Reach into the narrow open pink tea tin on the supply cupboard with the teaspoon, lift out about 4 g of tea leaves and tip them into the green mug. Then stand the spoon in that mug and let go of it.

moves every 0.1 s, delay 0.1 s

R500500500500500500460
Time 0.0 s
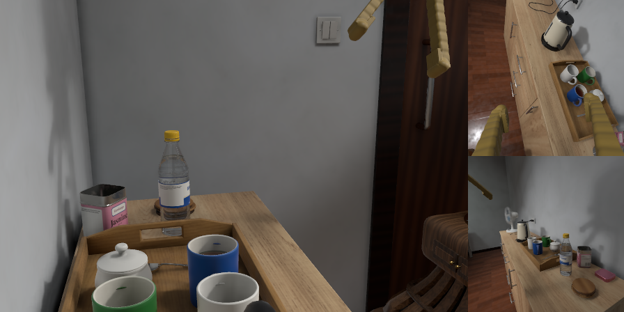C514 R571508457466577446409458497140

R497500500499501500460
R493501499498503500460
R486503497496506499500
R478505496493509498500
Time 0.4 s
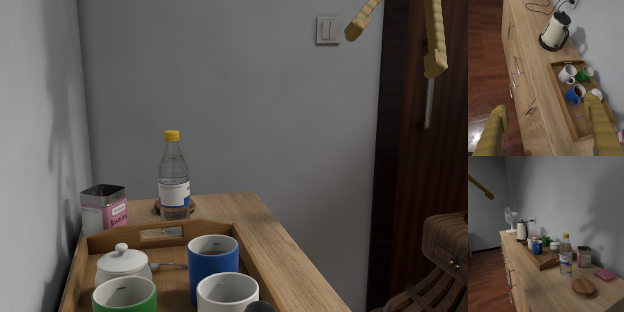C514 R568509457465576445409458501139

R470507494491511498460
R465509493490513498460
R462509493490515499460
R461509494491516499460
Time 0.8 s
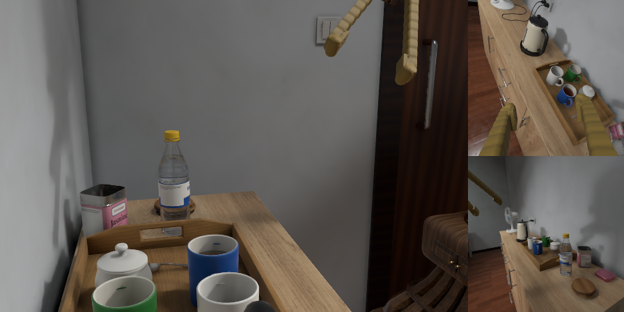C514 R555512454458570442410464522106

R460509493492516499460
R459509493492516498468
R459510493492517498500
R459510493493517499500
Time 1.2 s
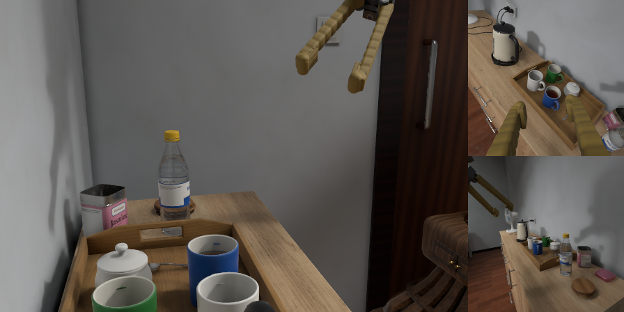C514 R537517452447565445417471547070

R459510493494517498500
R458510493495517498500
R458510493495517498500
R459511493496517497500
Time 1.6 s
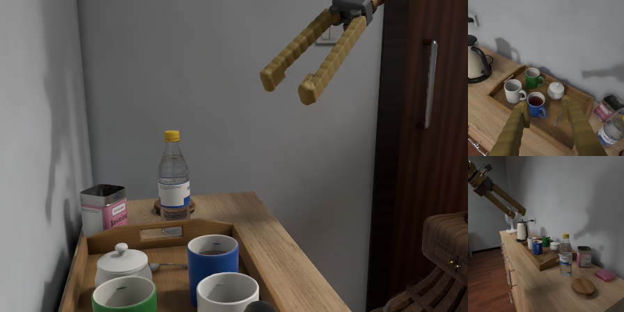C514 R519522449436562455430479569060

R461510493496516497500
R464509494497515497500
R465508494497515496500
R464511494497516495500
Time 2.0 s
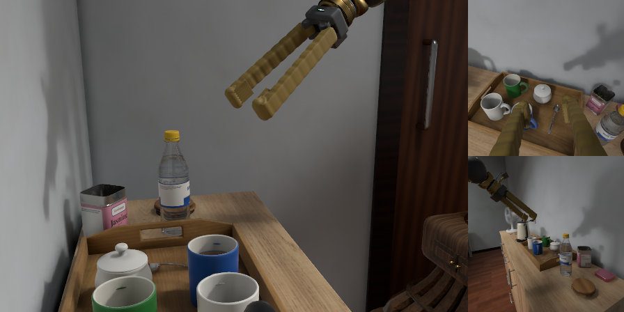C514 R502528446431564467447487584060

R463514494497517494500
R463514494497517494500
R465515494497516494500
R468515495497514494500
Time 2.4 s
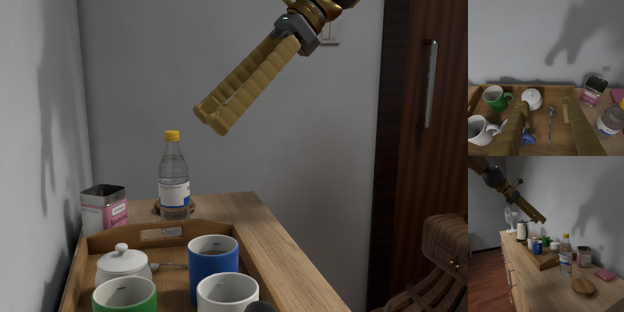C514 R486535444431570481469495595060

R473512496497512495500
R481508498498509497500
R489504498499505498500
R495502499
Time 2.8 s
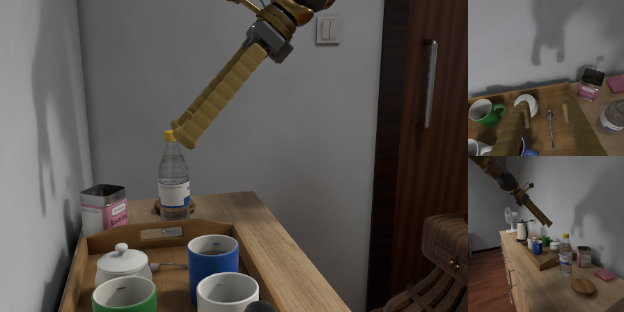C514 R476540442434574489484500599060

R498500500
hold
hold
hold
R499505500500500500461
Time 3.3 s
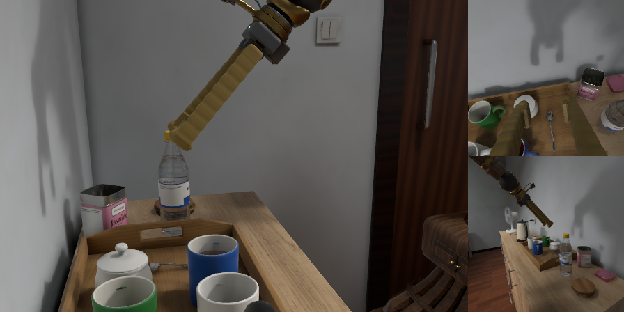C514 R475540442434575490485500599060

R498512500
R497522499501500500500
R497530499501500499500
R495539499
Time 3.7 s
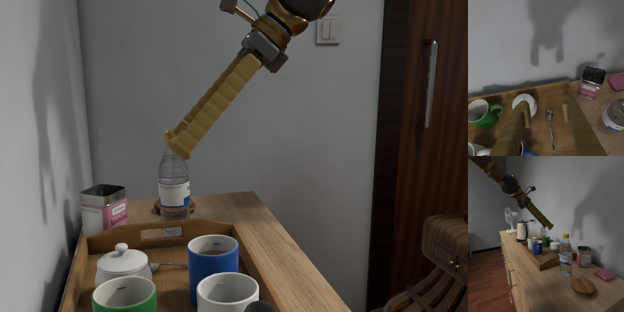C514 R474545442434575490485500599058

R495544499501500499500
R495546499501499498500
R495545499500499498500
R495545499500499497500
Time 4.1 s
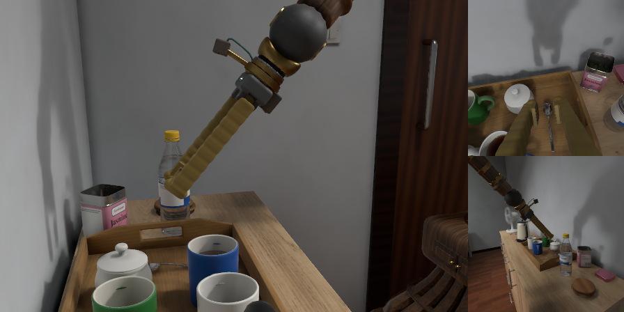C514 R472564442436576491484499599024

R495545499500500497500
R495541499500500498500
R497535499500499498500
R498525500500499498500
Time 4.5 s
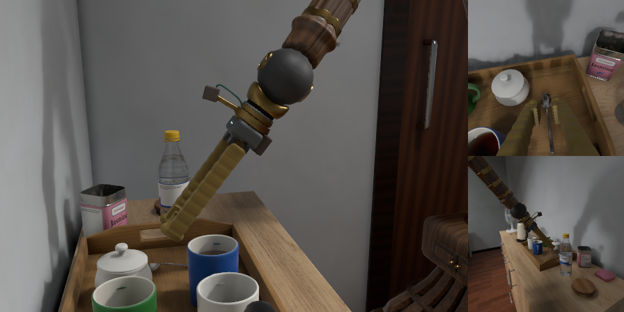C514 R470583441439579491484499599021

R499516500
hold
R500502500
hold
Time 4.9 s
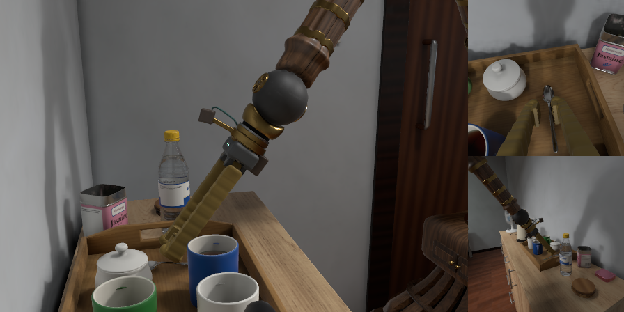C514 R469591441440580490483499599021

hold
hold
hold
R496499505
R492499512499501500500
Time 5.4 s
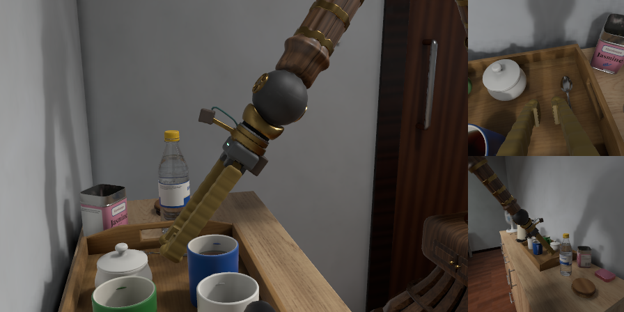C514 R469591441440580490483499599021

R488500520499502500500
R485500524500503500500
R486499521
R490499514
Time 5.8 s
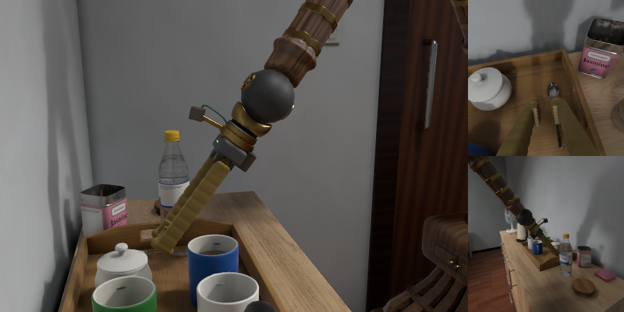C514 R464592450440580491486500599021

R495499507500501500500
hold
hold
hold
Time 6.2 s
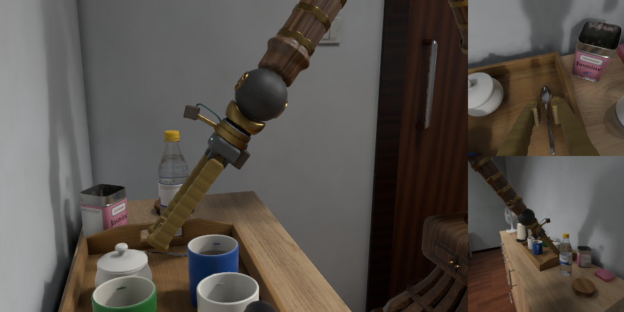C514 R462591453440580491487501599021

hold
R500501500
R500504500
R500507500
R500510500
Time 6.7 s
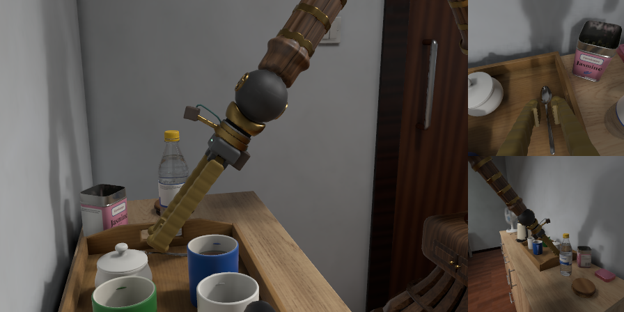C514 R462592453440580492487500599021

R500511500
R500511500
R500509500
R500506501
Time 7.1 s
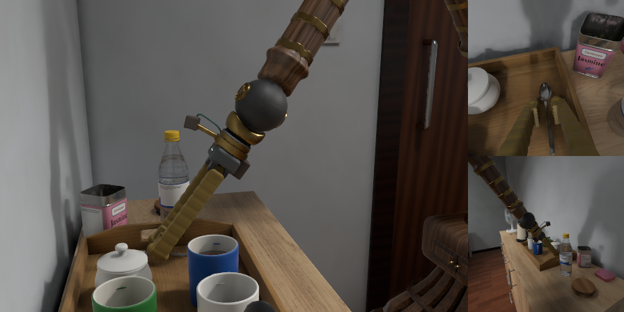C514 R462597453440580492487500599021

hold
hold
R500502501500500500490
R500502501500500500490
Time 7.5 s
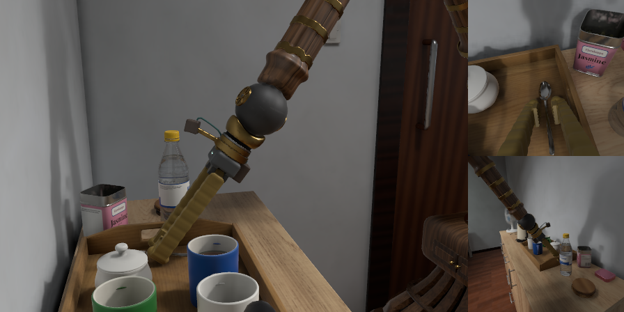C514 R462598453440580492487500599021

R500502501501500500490
hold
hold
R500502500500500500485
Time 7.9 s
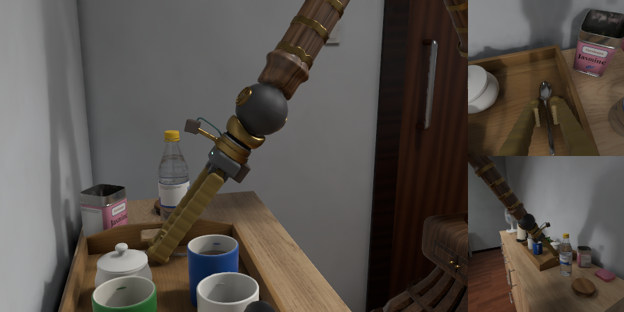C514 R462598453440580492487500599014

R500502500
hold
hold
hold
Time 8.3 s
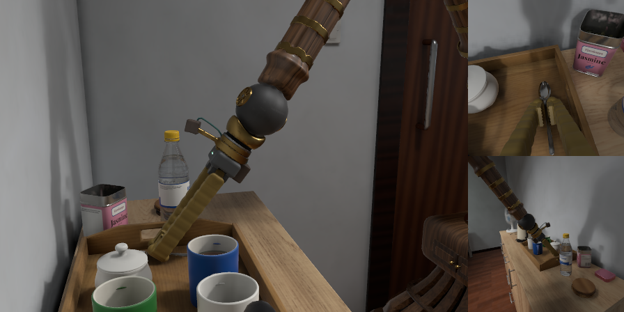C514 R462598453440580492487500599005

hold
hold
R500500500
R500497500
R500490500
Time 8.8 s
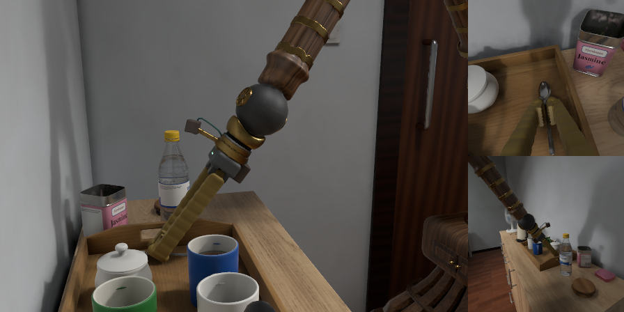C514 R462598453440580492487500599004

R499482500500498500500
R499476501500493501500
R498472501500489503500
R498469501499486504500
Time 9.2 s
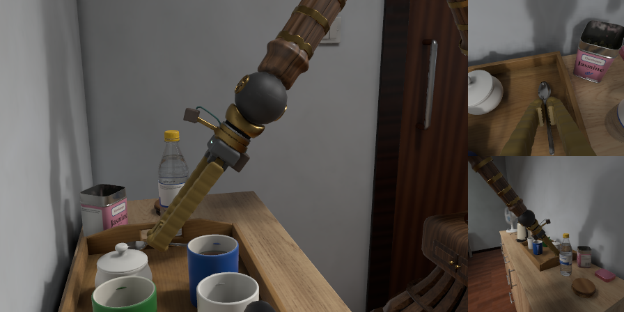C514 R461591453440579489482500598004

R498470501500484504500
R497469502500483504500
R498470501501482504500
R497468501501482504500
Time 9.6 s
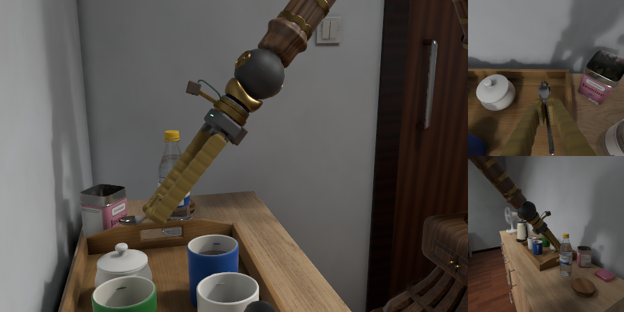C514 R460578453439576476460498592004

R497468501502482503500
R497469502503482503500
R497468503504483503500
R495469504505483503500
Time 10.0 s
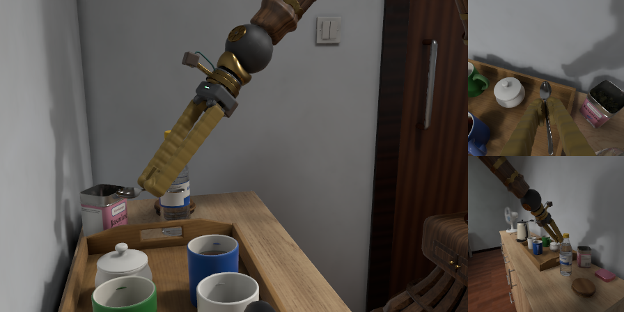C514 R459565454444574462437492577004

R494470504506483503500
R493472506506483503500
R492473507507484503500
R489475509509484502500
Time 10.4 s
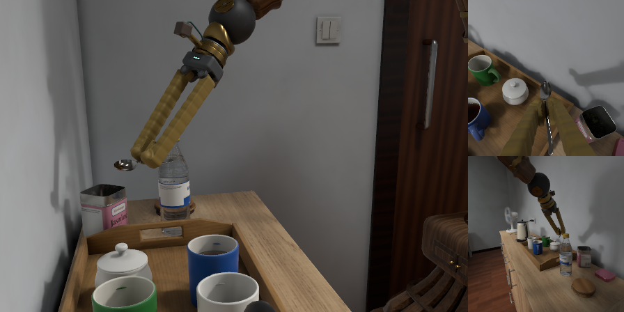C514 R457552456451575456420483558004

R486478512510485502500
R483483515511486502500
R481487517512487501500
R480493518513487500500
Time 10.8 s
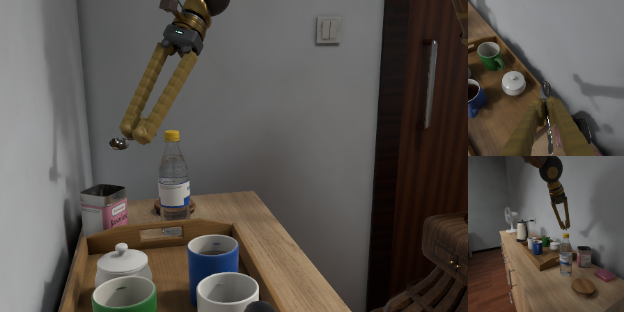C514 R451542461460581457410474535004

R479499519514488500500
R479502519515489499500
R480505518515490499500
R481507517516491499500
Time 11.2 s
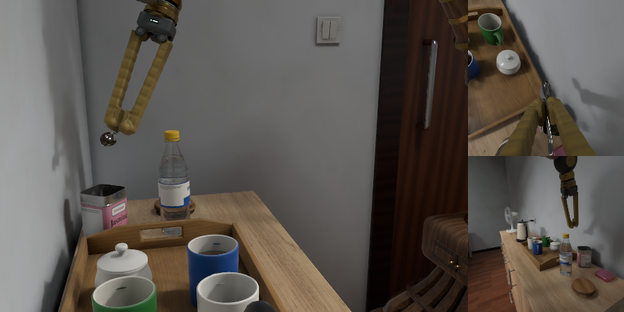C514 R443541470468589468405470511004

R482510516516491498500
R484513515516492497500
R486516515517493497500
R487518513517493497500
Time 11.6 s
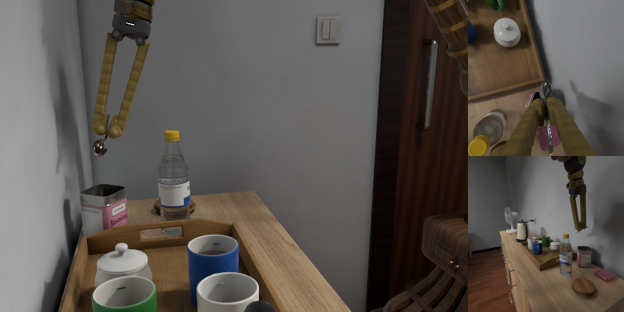C514 R435545477475596485404474491004

R488519512517493496500
R489518511517494496500
R491517509516495497500
R493514507513496498500
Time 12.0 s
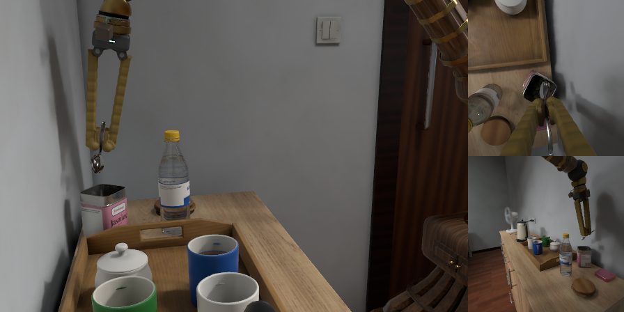C514 R430553483482598507404484476004

R495510505509497498500
R497505503505498499500
hold
R500500500501500500500
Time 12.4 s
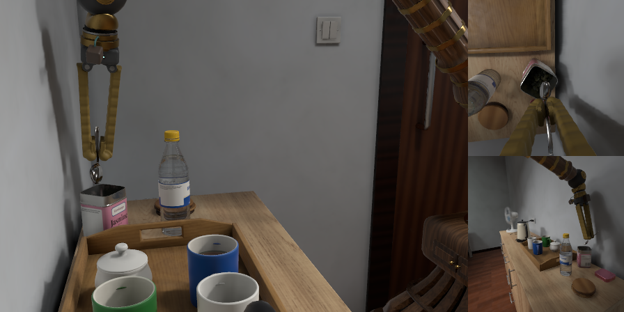C514 R427558485485597520405491469004

hold
hold
R500502500
R500506500501500500500
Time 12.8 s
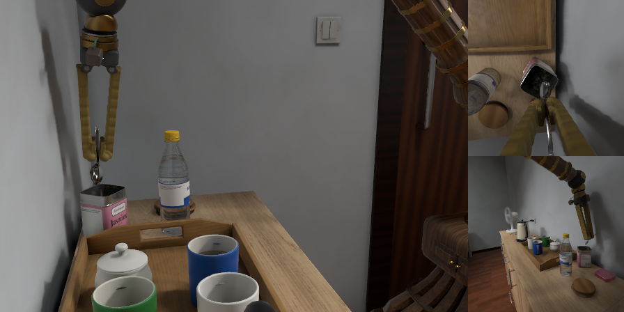C514 R427558485485597521405492469004

R501511499502500500500
R502515499503499500500
R502518499504499500500
R501520498504499499500
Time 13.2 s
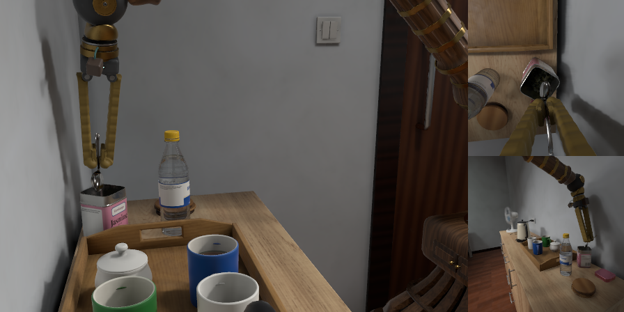C514 R427563485485596523405492469004

R501519498504499499500
R501517499503499500500
R501512499502499500500
R500507500501500500512
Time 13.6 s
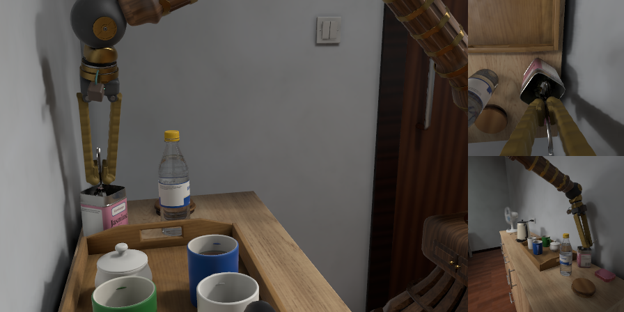C514 R428571484485595529406495467004

R500503500501500500500
hold
hold
hold
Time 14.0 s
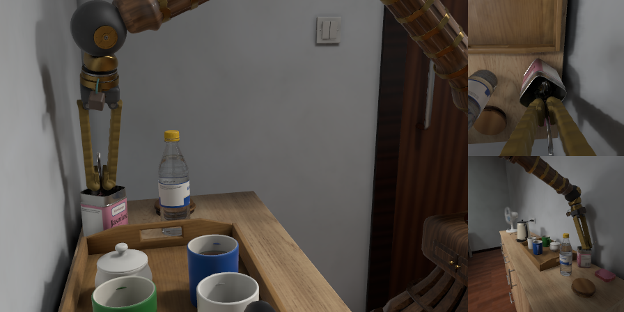C514 R428573484485594530406496466004

hold
hold
hold
R500499500500500500516
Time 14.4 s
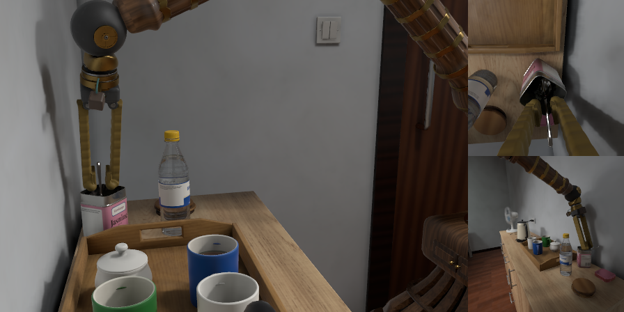C514 R428573484485594530406496466018

R500498501499500500500
R500496502498500499500
R499492505495501498500
R498489507492501498500
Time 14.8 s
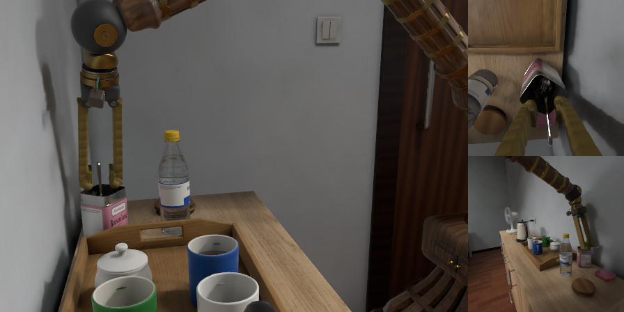C514 R428572485486595529406496466034

R498488509488501497500
R498489510485502496500
R498490512483503496500
R498491512483502496500
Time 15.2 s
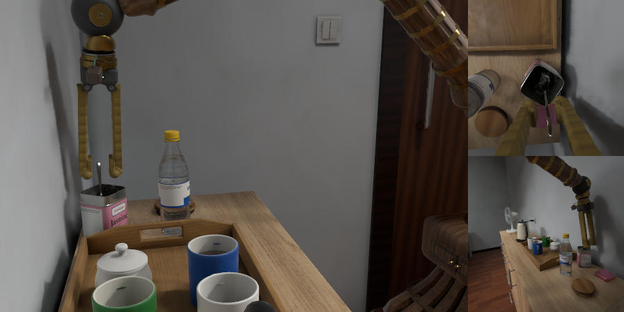C514 R427568488490599513405494469034

R497492513483502496500
R497493513483502496500
R497493514483502496500
R497493514483502496500
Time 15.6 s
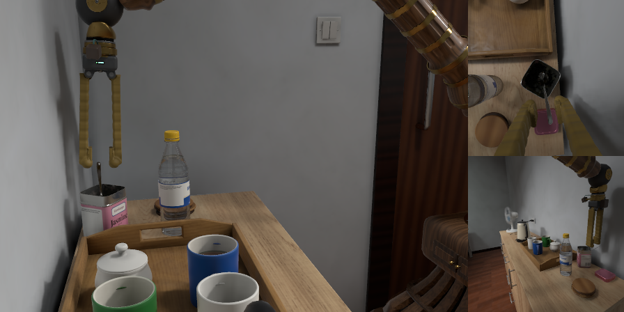C514 R426564494495599488404493474034

R497494513484502496500
R498495511486502496500
R499497508490501498500
R499498505494500499500
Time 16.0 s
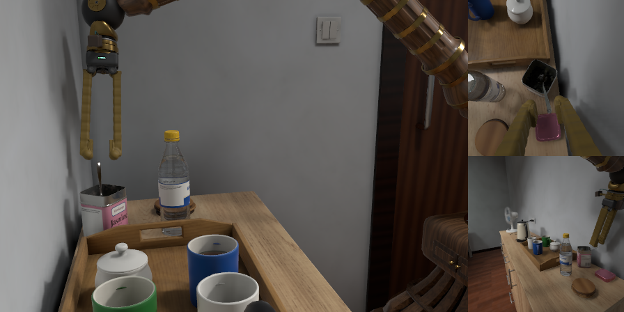C514 R425562499500594466402492479034

R500498502497500499500
hold
hold
R500500500
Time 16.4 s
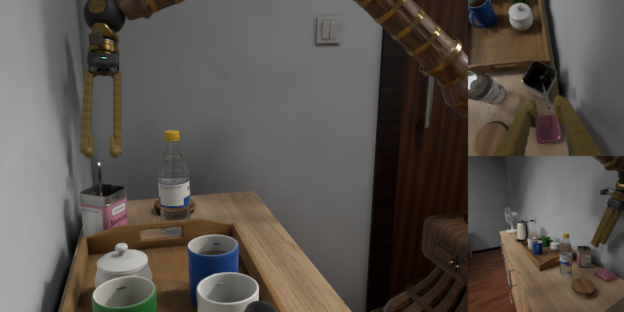C514 R425561501501592460402492480034

hold
hold
hold
hold
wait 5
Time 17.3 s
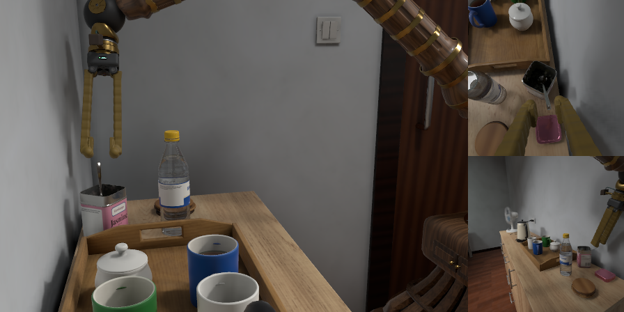C514 R425561501501592461402492480034

R500501500498500500500
R500502499496500499500
R499504498492500498500
R499506497489499497500
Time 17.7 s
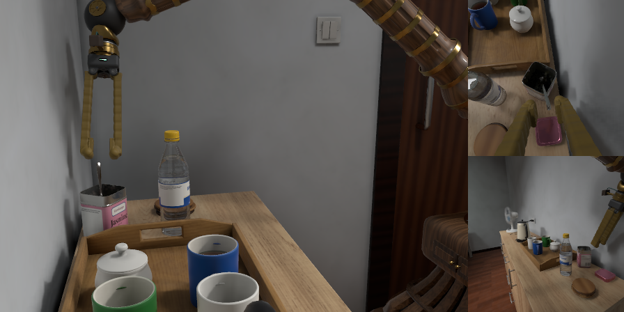C514 R425562500502590457402492480034

R499509498487499496500
R499510497485499495500
R499509496484499495500
R499508497484499495500
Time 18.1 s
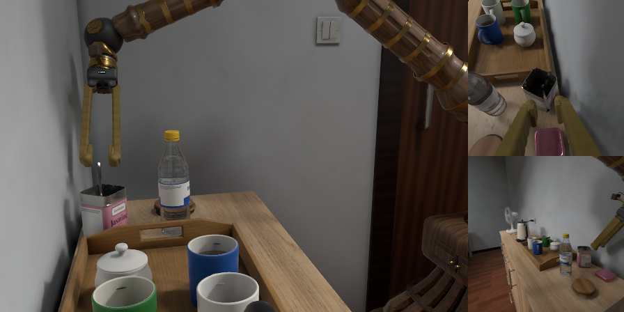C514 R424566499508580440402494480034

R499507498485500496500
R499507497487500497500
R499504498490500498500
R500503499493498500500
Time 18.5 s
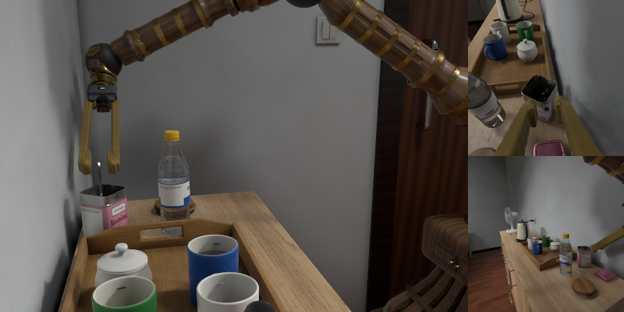C514 R423569498511566425402495481034

R500501499495488513500
R500500500495478526500
R500500500494474532500
R500500500494473533500
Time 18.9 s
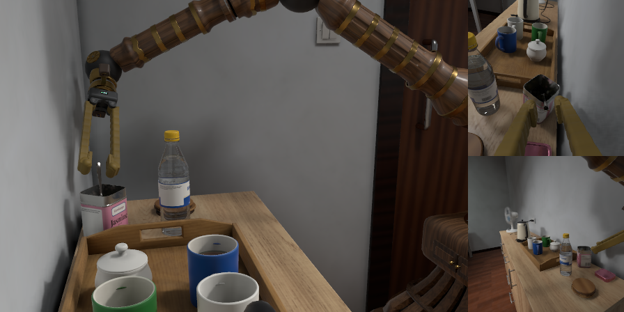C514 R423569498512563423413469461034

R500500500494473533500
R500500500494473533500
R501500500494473533500
R501499500494473533500
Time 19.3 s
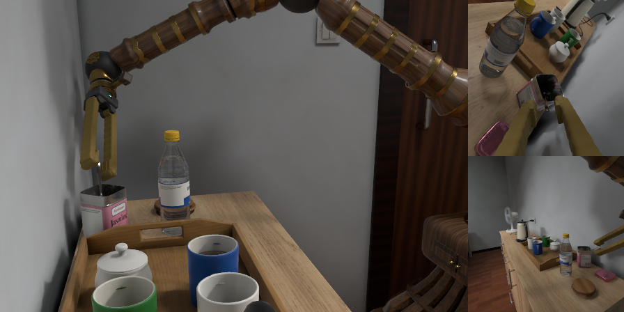C514 R423570498513562423460432439034

R500499500494473534500
R500500500495478527500
R500500500498489514500
hold
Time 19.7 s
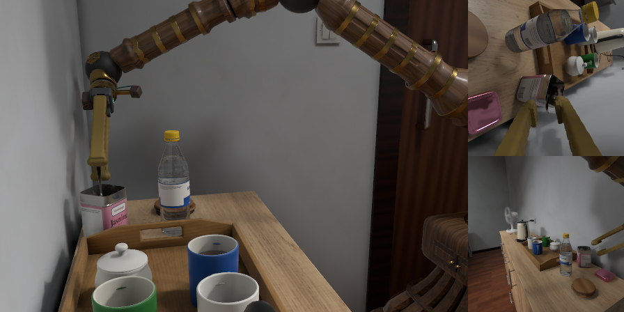C514 R423570498513562423514422440034

hold
R500499500500500500466
hold
hold
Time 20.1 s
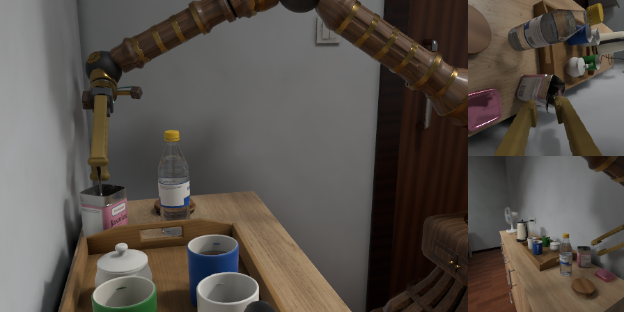C514 R423569498512562423516422440034

hold
hold
hold
hold
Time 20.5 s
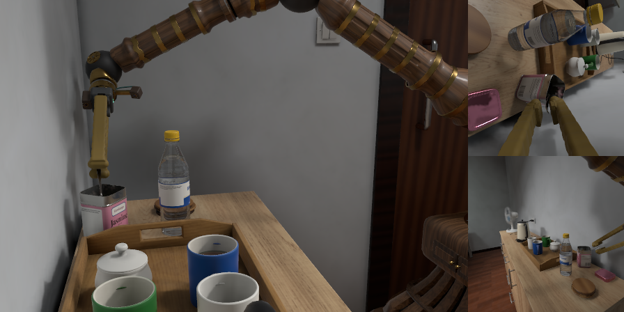C514 R423569498512562423516422440011

hold
hold
hold
hold
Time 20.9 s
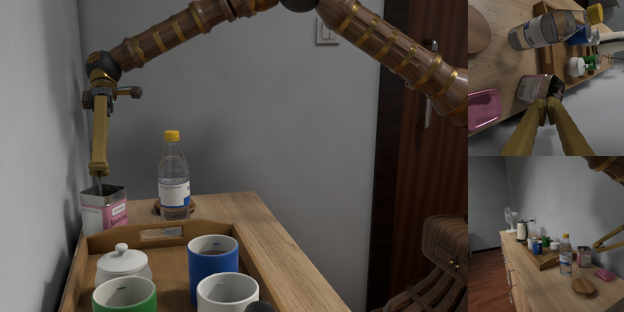C514 R423569498512562423516422440001

hold
R501499500
R503497500502501500500
R505495501504501500500
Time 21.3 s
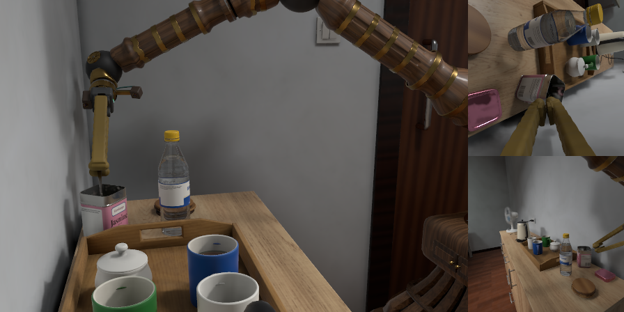C514 R424569498512563423516422439001

R507491502506502501500
R508489502508502502500
R508489501510502503500
R506490500512502503500
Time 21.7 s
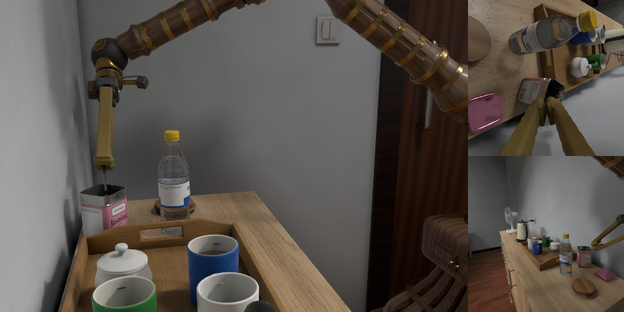C514 R427566498509570429515428432001

R505492498514501503500
R503495495515500503500
R502498493515500503500
R501502492513501503500
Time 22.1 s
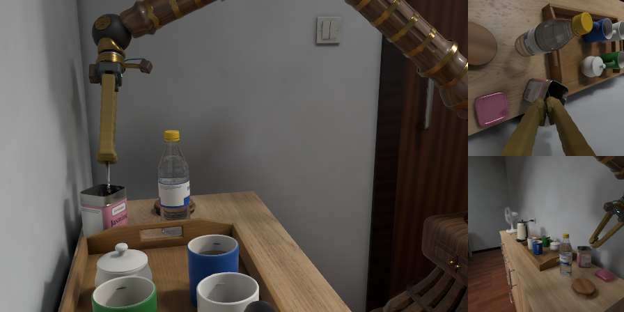C514 R428563497505583444517444419001

R502505491510500503500
R503508491507500502500
R503509491
R501509493499500499500
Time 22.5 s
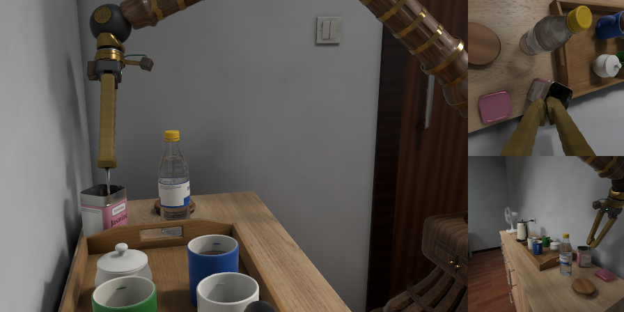C514 R429566493502590456518456412001

R501508494493500498500
R501508496488500497500
R500506499485500497500
R500504501483500496500
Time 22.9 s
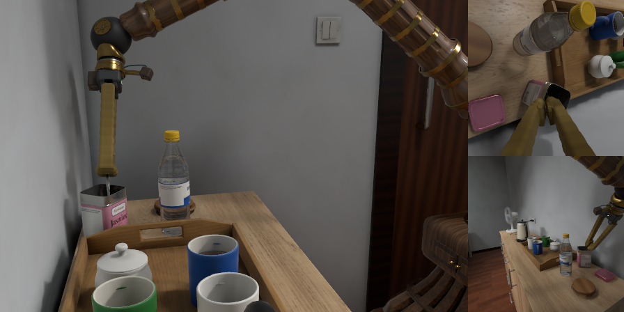C514 R430569491504584446517446417001

R500502503482500496500
R499501506482500496500
R499499506483500496500
R499500507483500496500
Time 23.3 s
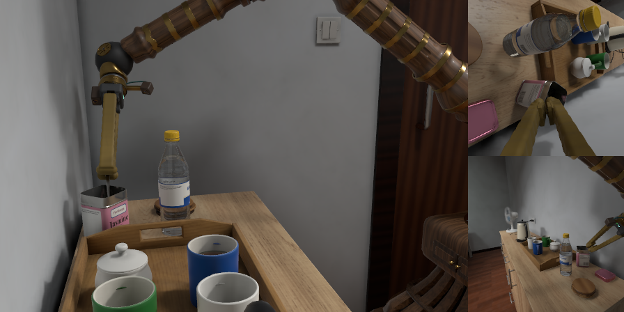C514 R429570493508568427513426434001

R498500508483500497500
R498501509483500497500
R498501508484500496500
R498501509485500496500
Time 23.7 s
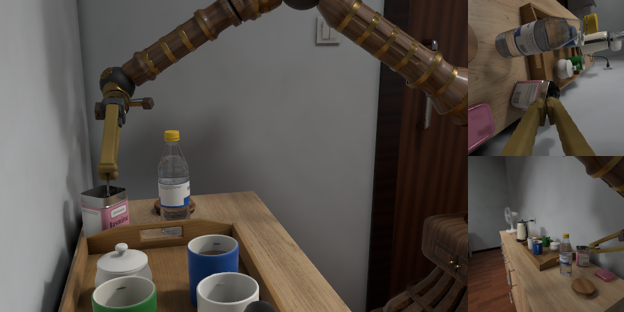C514 R429570496511548413509412453001

R498501510486500497500
R498500510487500498500
R498498509487500498500
R499496507488500497500
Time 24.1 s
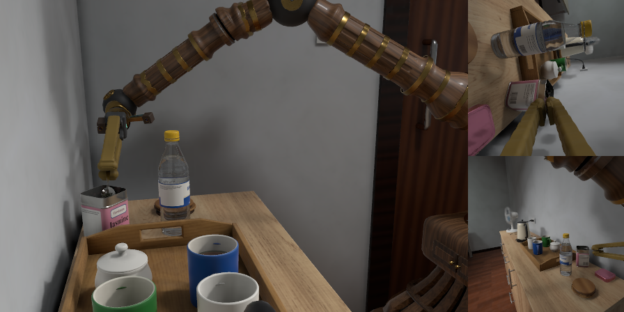C514 R428571500512529405506404471001

R499493506489500497500
R499491505491500498500
R499492503494499499500
R500495501
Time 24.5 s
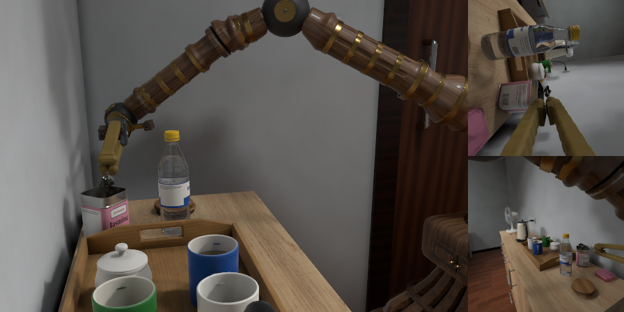C514 R427568503513515402503401485001

R500498500499500500500
R500499500
hold
hold
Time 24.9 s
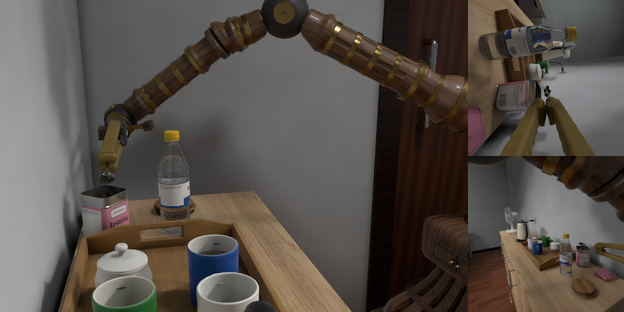C514 R427567503513513402503401487001

hold
hold
R501498500
R501496499
R501492497500501500500
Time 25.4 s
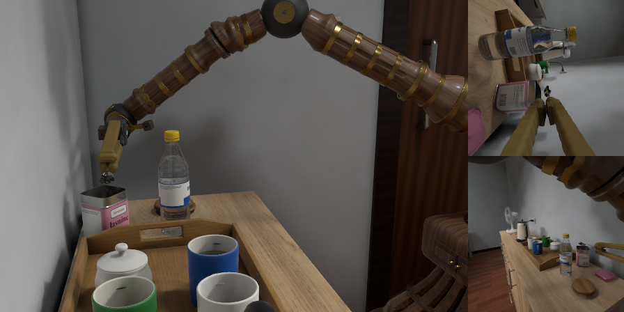C514 R427567503513513402503401487001

R503489494
R505484491500502500500
R506480488500503500500
R507476484500503500500
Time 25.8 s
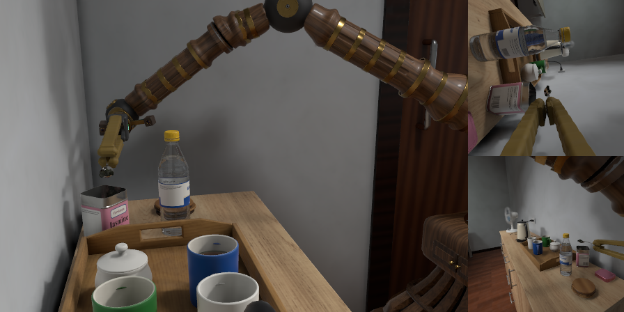C514 R428562500511513402502401487001

R509473480500504499500
R512471475500504500500
R514470471500505500500
R515472468500505500500
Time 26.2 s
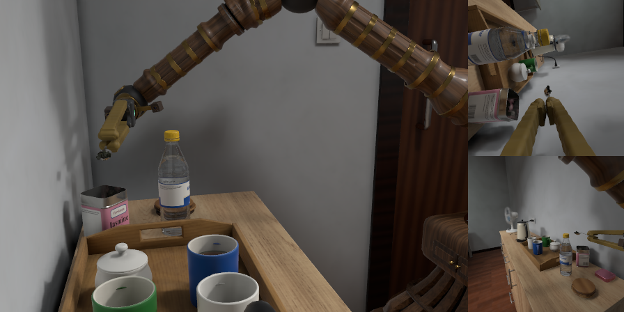C514 R432551492505513401501401487001

R516474466500506500500
R518478463500506500500
R519482462501506500500
R519486460501505500500
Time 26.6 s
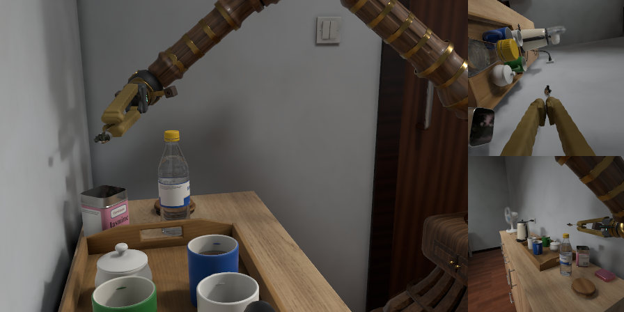C514 R439540477496512401500401488001

R520489459500505500500
R520493457500505500500
R520497457500506500500
R521500457500506500500
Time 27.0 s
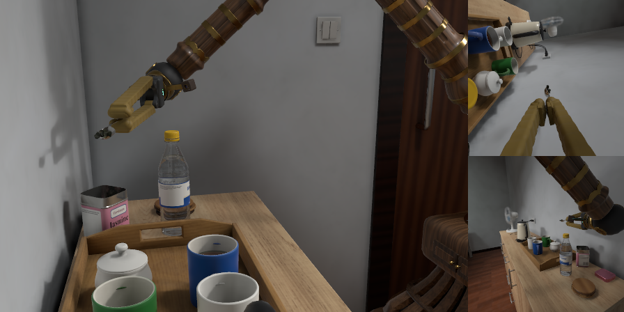C514 R447535458488513402499401487001

R521502457500506500500
R520507458500505500500
R520510460500505500500
R519515461500505500500
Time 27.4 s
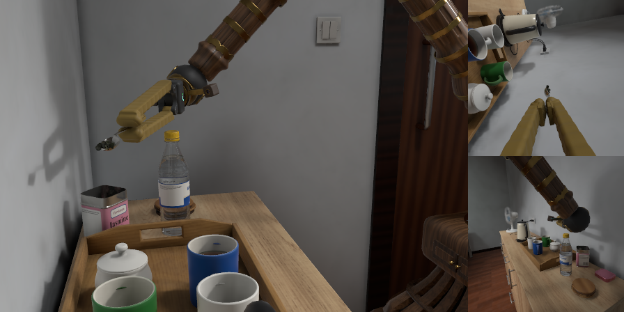C514 R456537439479512403498401488001

R518519462501506500500
R517522464500506500500
R516525467500505500500
R515527471500505500500
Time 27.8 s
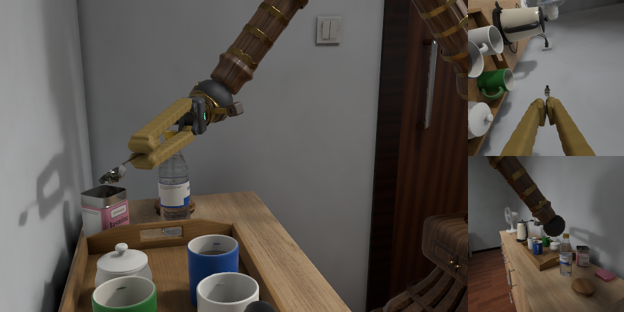C514 R463545423470512405497401488001

R513527474501505500500
R511525478501504500500
R508522483501503500500
R506518487500502500500
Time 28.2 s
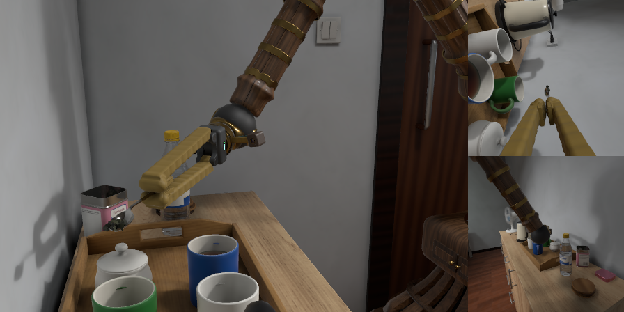C514 R469556411463513408497401488001

R505515489500502500500
R504511493
R502507496500501499500
R501503498
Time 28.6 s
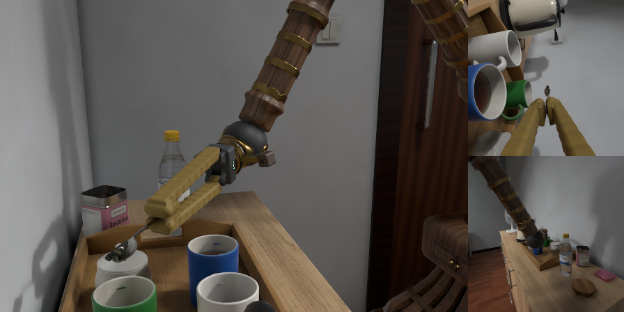C514 R471563406460513409496401488001

hold
hold
hold
hold
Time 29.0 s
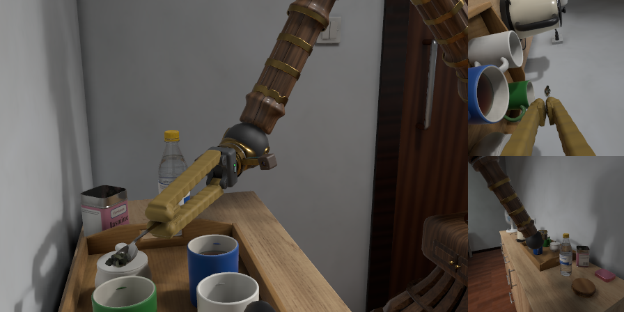C514 R471564406460513409495401488001

hold
R500501500502500500500
R500502500505500499500
R500504499509500497500
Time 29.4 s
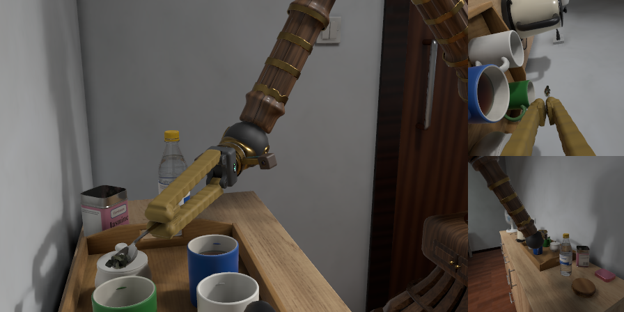C514 R471564406460515410495401486001

R500505498513500495500
R500503497515500495500
R499499496517500495500
R499497496518500494500
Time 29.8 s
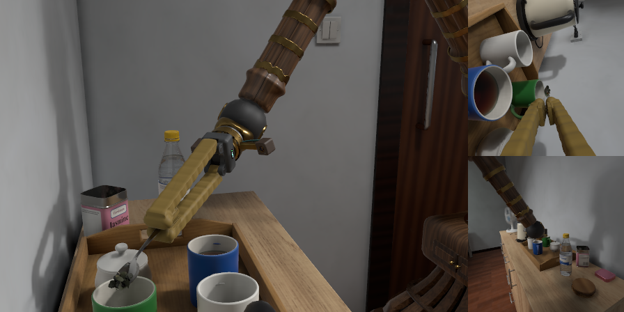C514 R471566404462534414489406468001

R498494497517500494500
R498493496516500494500
R498493495514500494500
R497494495513500494500
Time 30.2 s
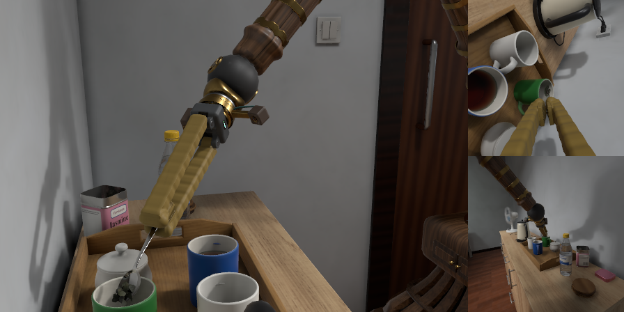C514 R470564403467557425481418446001

R498494494512500494500
R498494494511499494500
R497495494511499494500
R495496494511499493500
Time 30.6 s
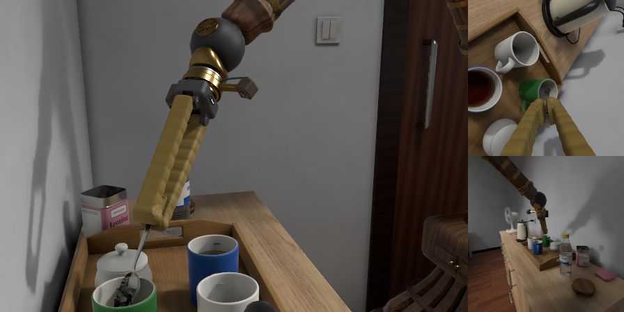C514 R469561400473572436475430433001

R494496493511499492500
R491496492511499492500
R489496492511499492500
R488496491511498492500
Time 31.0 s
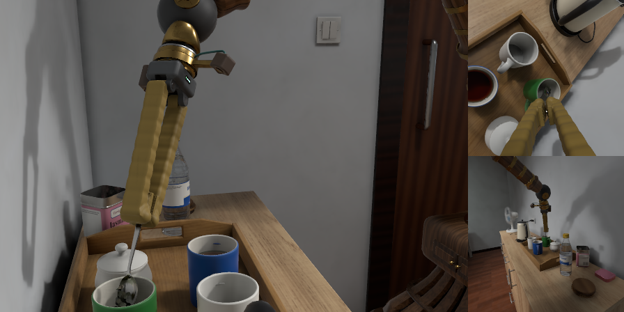C514 R465559397484584449468446422001

R488497491510498491500
R487497491510498491500
R487498491509498492500
R489499491509499492500
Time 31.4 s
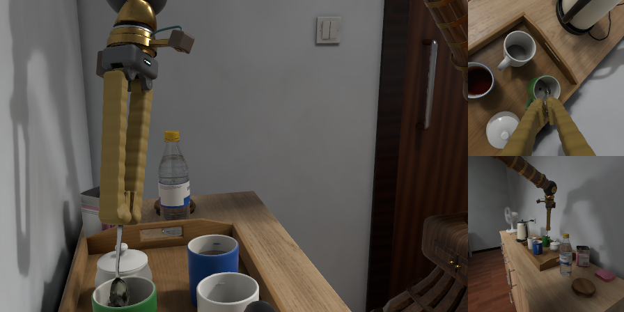C514 R460558393497593463465464413001

R490499492508499493500
R493500494505499496500
R496500497503499498500
hold
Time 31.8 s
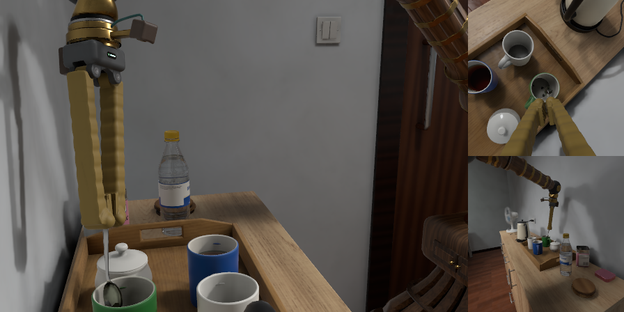C514 R456558390506596473464477410001

R500500499500500499500
hold
hold
hold
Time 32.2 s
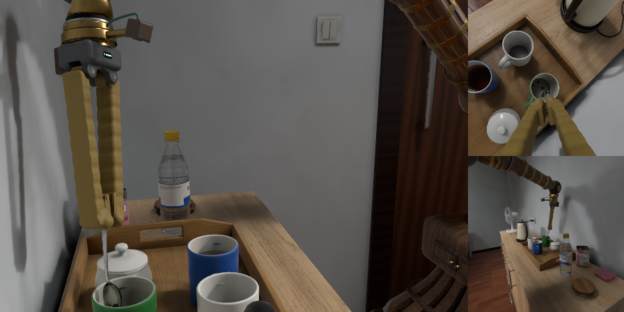C514 R456558390507596473464478410001

hold
hold
hold
R500495500
R500489500
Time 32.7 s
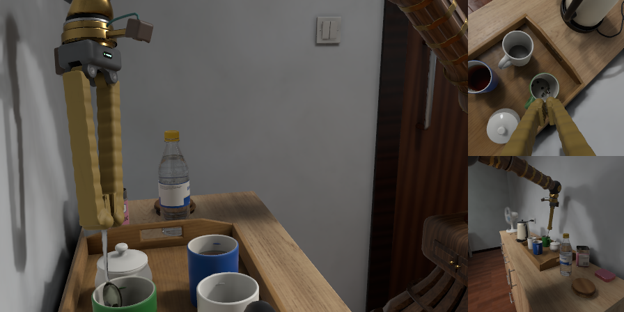C514 R456558390507596473464477410001

R500481501
R499476503
R497474511499498501500
R495477521498497501500
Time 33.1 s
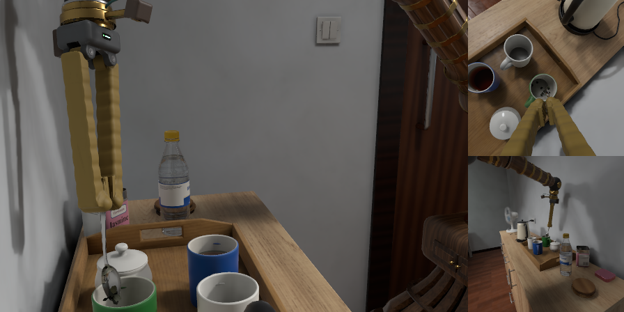C514 R456550390507596473463477410001

R491481534497496502500
R488487543496494503500
R487491549496494503500
R487493551496494504500
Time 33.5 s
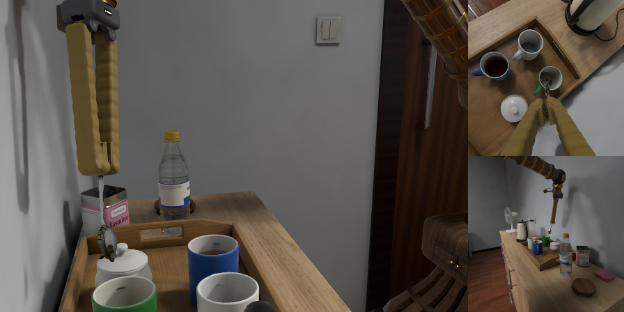C514 R452543404505595469470472409001

R487495551497493504500
R486495551497493504500
R486497551497494504500
R486497551496494504500
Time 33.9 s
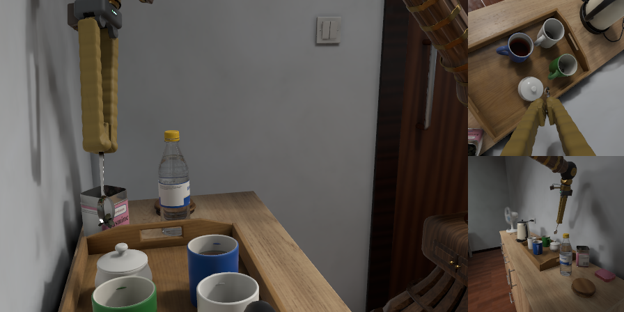C514 R446540426503593464481465408001

R486498551496493504500
R486500551496493503500
R487500551496494503500
R487501551497494504500
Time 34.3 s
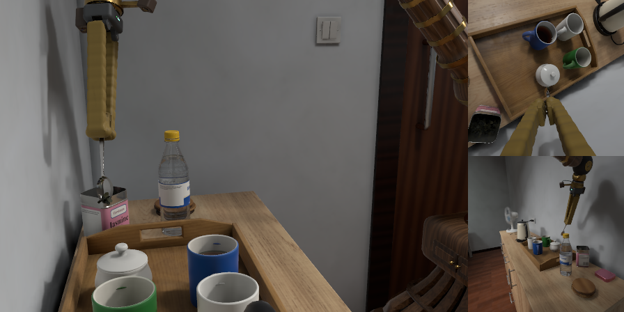C514 R440540449502590457493457410001

R486503551497493504500
R486504551496493504500
R487506551496494503500
R487508550497494504500
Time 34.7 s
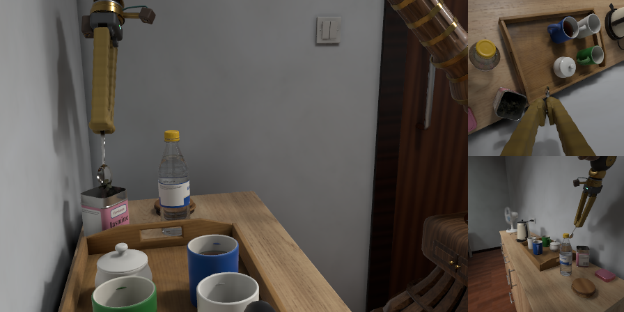C514 R435541471501588452504452413001

R487510546497494504500
R489508540497495503500
R492506529498496502500
R495504519499498501500
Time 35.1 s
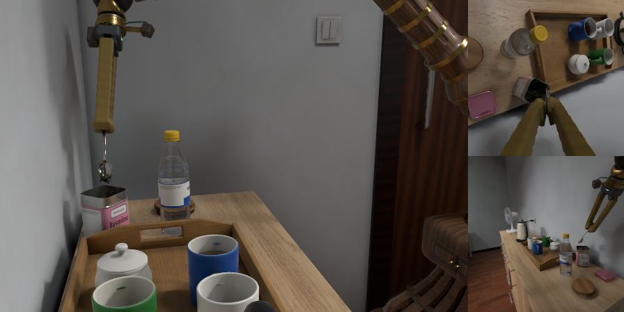C514 R430545491501585447514447416001

R498502508500499501500
hold
R500499500
hold
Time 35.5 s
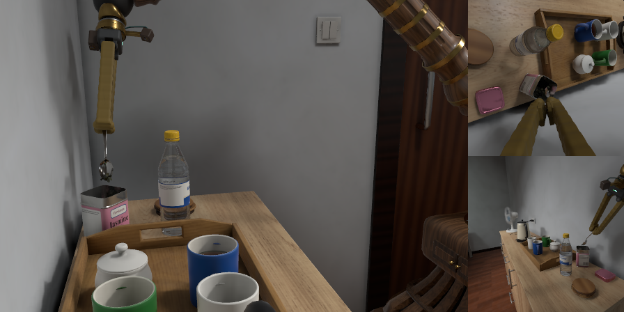C514 R429546496501584446517447417001

hold
R500500500
R500502500
R500506500
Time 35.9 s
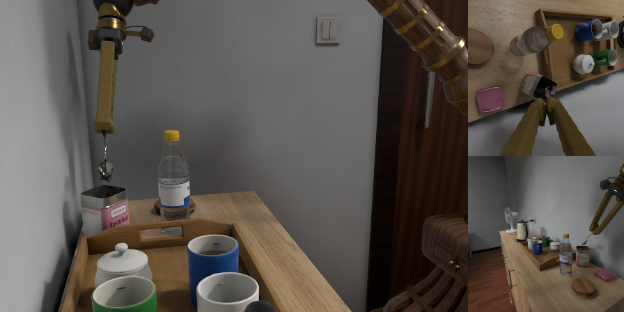C514 R428546496501584446517447417001

R500512499
R500519499
R500524498
R500526498501500500500
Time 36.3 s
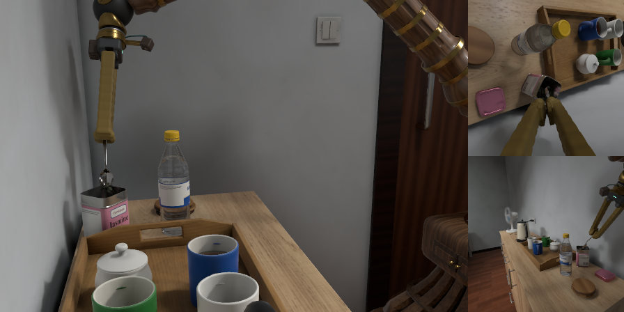C514 R428552496501584446517447417001

R499524497503500501500
R500521495505500501500
R501517493506500501500
R502513492507500502500
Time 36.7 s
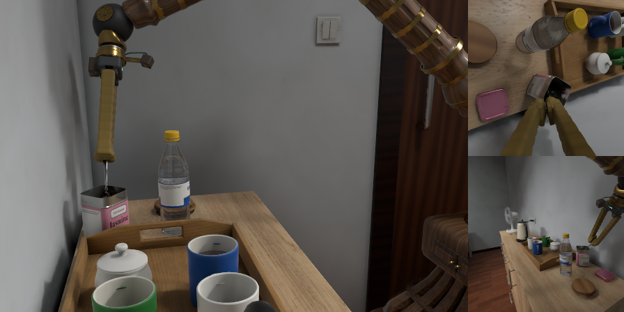C514 R428563494501587450517451415001

R502509491506500502500
R502508492
R502508493498500499500
R502508493492500498500
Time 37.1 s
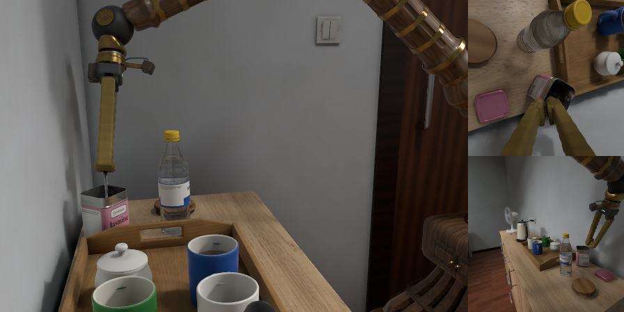C514 R429567491499590455518456412001

R502508495488500497500
R501508497485500497500
R500505499483500497500
R500502501483500496500
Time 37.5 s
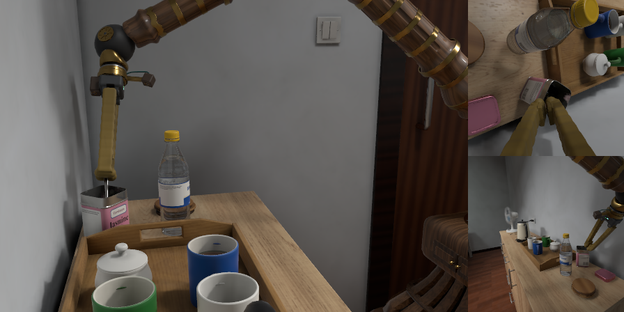C514 R429570489502580440516441421001

R499501504483500496500
R499500505482500496500
R498499507482500496500
R498499507483500496500
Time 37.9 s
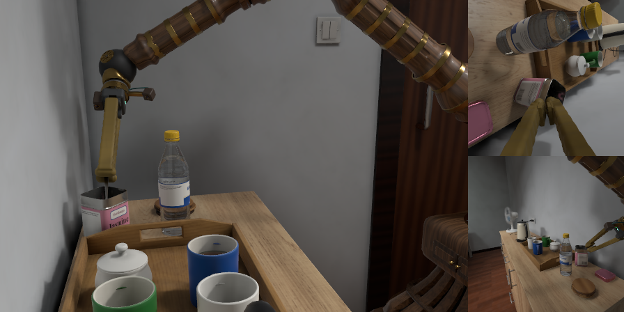C514 R429571491506563422512422438001

R498500508483500496500
R499501508483500497500
R498501510485500497500
R498500511487500497500
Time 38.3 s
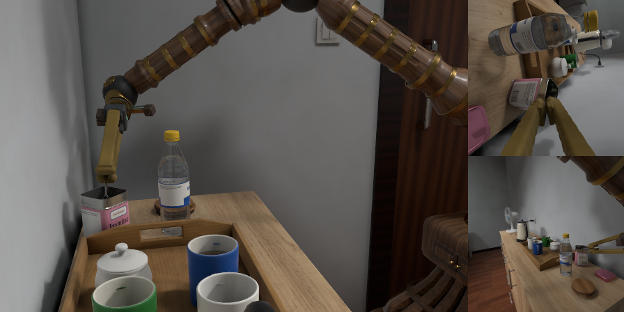C514 R428571494508542409508409459001

R498499509487500497500
R498497509487500497500
R498495508488500498500
R499491506489500498500
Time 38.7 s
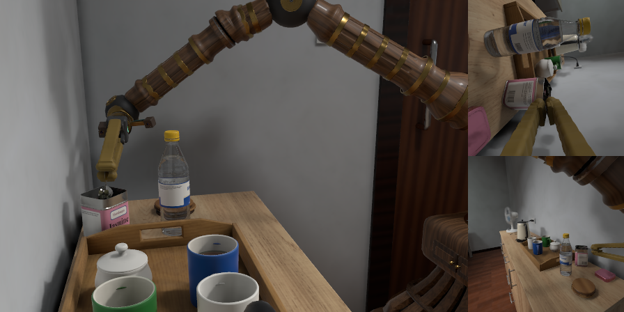C514 R427570498510524403504403476001

R500491504491500498500
R500493502494500499500
R500495501
hold
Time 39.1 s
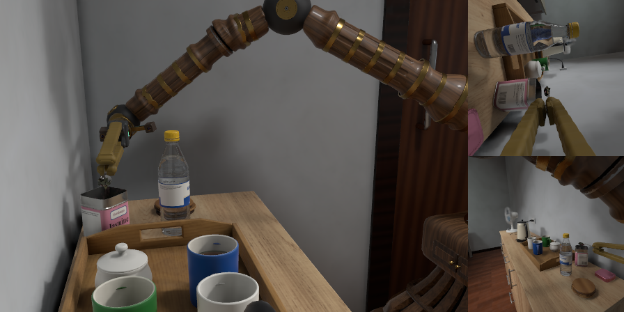C514 R427567500510513401503401487001

hold
R500499500
hold
hold
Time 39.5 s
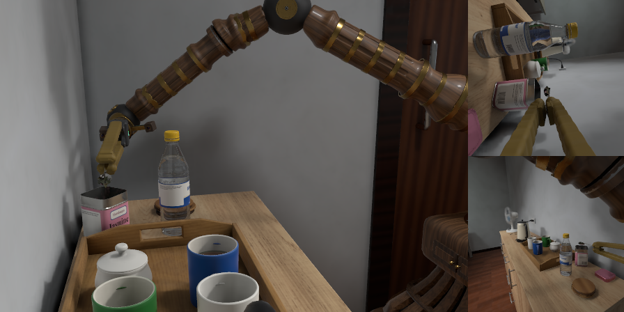C514 R427567500510513401503401487001

hold
hold
R500498500
R500495499
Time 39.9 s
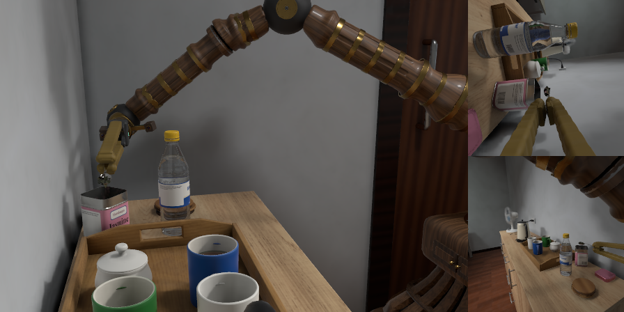C514 R427567500510513401503401487001

R502491496
R503488493500501500500
R505483490500502499500
R507479487500503499500
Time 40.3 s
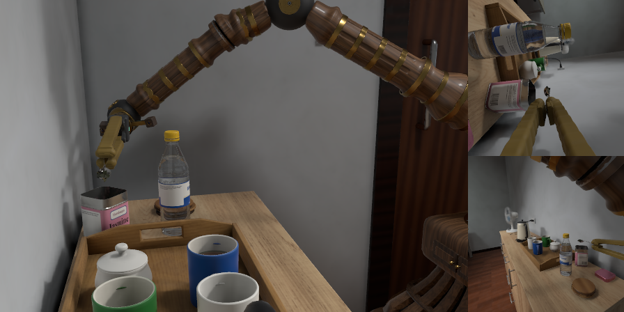C514 R428562498509513401502401487001

R509474482500504500500
R511471478500504500500
R514469473500504500500
R515469469500505500500
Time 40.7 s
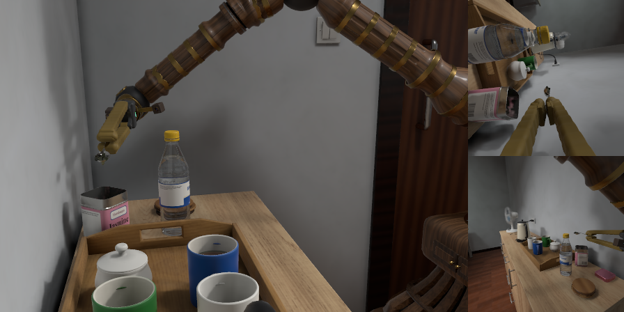C514 R432551489503513401501401487001

R517472465501506500500
R518475462501506500500
R519480461500506500500
R520484459500505500500
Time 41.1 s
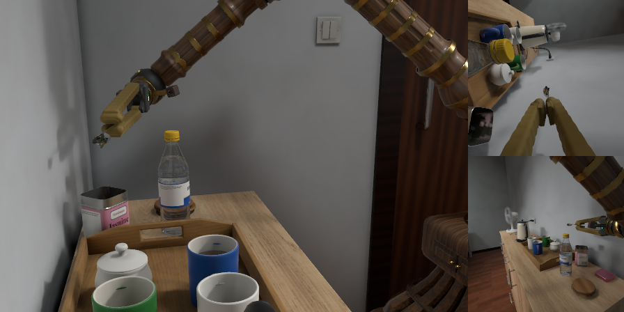C514 R439539474494513401500401487001

R521488458500505500500
R522492456500506500500
R523497455500506500500
R522500456500506500500
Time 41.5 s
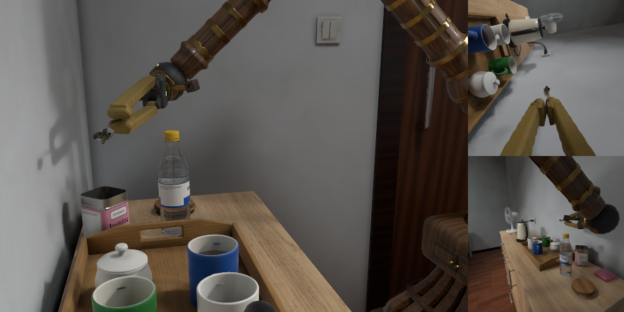C514 R448535454485512402499401488001

R521503456500505500500
R521508456500505500500
R521513458500506500500
R520517460500506500500
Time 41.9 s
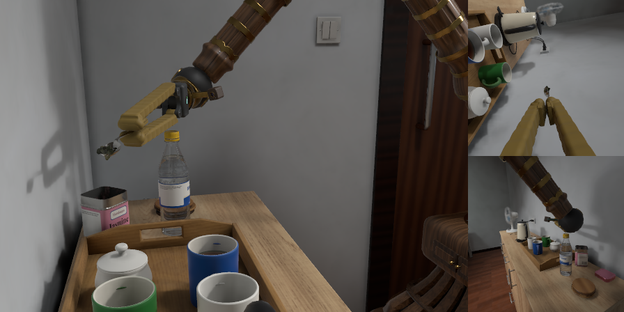C514 R457537435476512404498401488001

R519522462501505500500
R518525464501505499500
R516527468500505499500
R514528472500505500500
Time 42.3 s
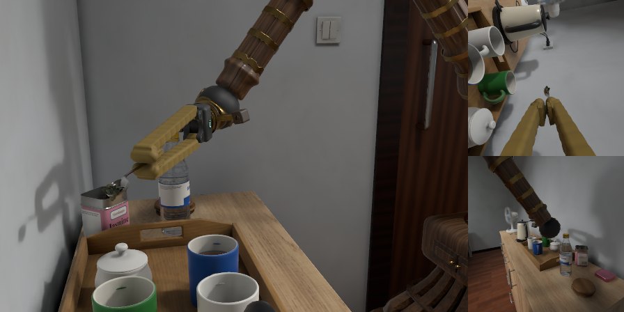C514 R465548418468512406496401488001

R512527477500504500500
R510525481501504500500
R508521485501503500500
R505516489501502500500
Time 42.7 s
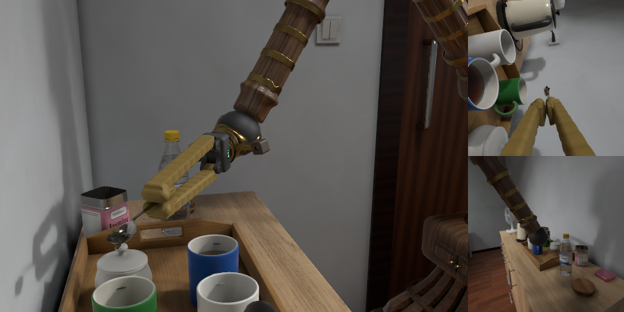C514 R470559409462513409496401488001

R504512492500501500500
R503508496500501500500
R501503498
R500500499
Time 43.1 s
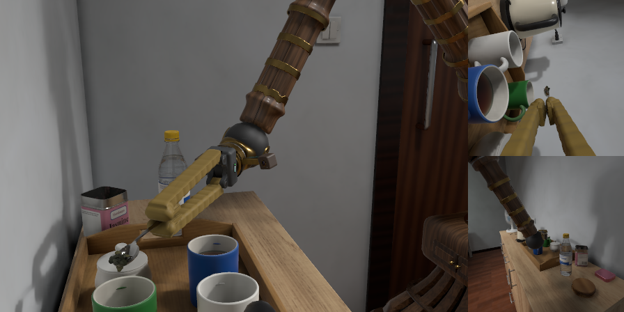C514 R471564406460513409496401488001

hold
hold
hold
hold
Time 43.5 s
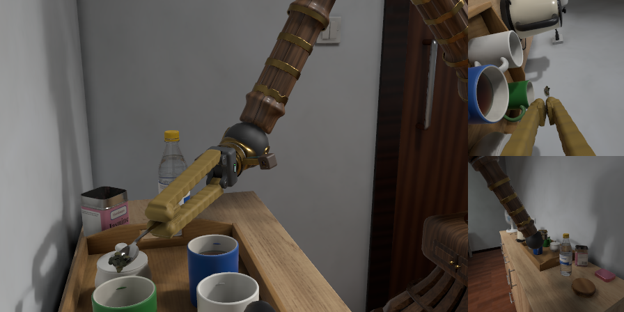C514 R471564406460513409496401488001

R500501500502500500500
R500502500505500499500
R500504499509500497500
R500505498513500495500
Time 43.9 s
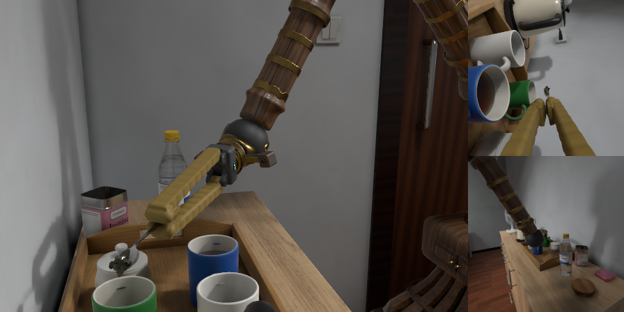C514 R471565405460518410495402483001

R500502497516500494500
R499499496518500494500
R499497496518500494500
R499494496517500494500
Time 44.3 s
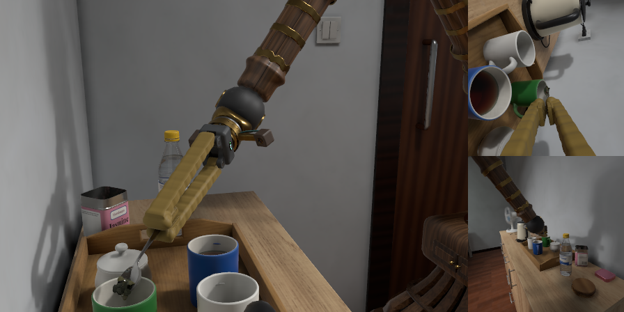C514 R471566404463541417487409461001

R499493495516500494500
R498493495515500495500
R497493495514500495500
R498493494513500495500
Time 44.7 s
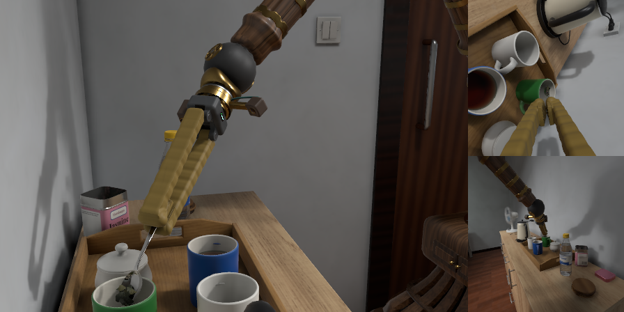C514 R470563402468562428479422441001

R498495494512500495500
R498496493511500495500
R497495492512499495500
R497494492513499495500
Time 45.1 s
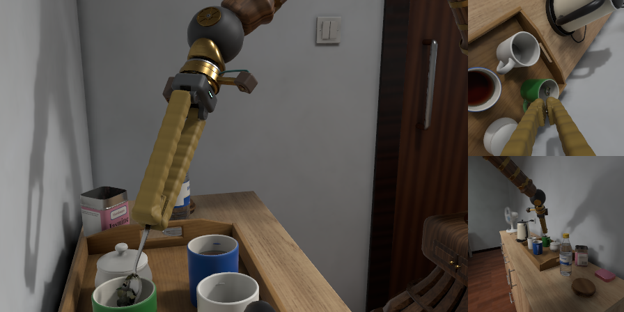C514 R469561399474576441474435428001

R496495490514500495500
R495495488515500494500
R493495488515499494500
R493495488516499494500
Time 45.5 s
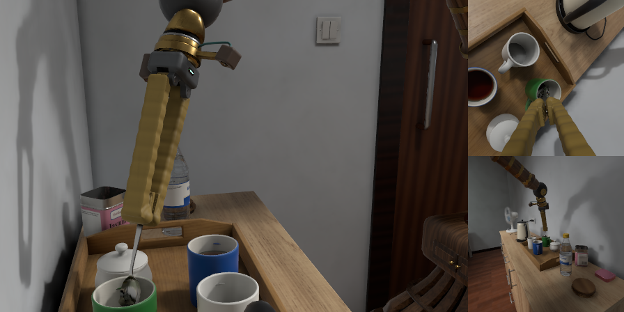C514 R467558394482589459470455416001

R493496487516499494500
R493497486516499494500
R493498486516499495500
R495499486515499495500
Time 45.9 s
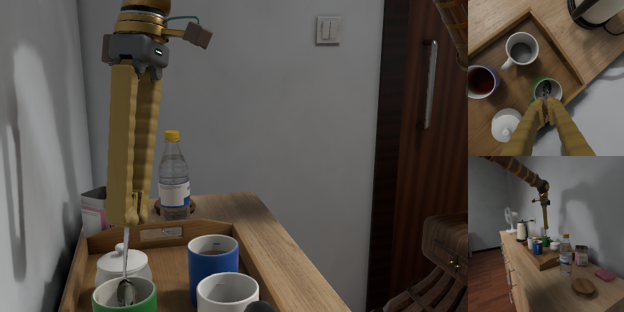C514 R463556388491598481468479407001

R495499487514499496500
R496500488514499496500
R496501489513499496500
R497502490512499496500
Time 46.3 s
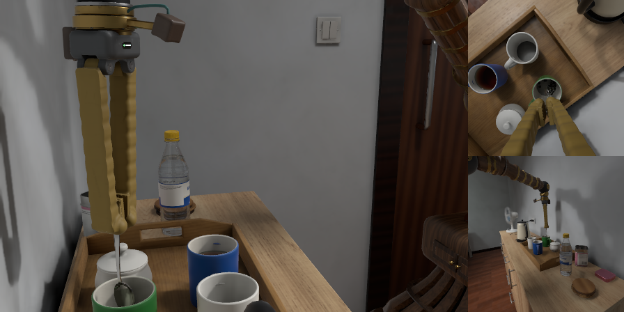C514 R461556383498600503469502405001

R497502491510499497500
R497503494507500497500
R497502499501500497500
R497501503495500497500
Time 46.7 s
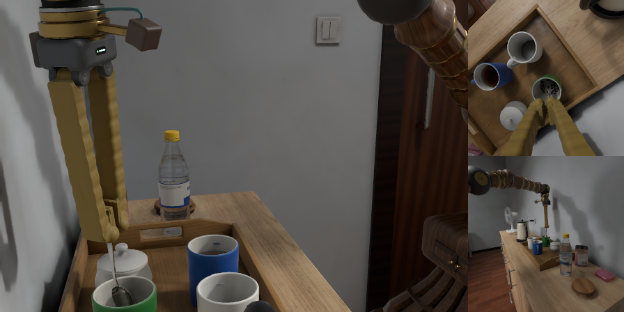C514 R460557380503599515469515406001

R495499508489501498500
R494499513485502499500
R495499514483502499500
R496500513484502499500
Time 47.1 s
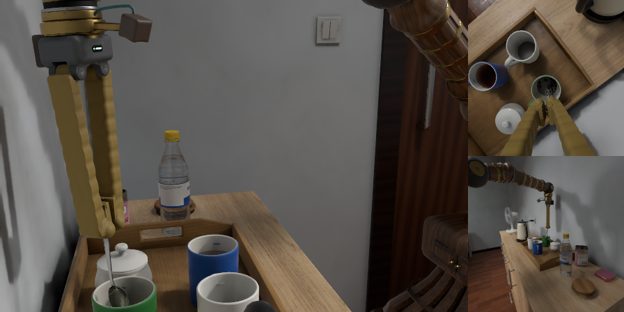C514 R457557384505600499468501405001

R497500509488502500500
R498499506492501500500
R500499503496500500500
hold
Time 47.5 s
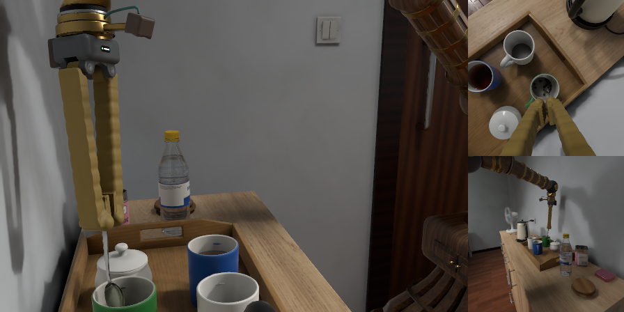C514 R456557388505598483466486407001

R500500500
hold
hold
hold
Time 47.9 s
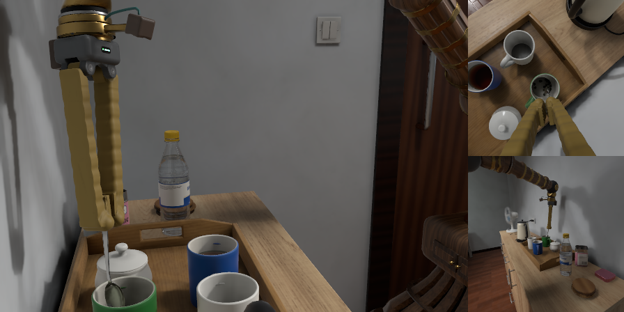C514 R456557388506598483466485407001

R500495500
R500490500
R500482501
R499475504
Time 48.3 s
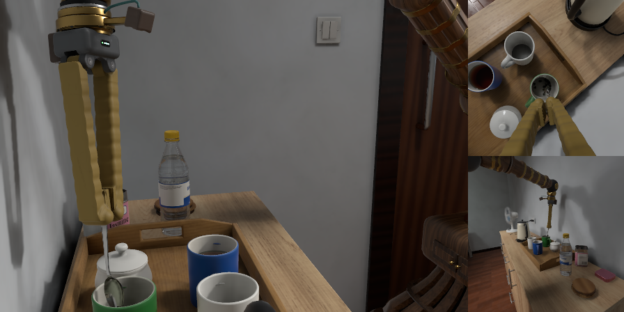C514 R456554388505598483466485407001

R497473512499499500500
R494477521497497501500
R491482533496495502500
R488488543495495502500
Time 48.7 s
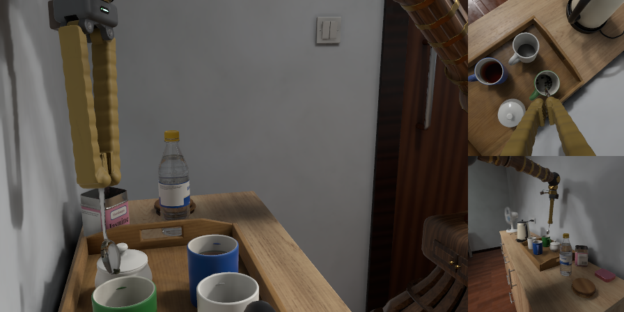C514 R455544394505598480469482407001

R486491548495494503500
R486493550495494503500
R486493550495494503500
R486495551495493503500
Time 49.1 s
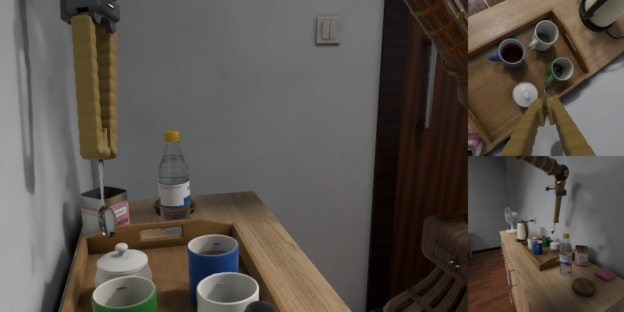C514 R449540415503596472478473406001

R486496551495493504500
R486498551495494503500
R486498551495494503500
R486500551495494503500
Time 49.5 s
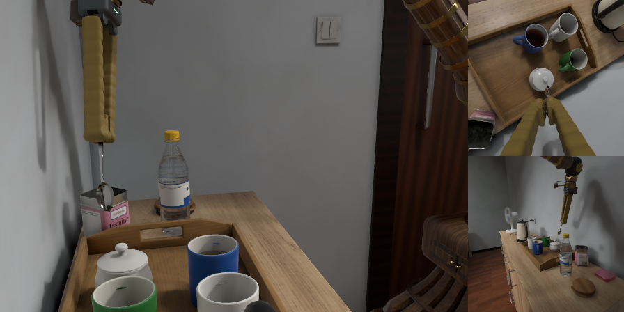C514 R443539438501593464489464407001

R486501551495494503500
R486501551495493503500
R486503551495493503500
R486505550495494503500
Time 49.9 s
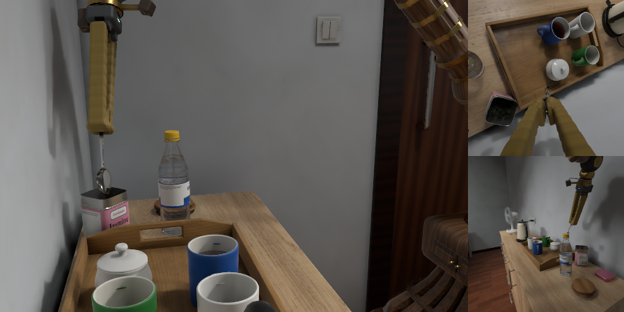C514 R437539460501590456500456410001

R486507550495494504500
R486509549496494504500
R487510545496494503500
R489510540496495502500
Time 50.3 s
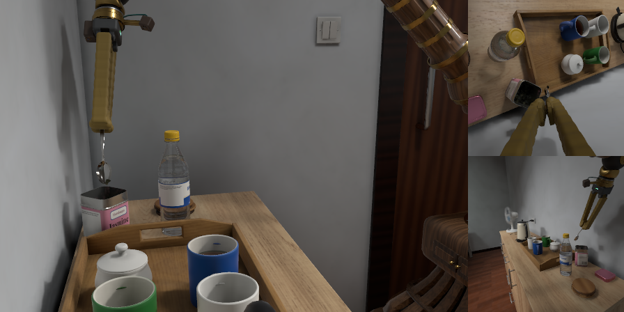C514 R431543482501586449511449414001

R492507529497496502500
R495504518
R498502508500499501500
hold
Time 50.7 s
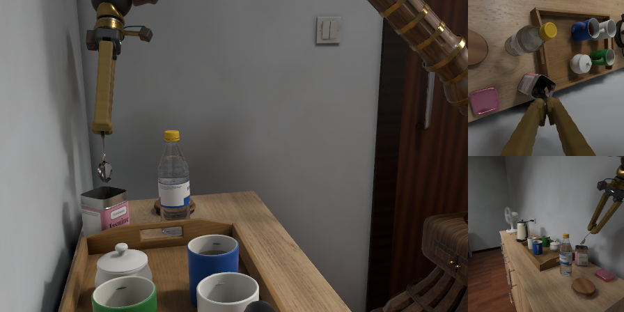C514 R428546493501584446516446417001

hold
hold
hold
hold
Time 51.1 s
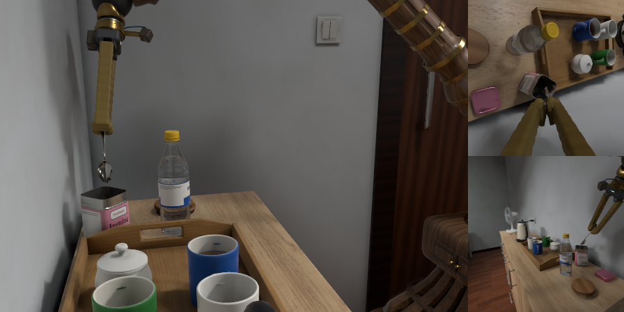C514 R428546493501584446517447417001

hold
R500503500
R500508500
R500516500
R500522500
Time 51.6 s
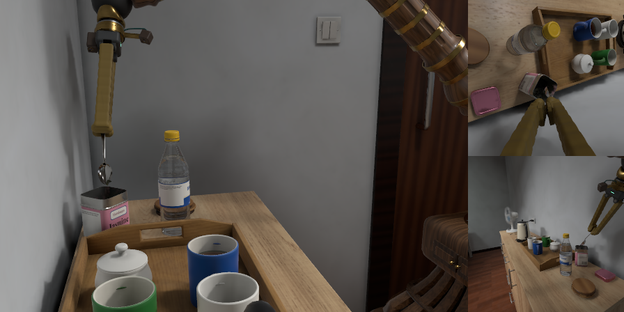C514 R428548493501584446517447417001

R501526500501500500500
R501526500502500500500
R501522498504500501500
R501519495506500501500
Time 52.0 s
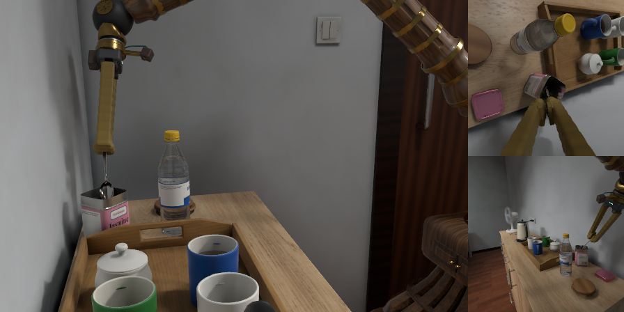C514 R428558493501585447517447417001

R502514492507500502500
R502511491507500502500
R502508492
R502509492500500500500
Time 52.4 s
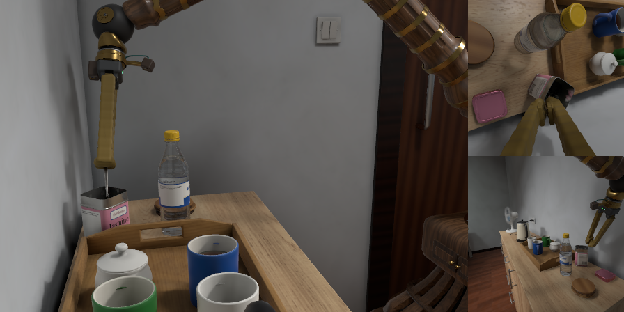C514 R429565490499589455518455412001

R502509494494500499500
R502508495489500497500
R501507496486500496500
R501507497484500496500
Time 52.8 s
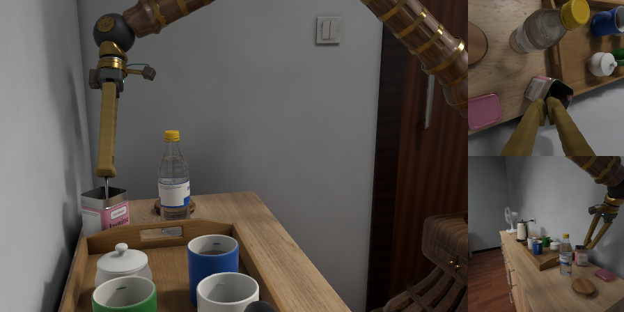C514 R430569488500586449517449415001

R500504501483500497500
R499502502483500497500
R499501504483500496500
R499499505482500496500
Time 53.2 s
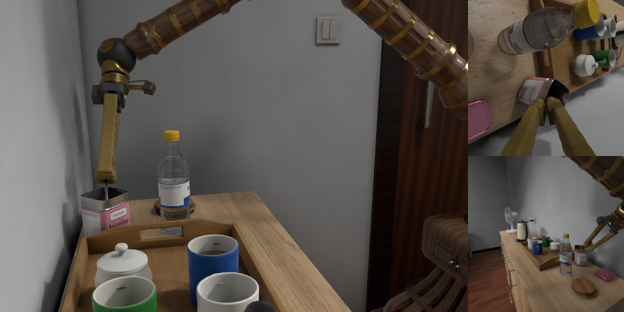C514 R430571487504572430514431429001

R499499507482500496500
R499500507483499496500
R498501508484499497500
R498501509484500497500
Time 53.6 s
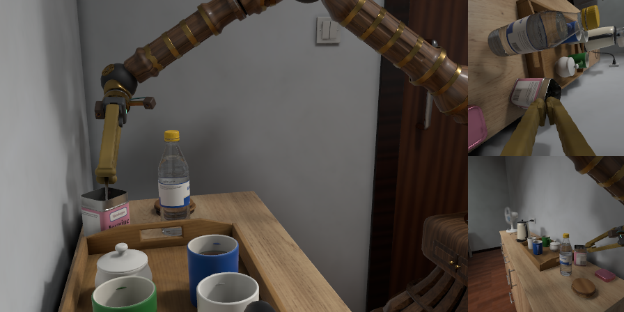C514 R429571490508552415510415449001

R498500510485501497500
R498500510487500497500
R498498509488500497500
R498495509488500497500
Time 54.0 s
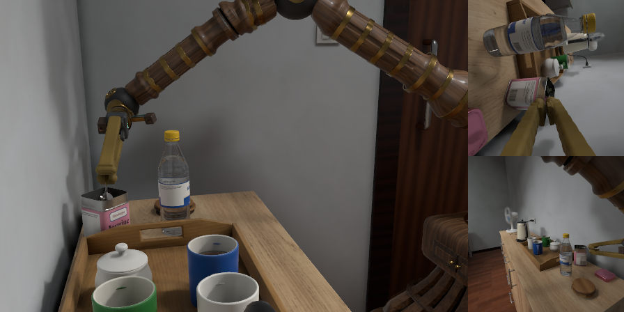C514 R428571494509532406506405468001

R498493507489500498500
R499491505490500498500
R500492503493500499500
R500493501496500499500
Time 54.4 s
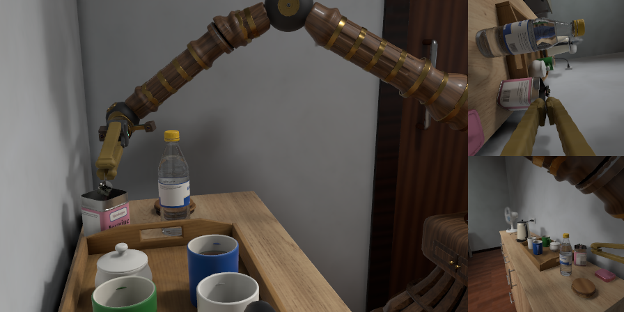C514 R428568497510517402503401484001

hold
hold
hold
hold
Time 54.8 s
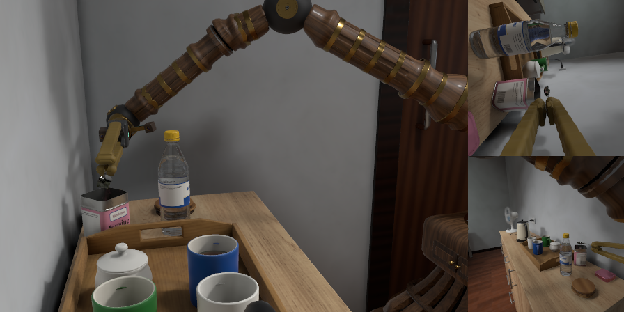C514 R427567498510513401502401487001

hold
R500499500
R500497500
R501495499
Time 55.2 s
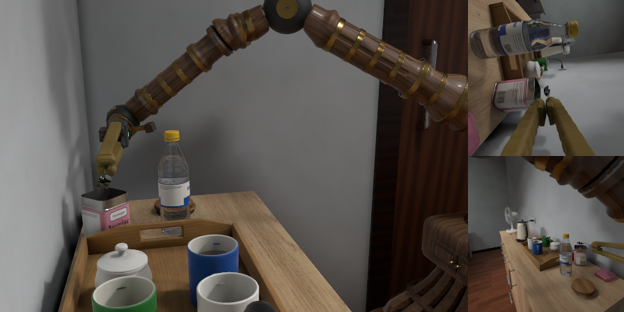C514 R427567498510513401502401487001

R502492497
R503488494500501500500
R505483490500502500500
R507479487500503500500
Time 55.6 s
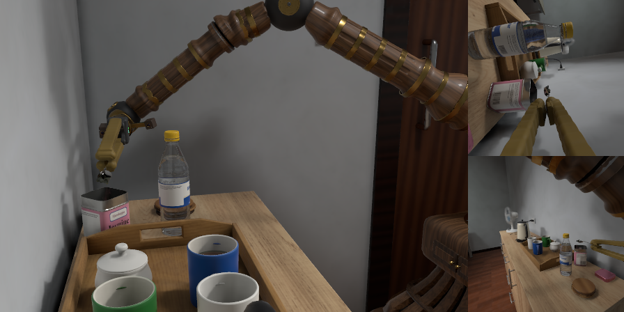C514 R428563496509513401502401487001

R508474483500504500500
R510472479500504500500
R513470474500504500500
R515469470500505500500
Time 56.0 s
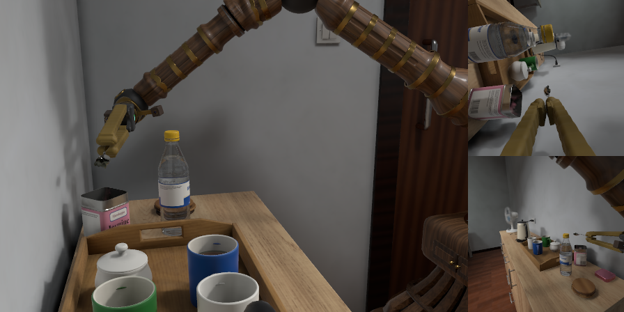C514 R432553489504513401501401487001

R517471466501506500500
R518475464501506500500
R519480461500506500500
R520484459500506500500
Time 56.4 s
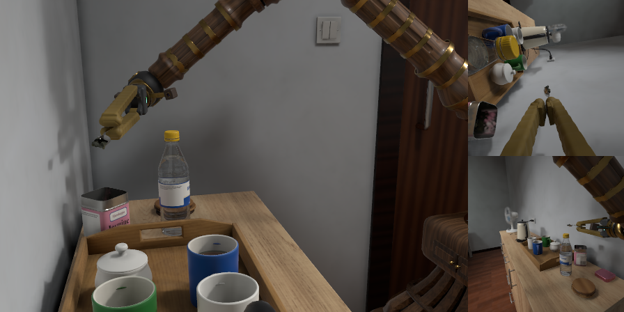C514 R439541474495513401500401487001

R521488458500506500500
R522491457500505500500
R522496456500505500500
R522500456500506500500
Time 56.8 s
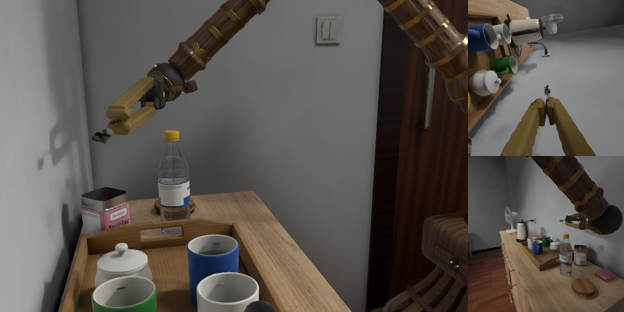C514 R447535456486512402499401488001

R522504457500506500500
R521508458500506500500
R520512459500505500500
R520518460500505499500
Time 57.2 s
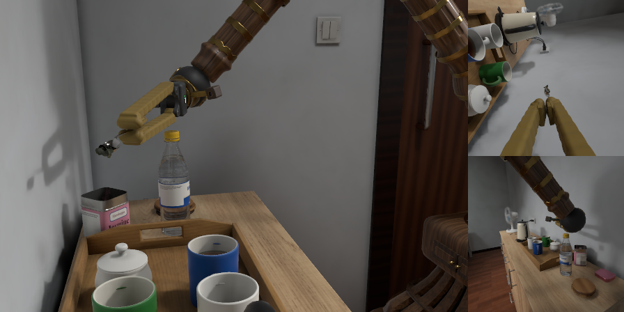C514 R456537437477512403498401488001

R519522463500505499500
R518525465500506500500
R516528469501505500500
R514528472501505500500
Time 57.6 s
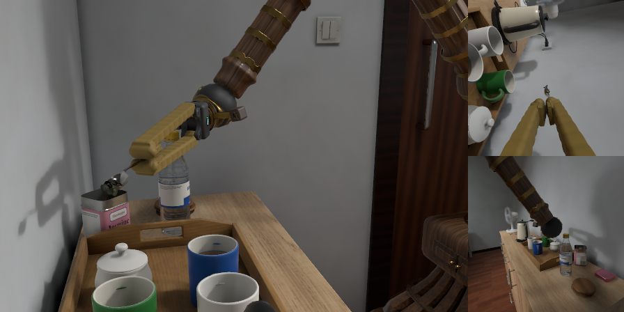C514 R464546420469512406497401489001

R511527477501504500500
R509524481501504500500
R507520486
R506516490500502500500
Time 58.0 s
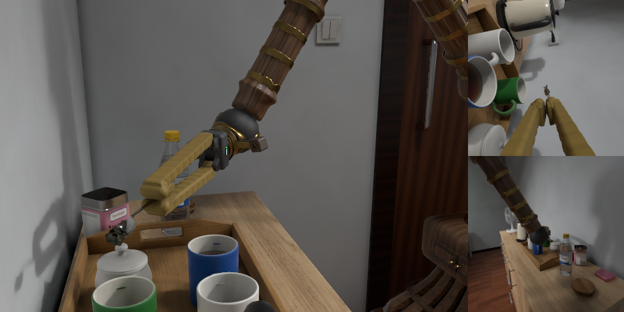C514 R469558409462513408496401488001

R504512493
R502508496500501500500
R501503498
hold
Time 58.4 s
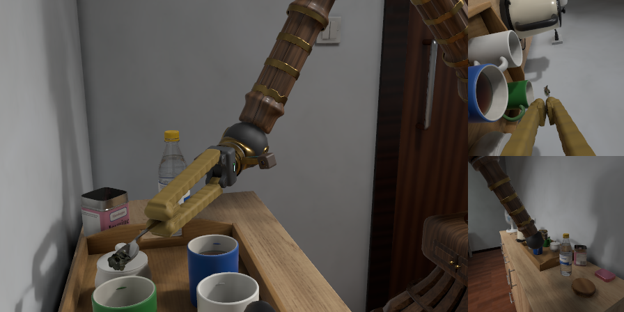C514 R471564406460513409496401488001

hold
hold
hold
R500501500502500499500
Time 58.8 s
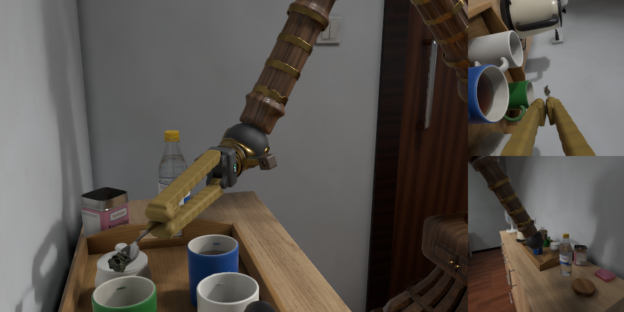C514 R471564406460513409496401488001

R500503499505500498500
R500504498509500497500
R500504498513500496500
R500502497516500495500
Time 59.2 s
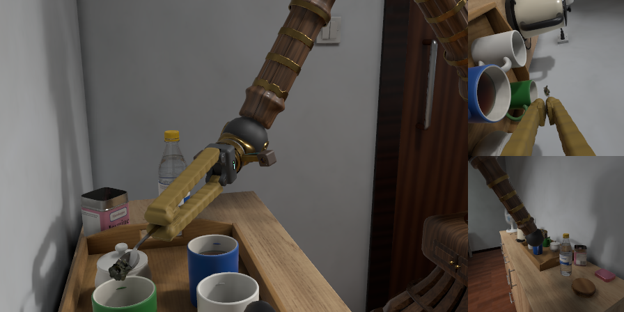C514 R471565405461520410493402481001

R499499497518500494500
R499497496518500494500
R499494496518500494500
R499493495516500494500
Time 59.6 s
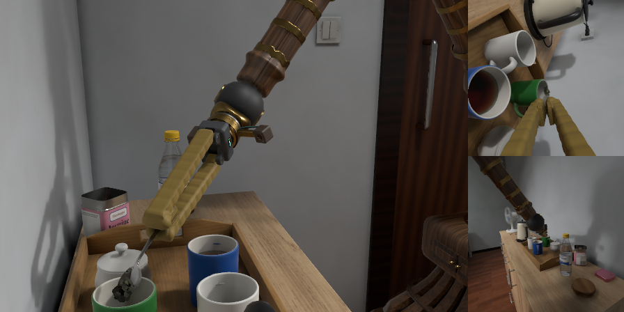C514 R471566404464544418486410458001

R498493495515500495500
R497494495514500495500
R498493494513500495500
R498494494512500495500
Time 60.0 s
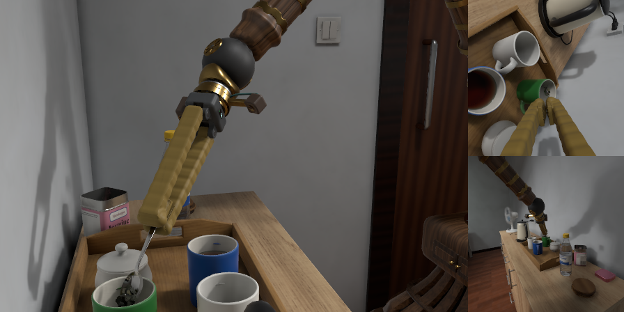C514 R470563401469564430479424439001

R498495493511500495500
R497496492512500495500
R497495492513499495500
R496494490514499495500
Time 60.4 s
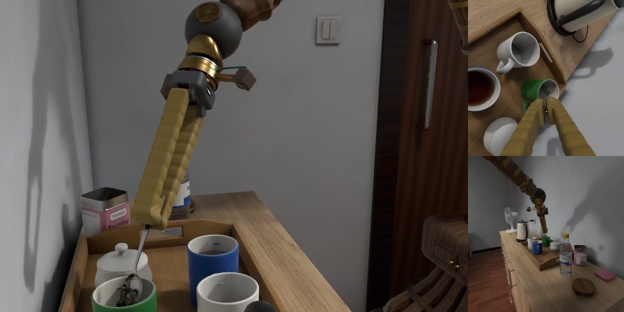C514 R469560398474578443474437427001

R494495489515500494500
R493495488515500494500
R493495487516499494500
R493496487516499494500
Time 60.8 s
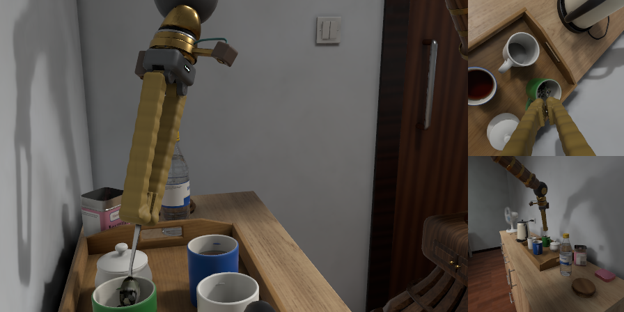C514 R466558393483591461470458415001

R494498486516499494500
R494498486515499495500
R495498486515499495500
R495499488515499496500
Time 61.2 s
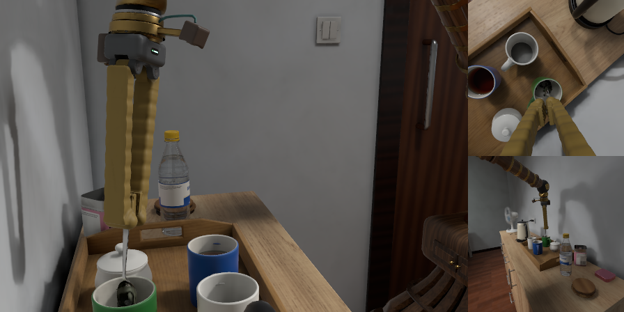C514 R463556387492598484468482407001

R495501488514499496500
R496501489513499496500
R497502489512499496500
R497502491510499497500
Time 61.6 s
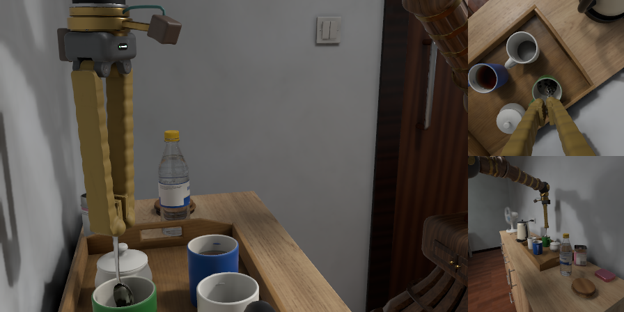C514 R461556383499600505469504405001

R497503494507500497500
R497501499501500497500
R497500504495500497500
R495499509489501498500
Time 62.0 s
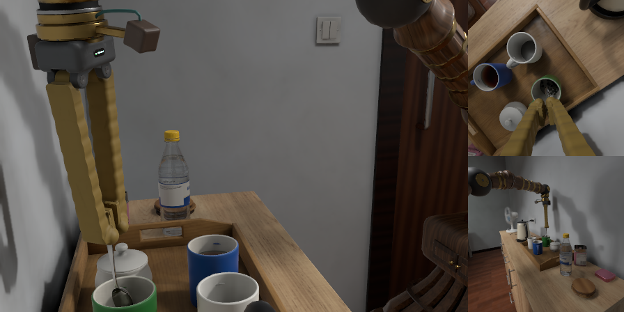C514 R459557380503599515469515406001

R494500512484502499500
R495500513483502499500
R496499513484502499500
R497500510488502499500
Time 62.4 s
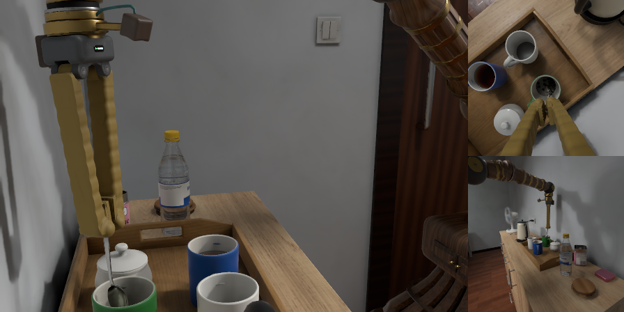C514 R457557385505600495468497405001

R498499507492501500500
hold
hold
hold
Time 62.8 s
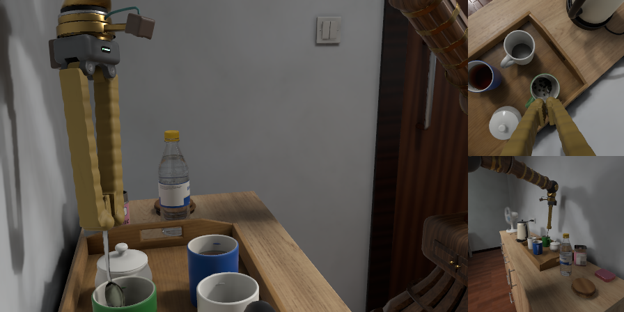C514 R456557388505598483466485407001

hold
hold
hold
hold
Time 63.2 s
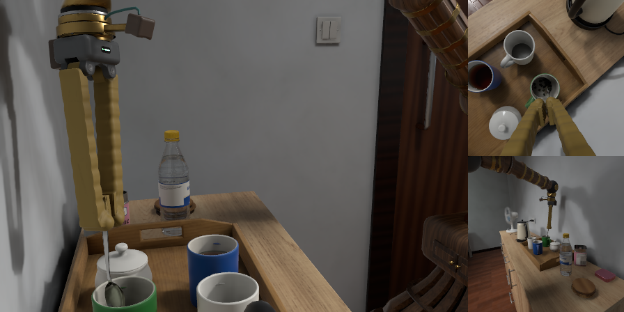C514 R456557388506598483466486407001

R500500500
R501501501499501501500
R503503501498501502500
R505504502496500504500
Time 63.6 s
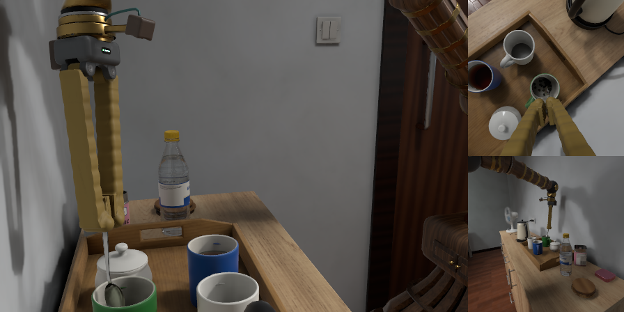C514 R457557388505598482466485407001

R507506502494500506500
R510508503493501508500
R511510504493501510500
R512512504492501510500
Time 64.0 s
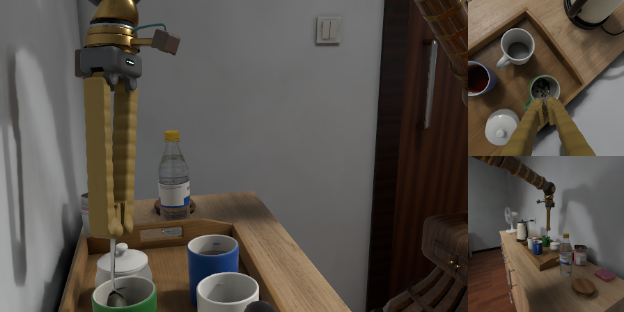C514 R459561388497597475467475409001

R513513504492501510500
R511513503492501509500
R509512503493501508500
R506511503495501505500
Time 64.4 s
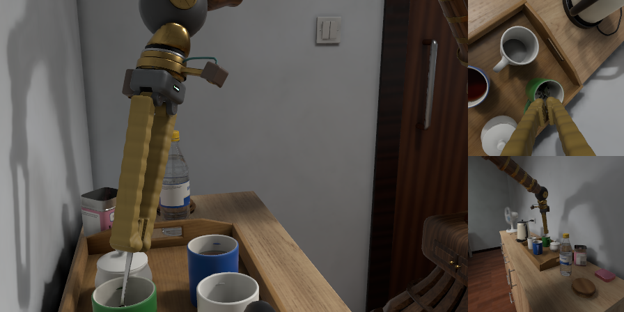C514 R465566390482591463470459414001

R504508502496501503500
R501508501497500502500
R500507501
R500505500499500500500
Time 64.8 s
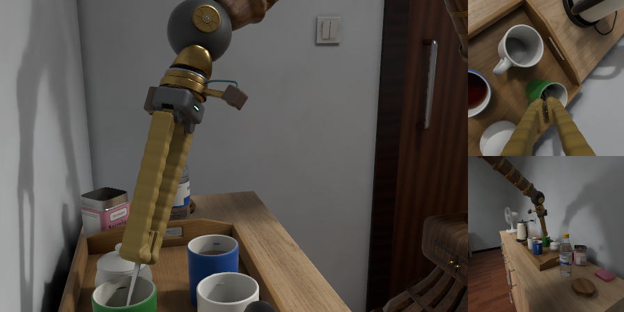C514 R466571391475587458472452417001

R501503500499500500500
hold
hold
hold
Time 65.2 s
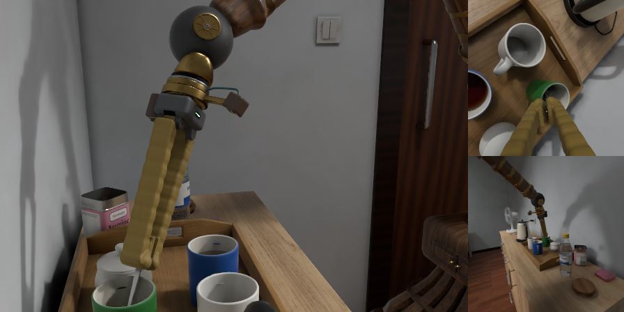C514 R466572391475587457472451417001

hold
hold
R500499500500500500520
hold
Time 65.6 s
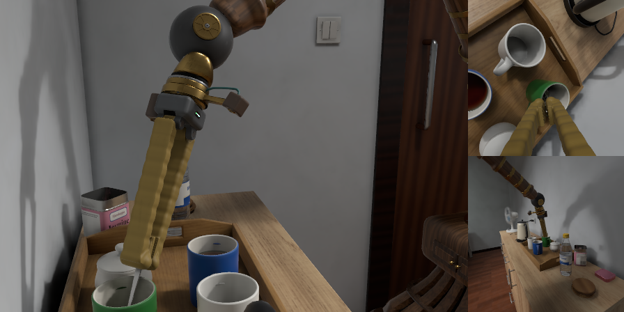C514 R466572391475587457472451417001

hold
R500500500
hold
hold
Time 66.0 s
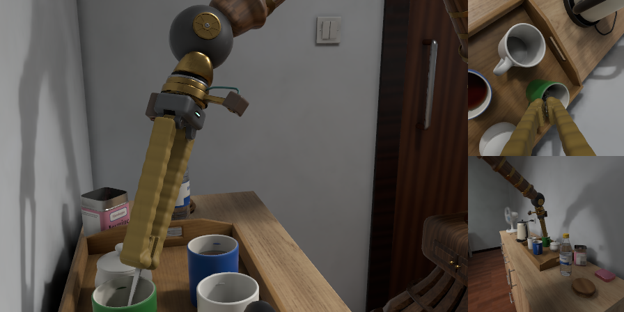C514 R466572391475587457472451417006

hold
hold
hold
R501497502
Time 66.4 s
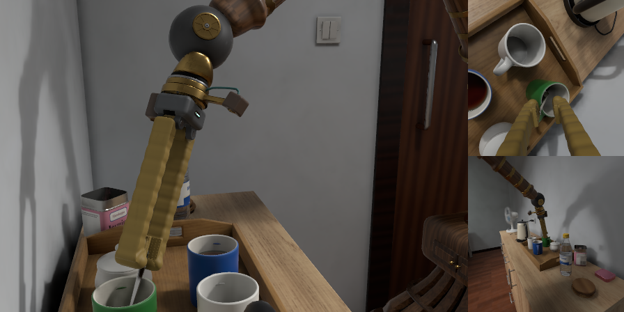C514 R466572391475587457472451417026

R503493505500500500540
R504487508500500500540
R505482511500500500540
R507476515500500500540
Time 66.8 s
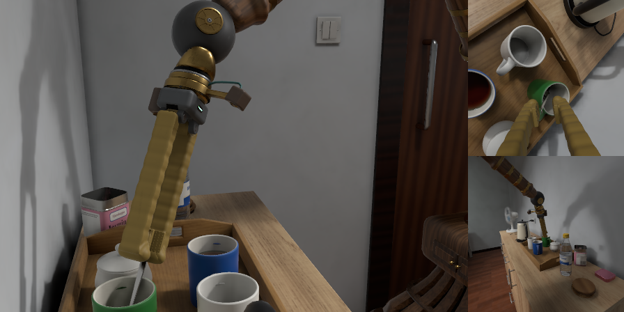C514 R467570393475587457472451417026

R509473519500500500540
R510471522500500500540
R511469523500500500540
R511468523500500500537
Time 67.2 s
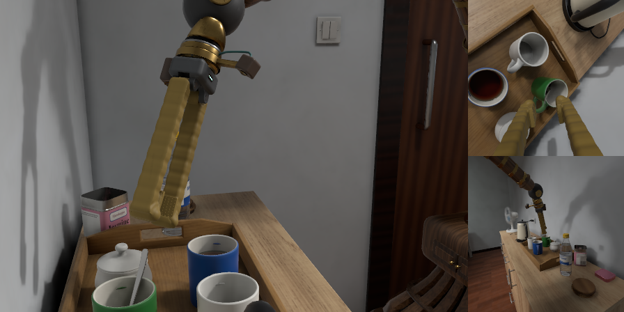C514 R471558401475586456473450418043

R511469523501500499500
R510471521
R508475518
R506483513
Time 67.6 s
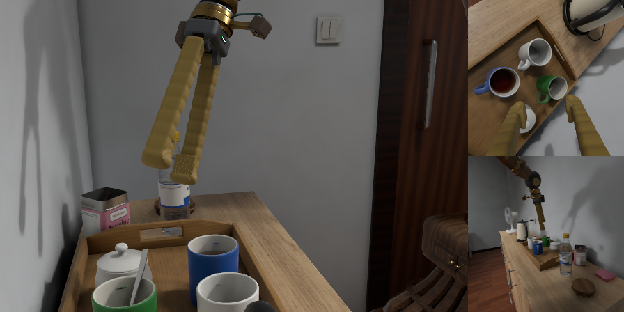C514 R476545410475586456472450418079

R504489508
R502496504
R501499501500500500500
hold
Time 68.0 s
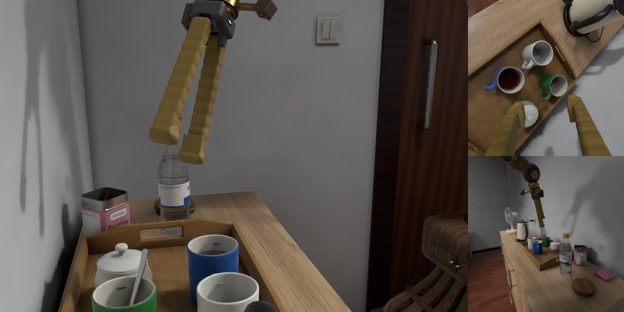C514 R478540414475587457472451418080

hold
hold
hold
hold
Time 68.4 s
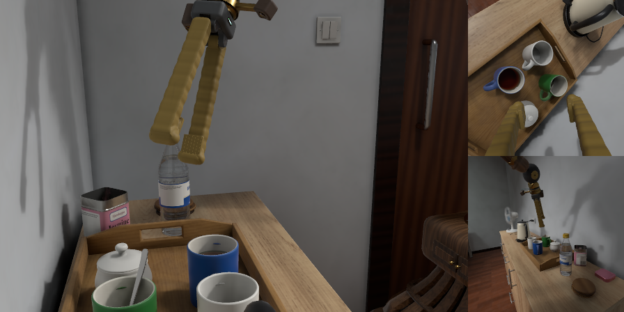C514 R478540414475587456472451418080

hold
hold
hold
hold
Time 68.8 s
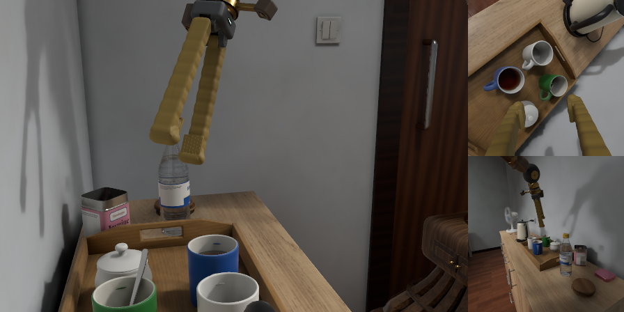C514 R478540414475587456472451418080

done
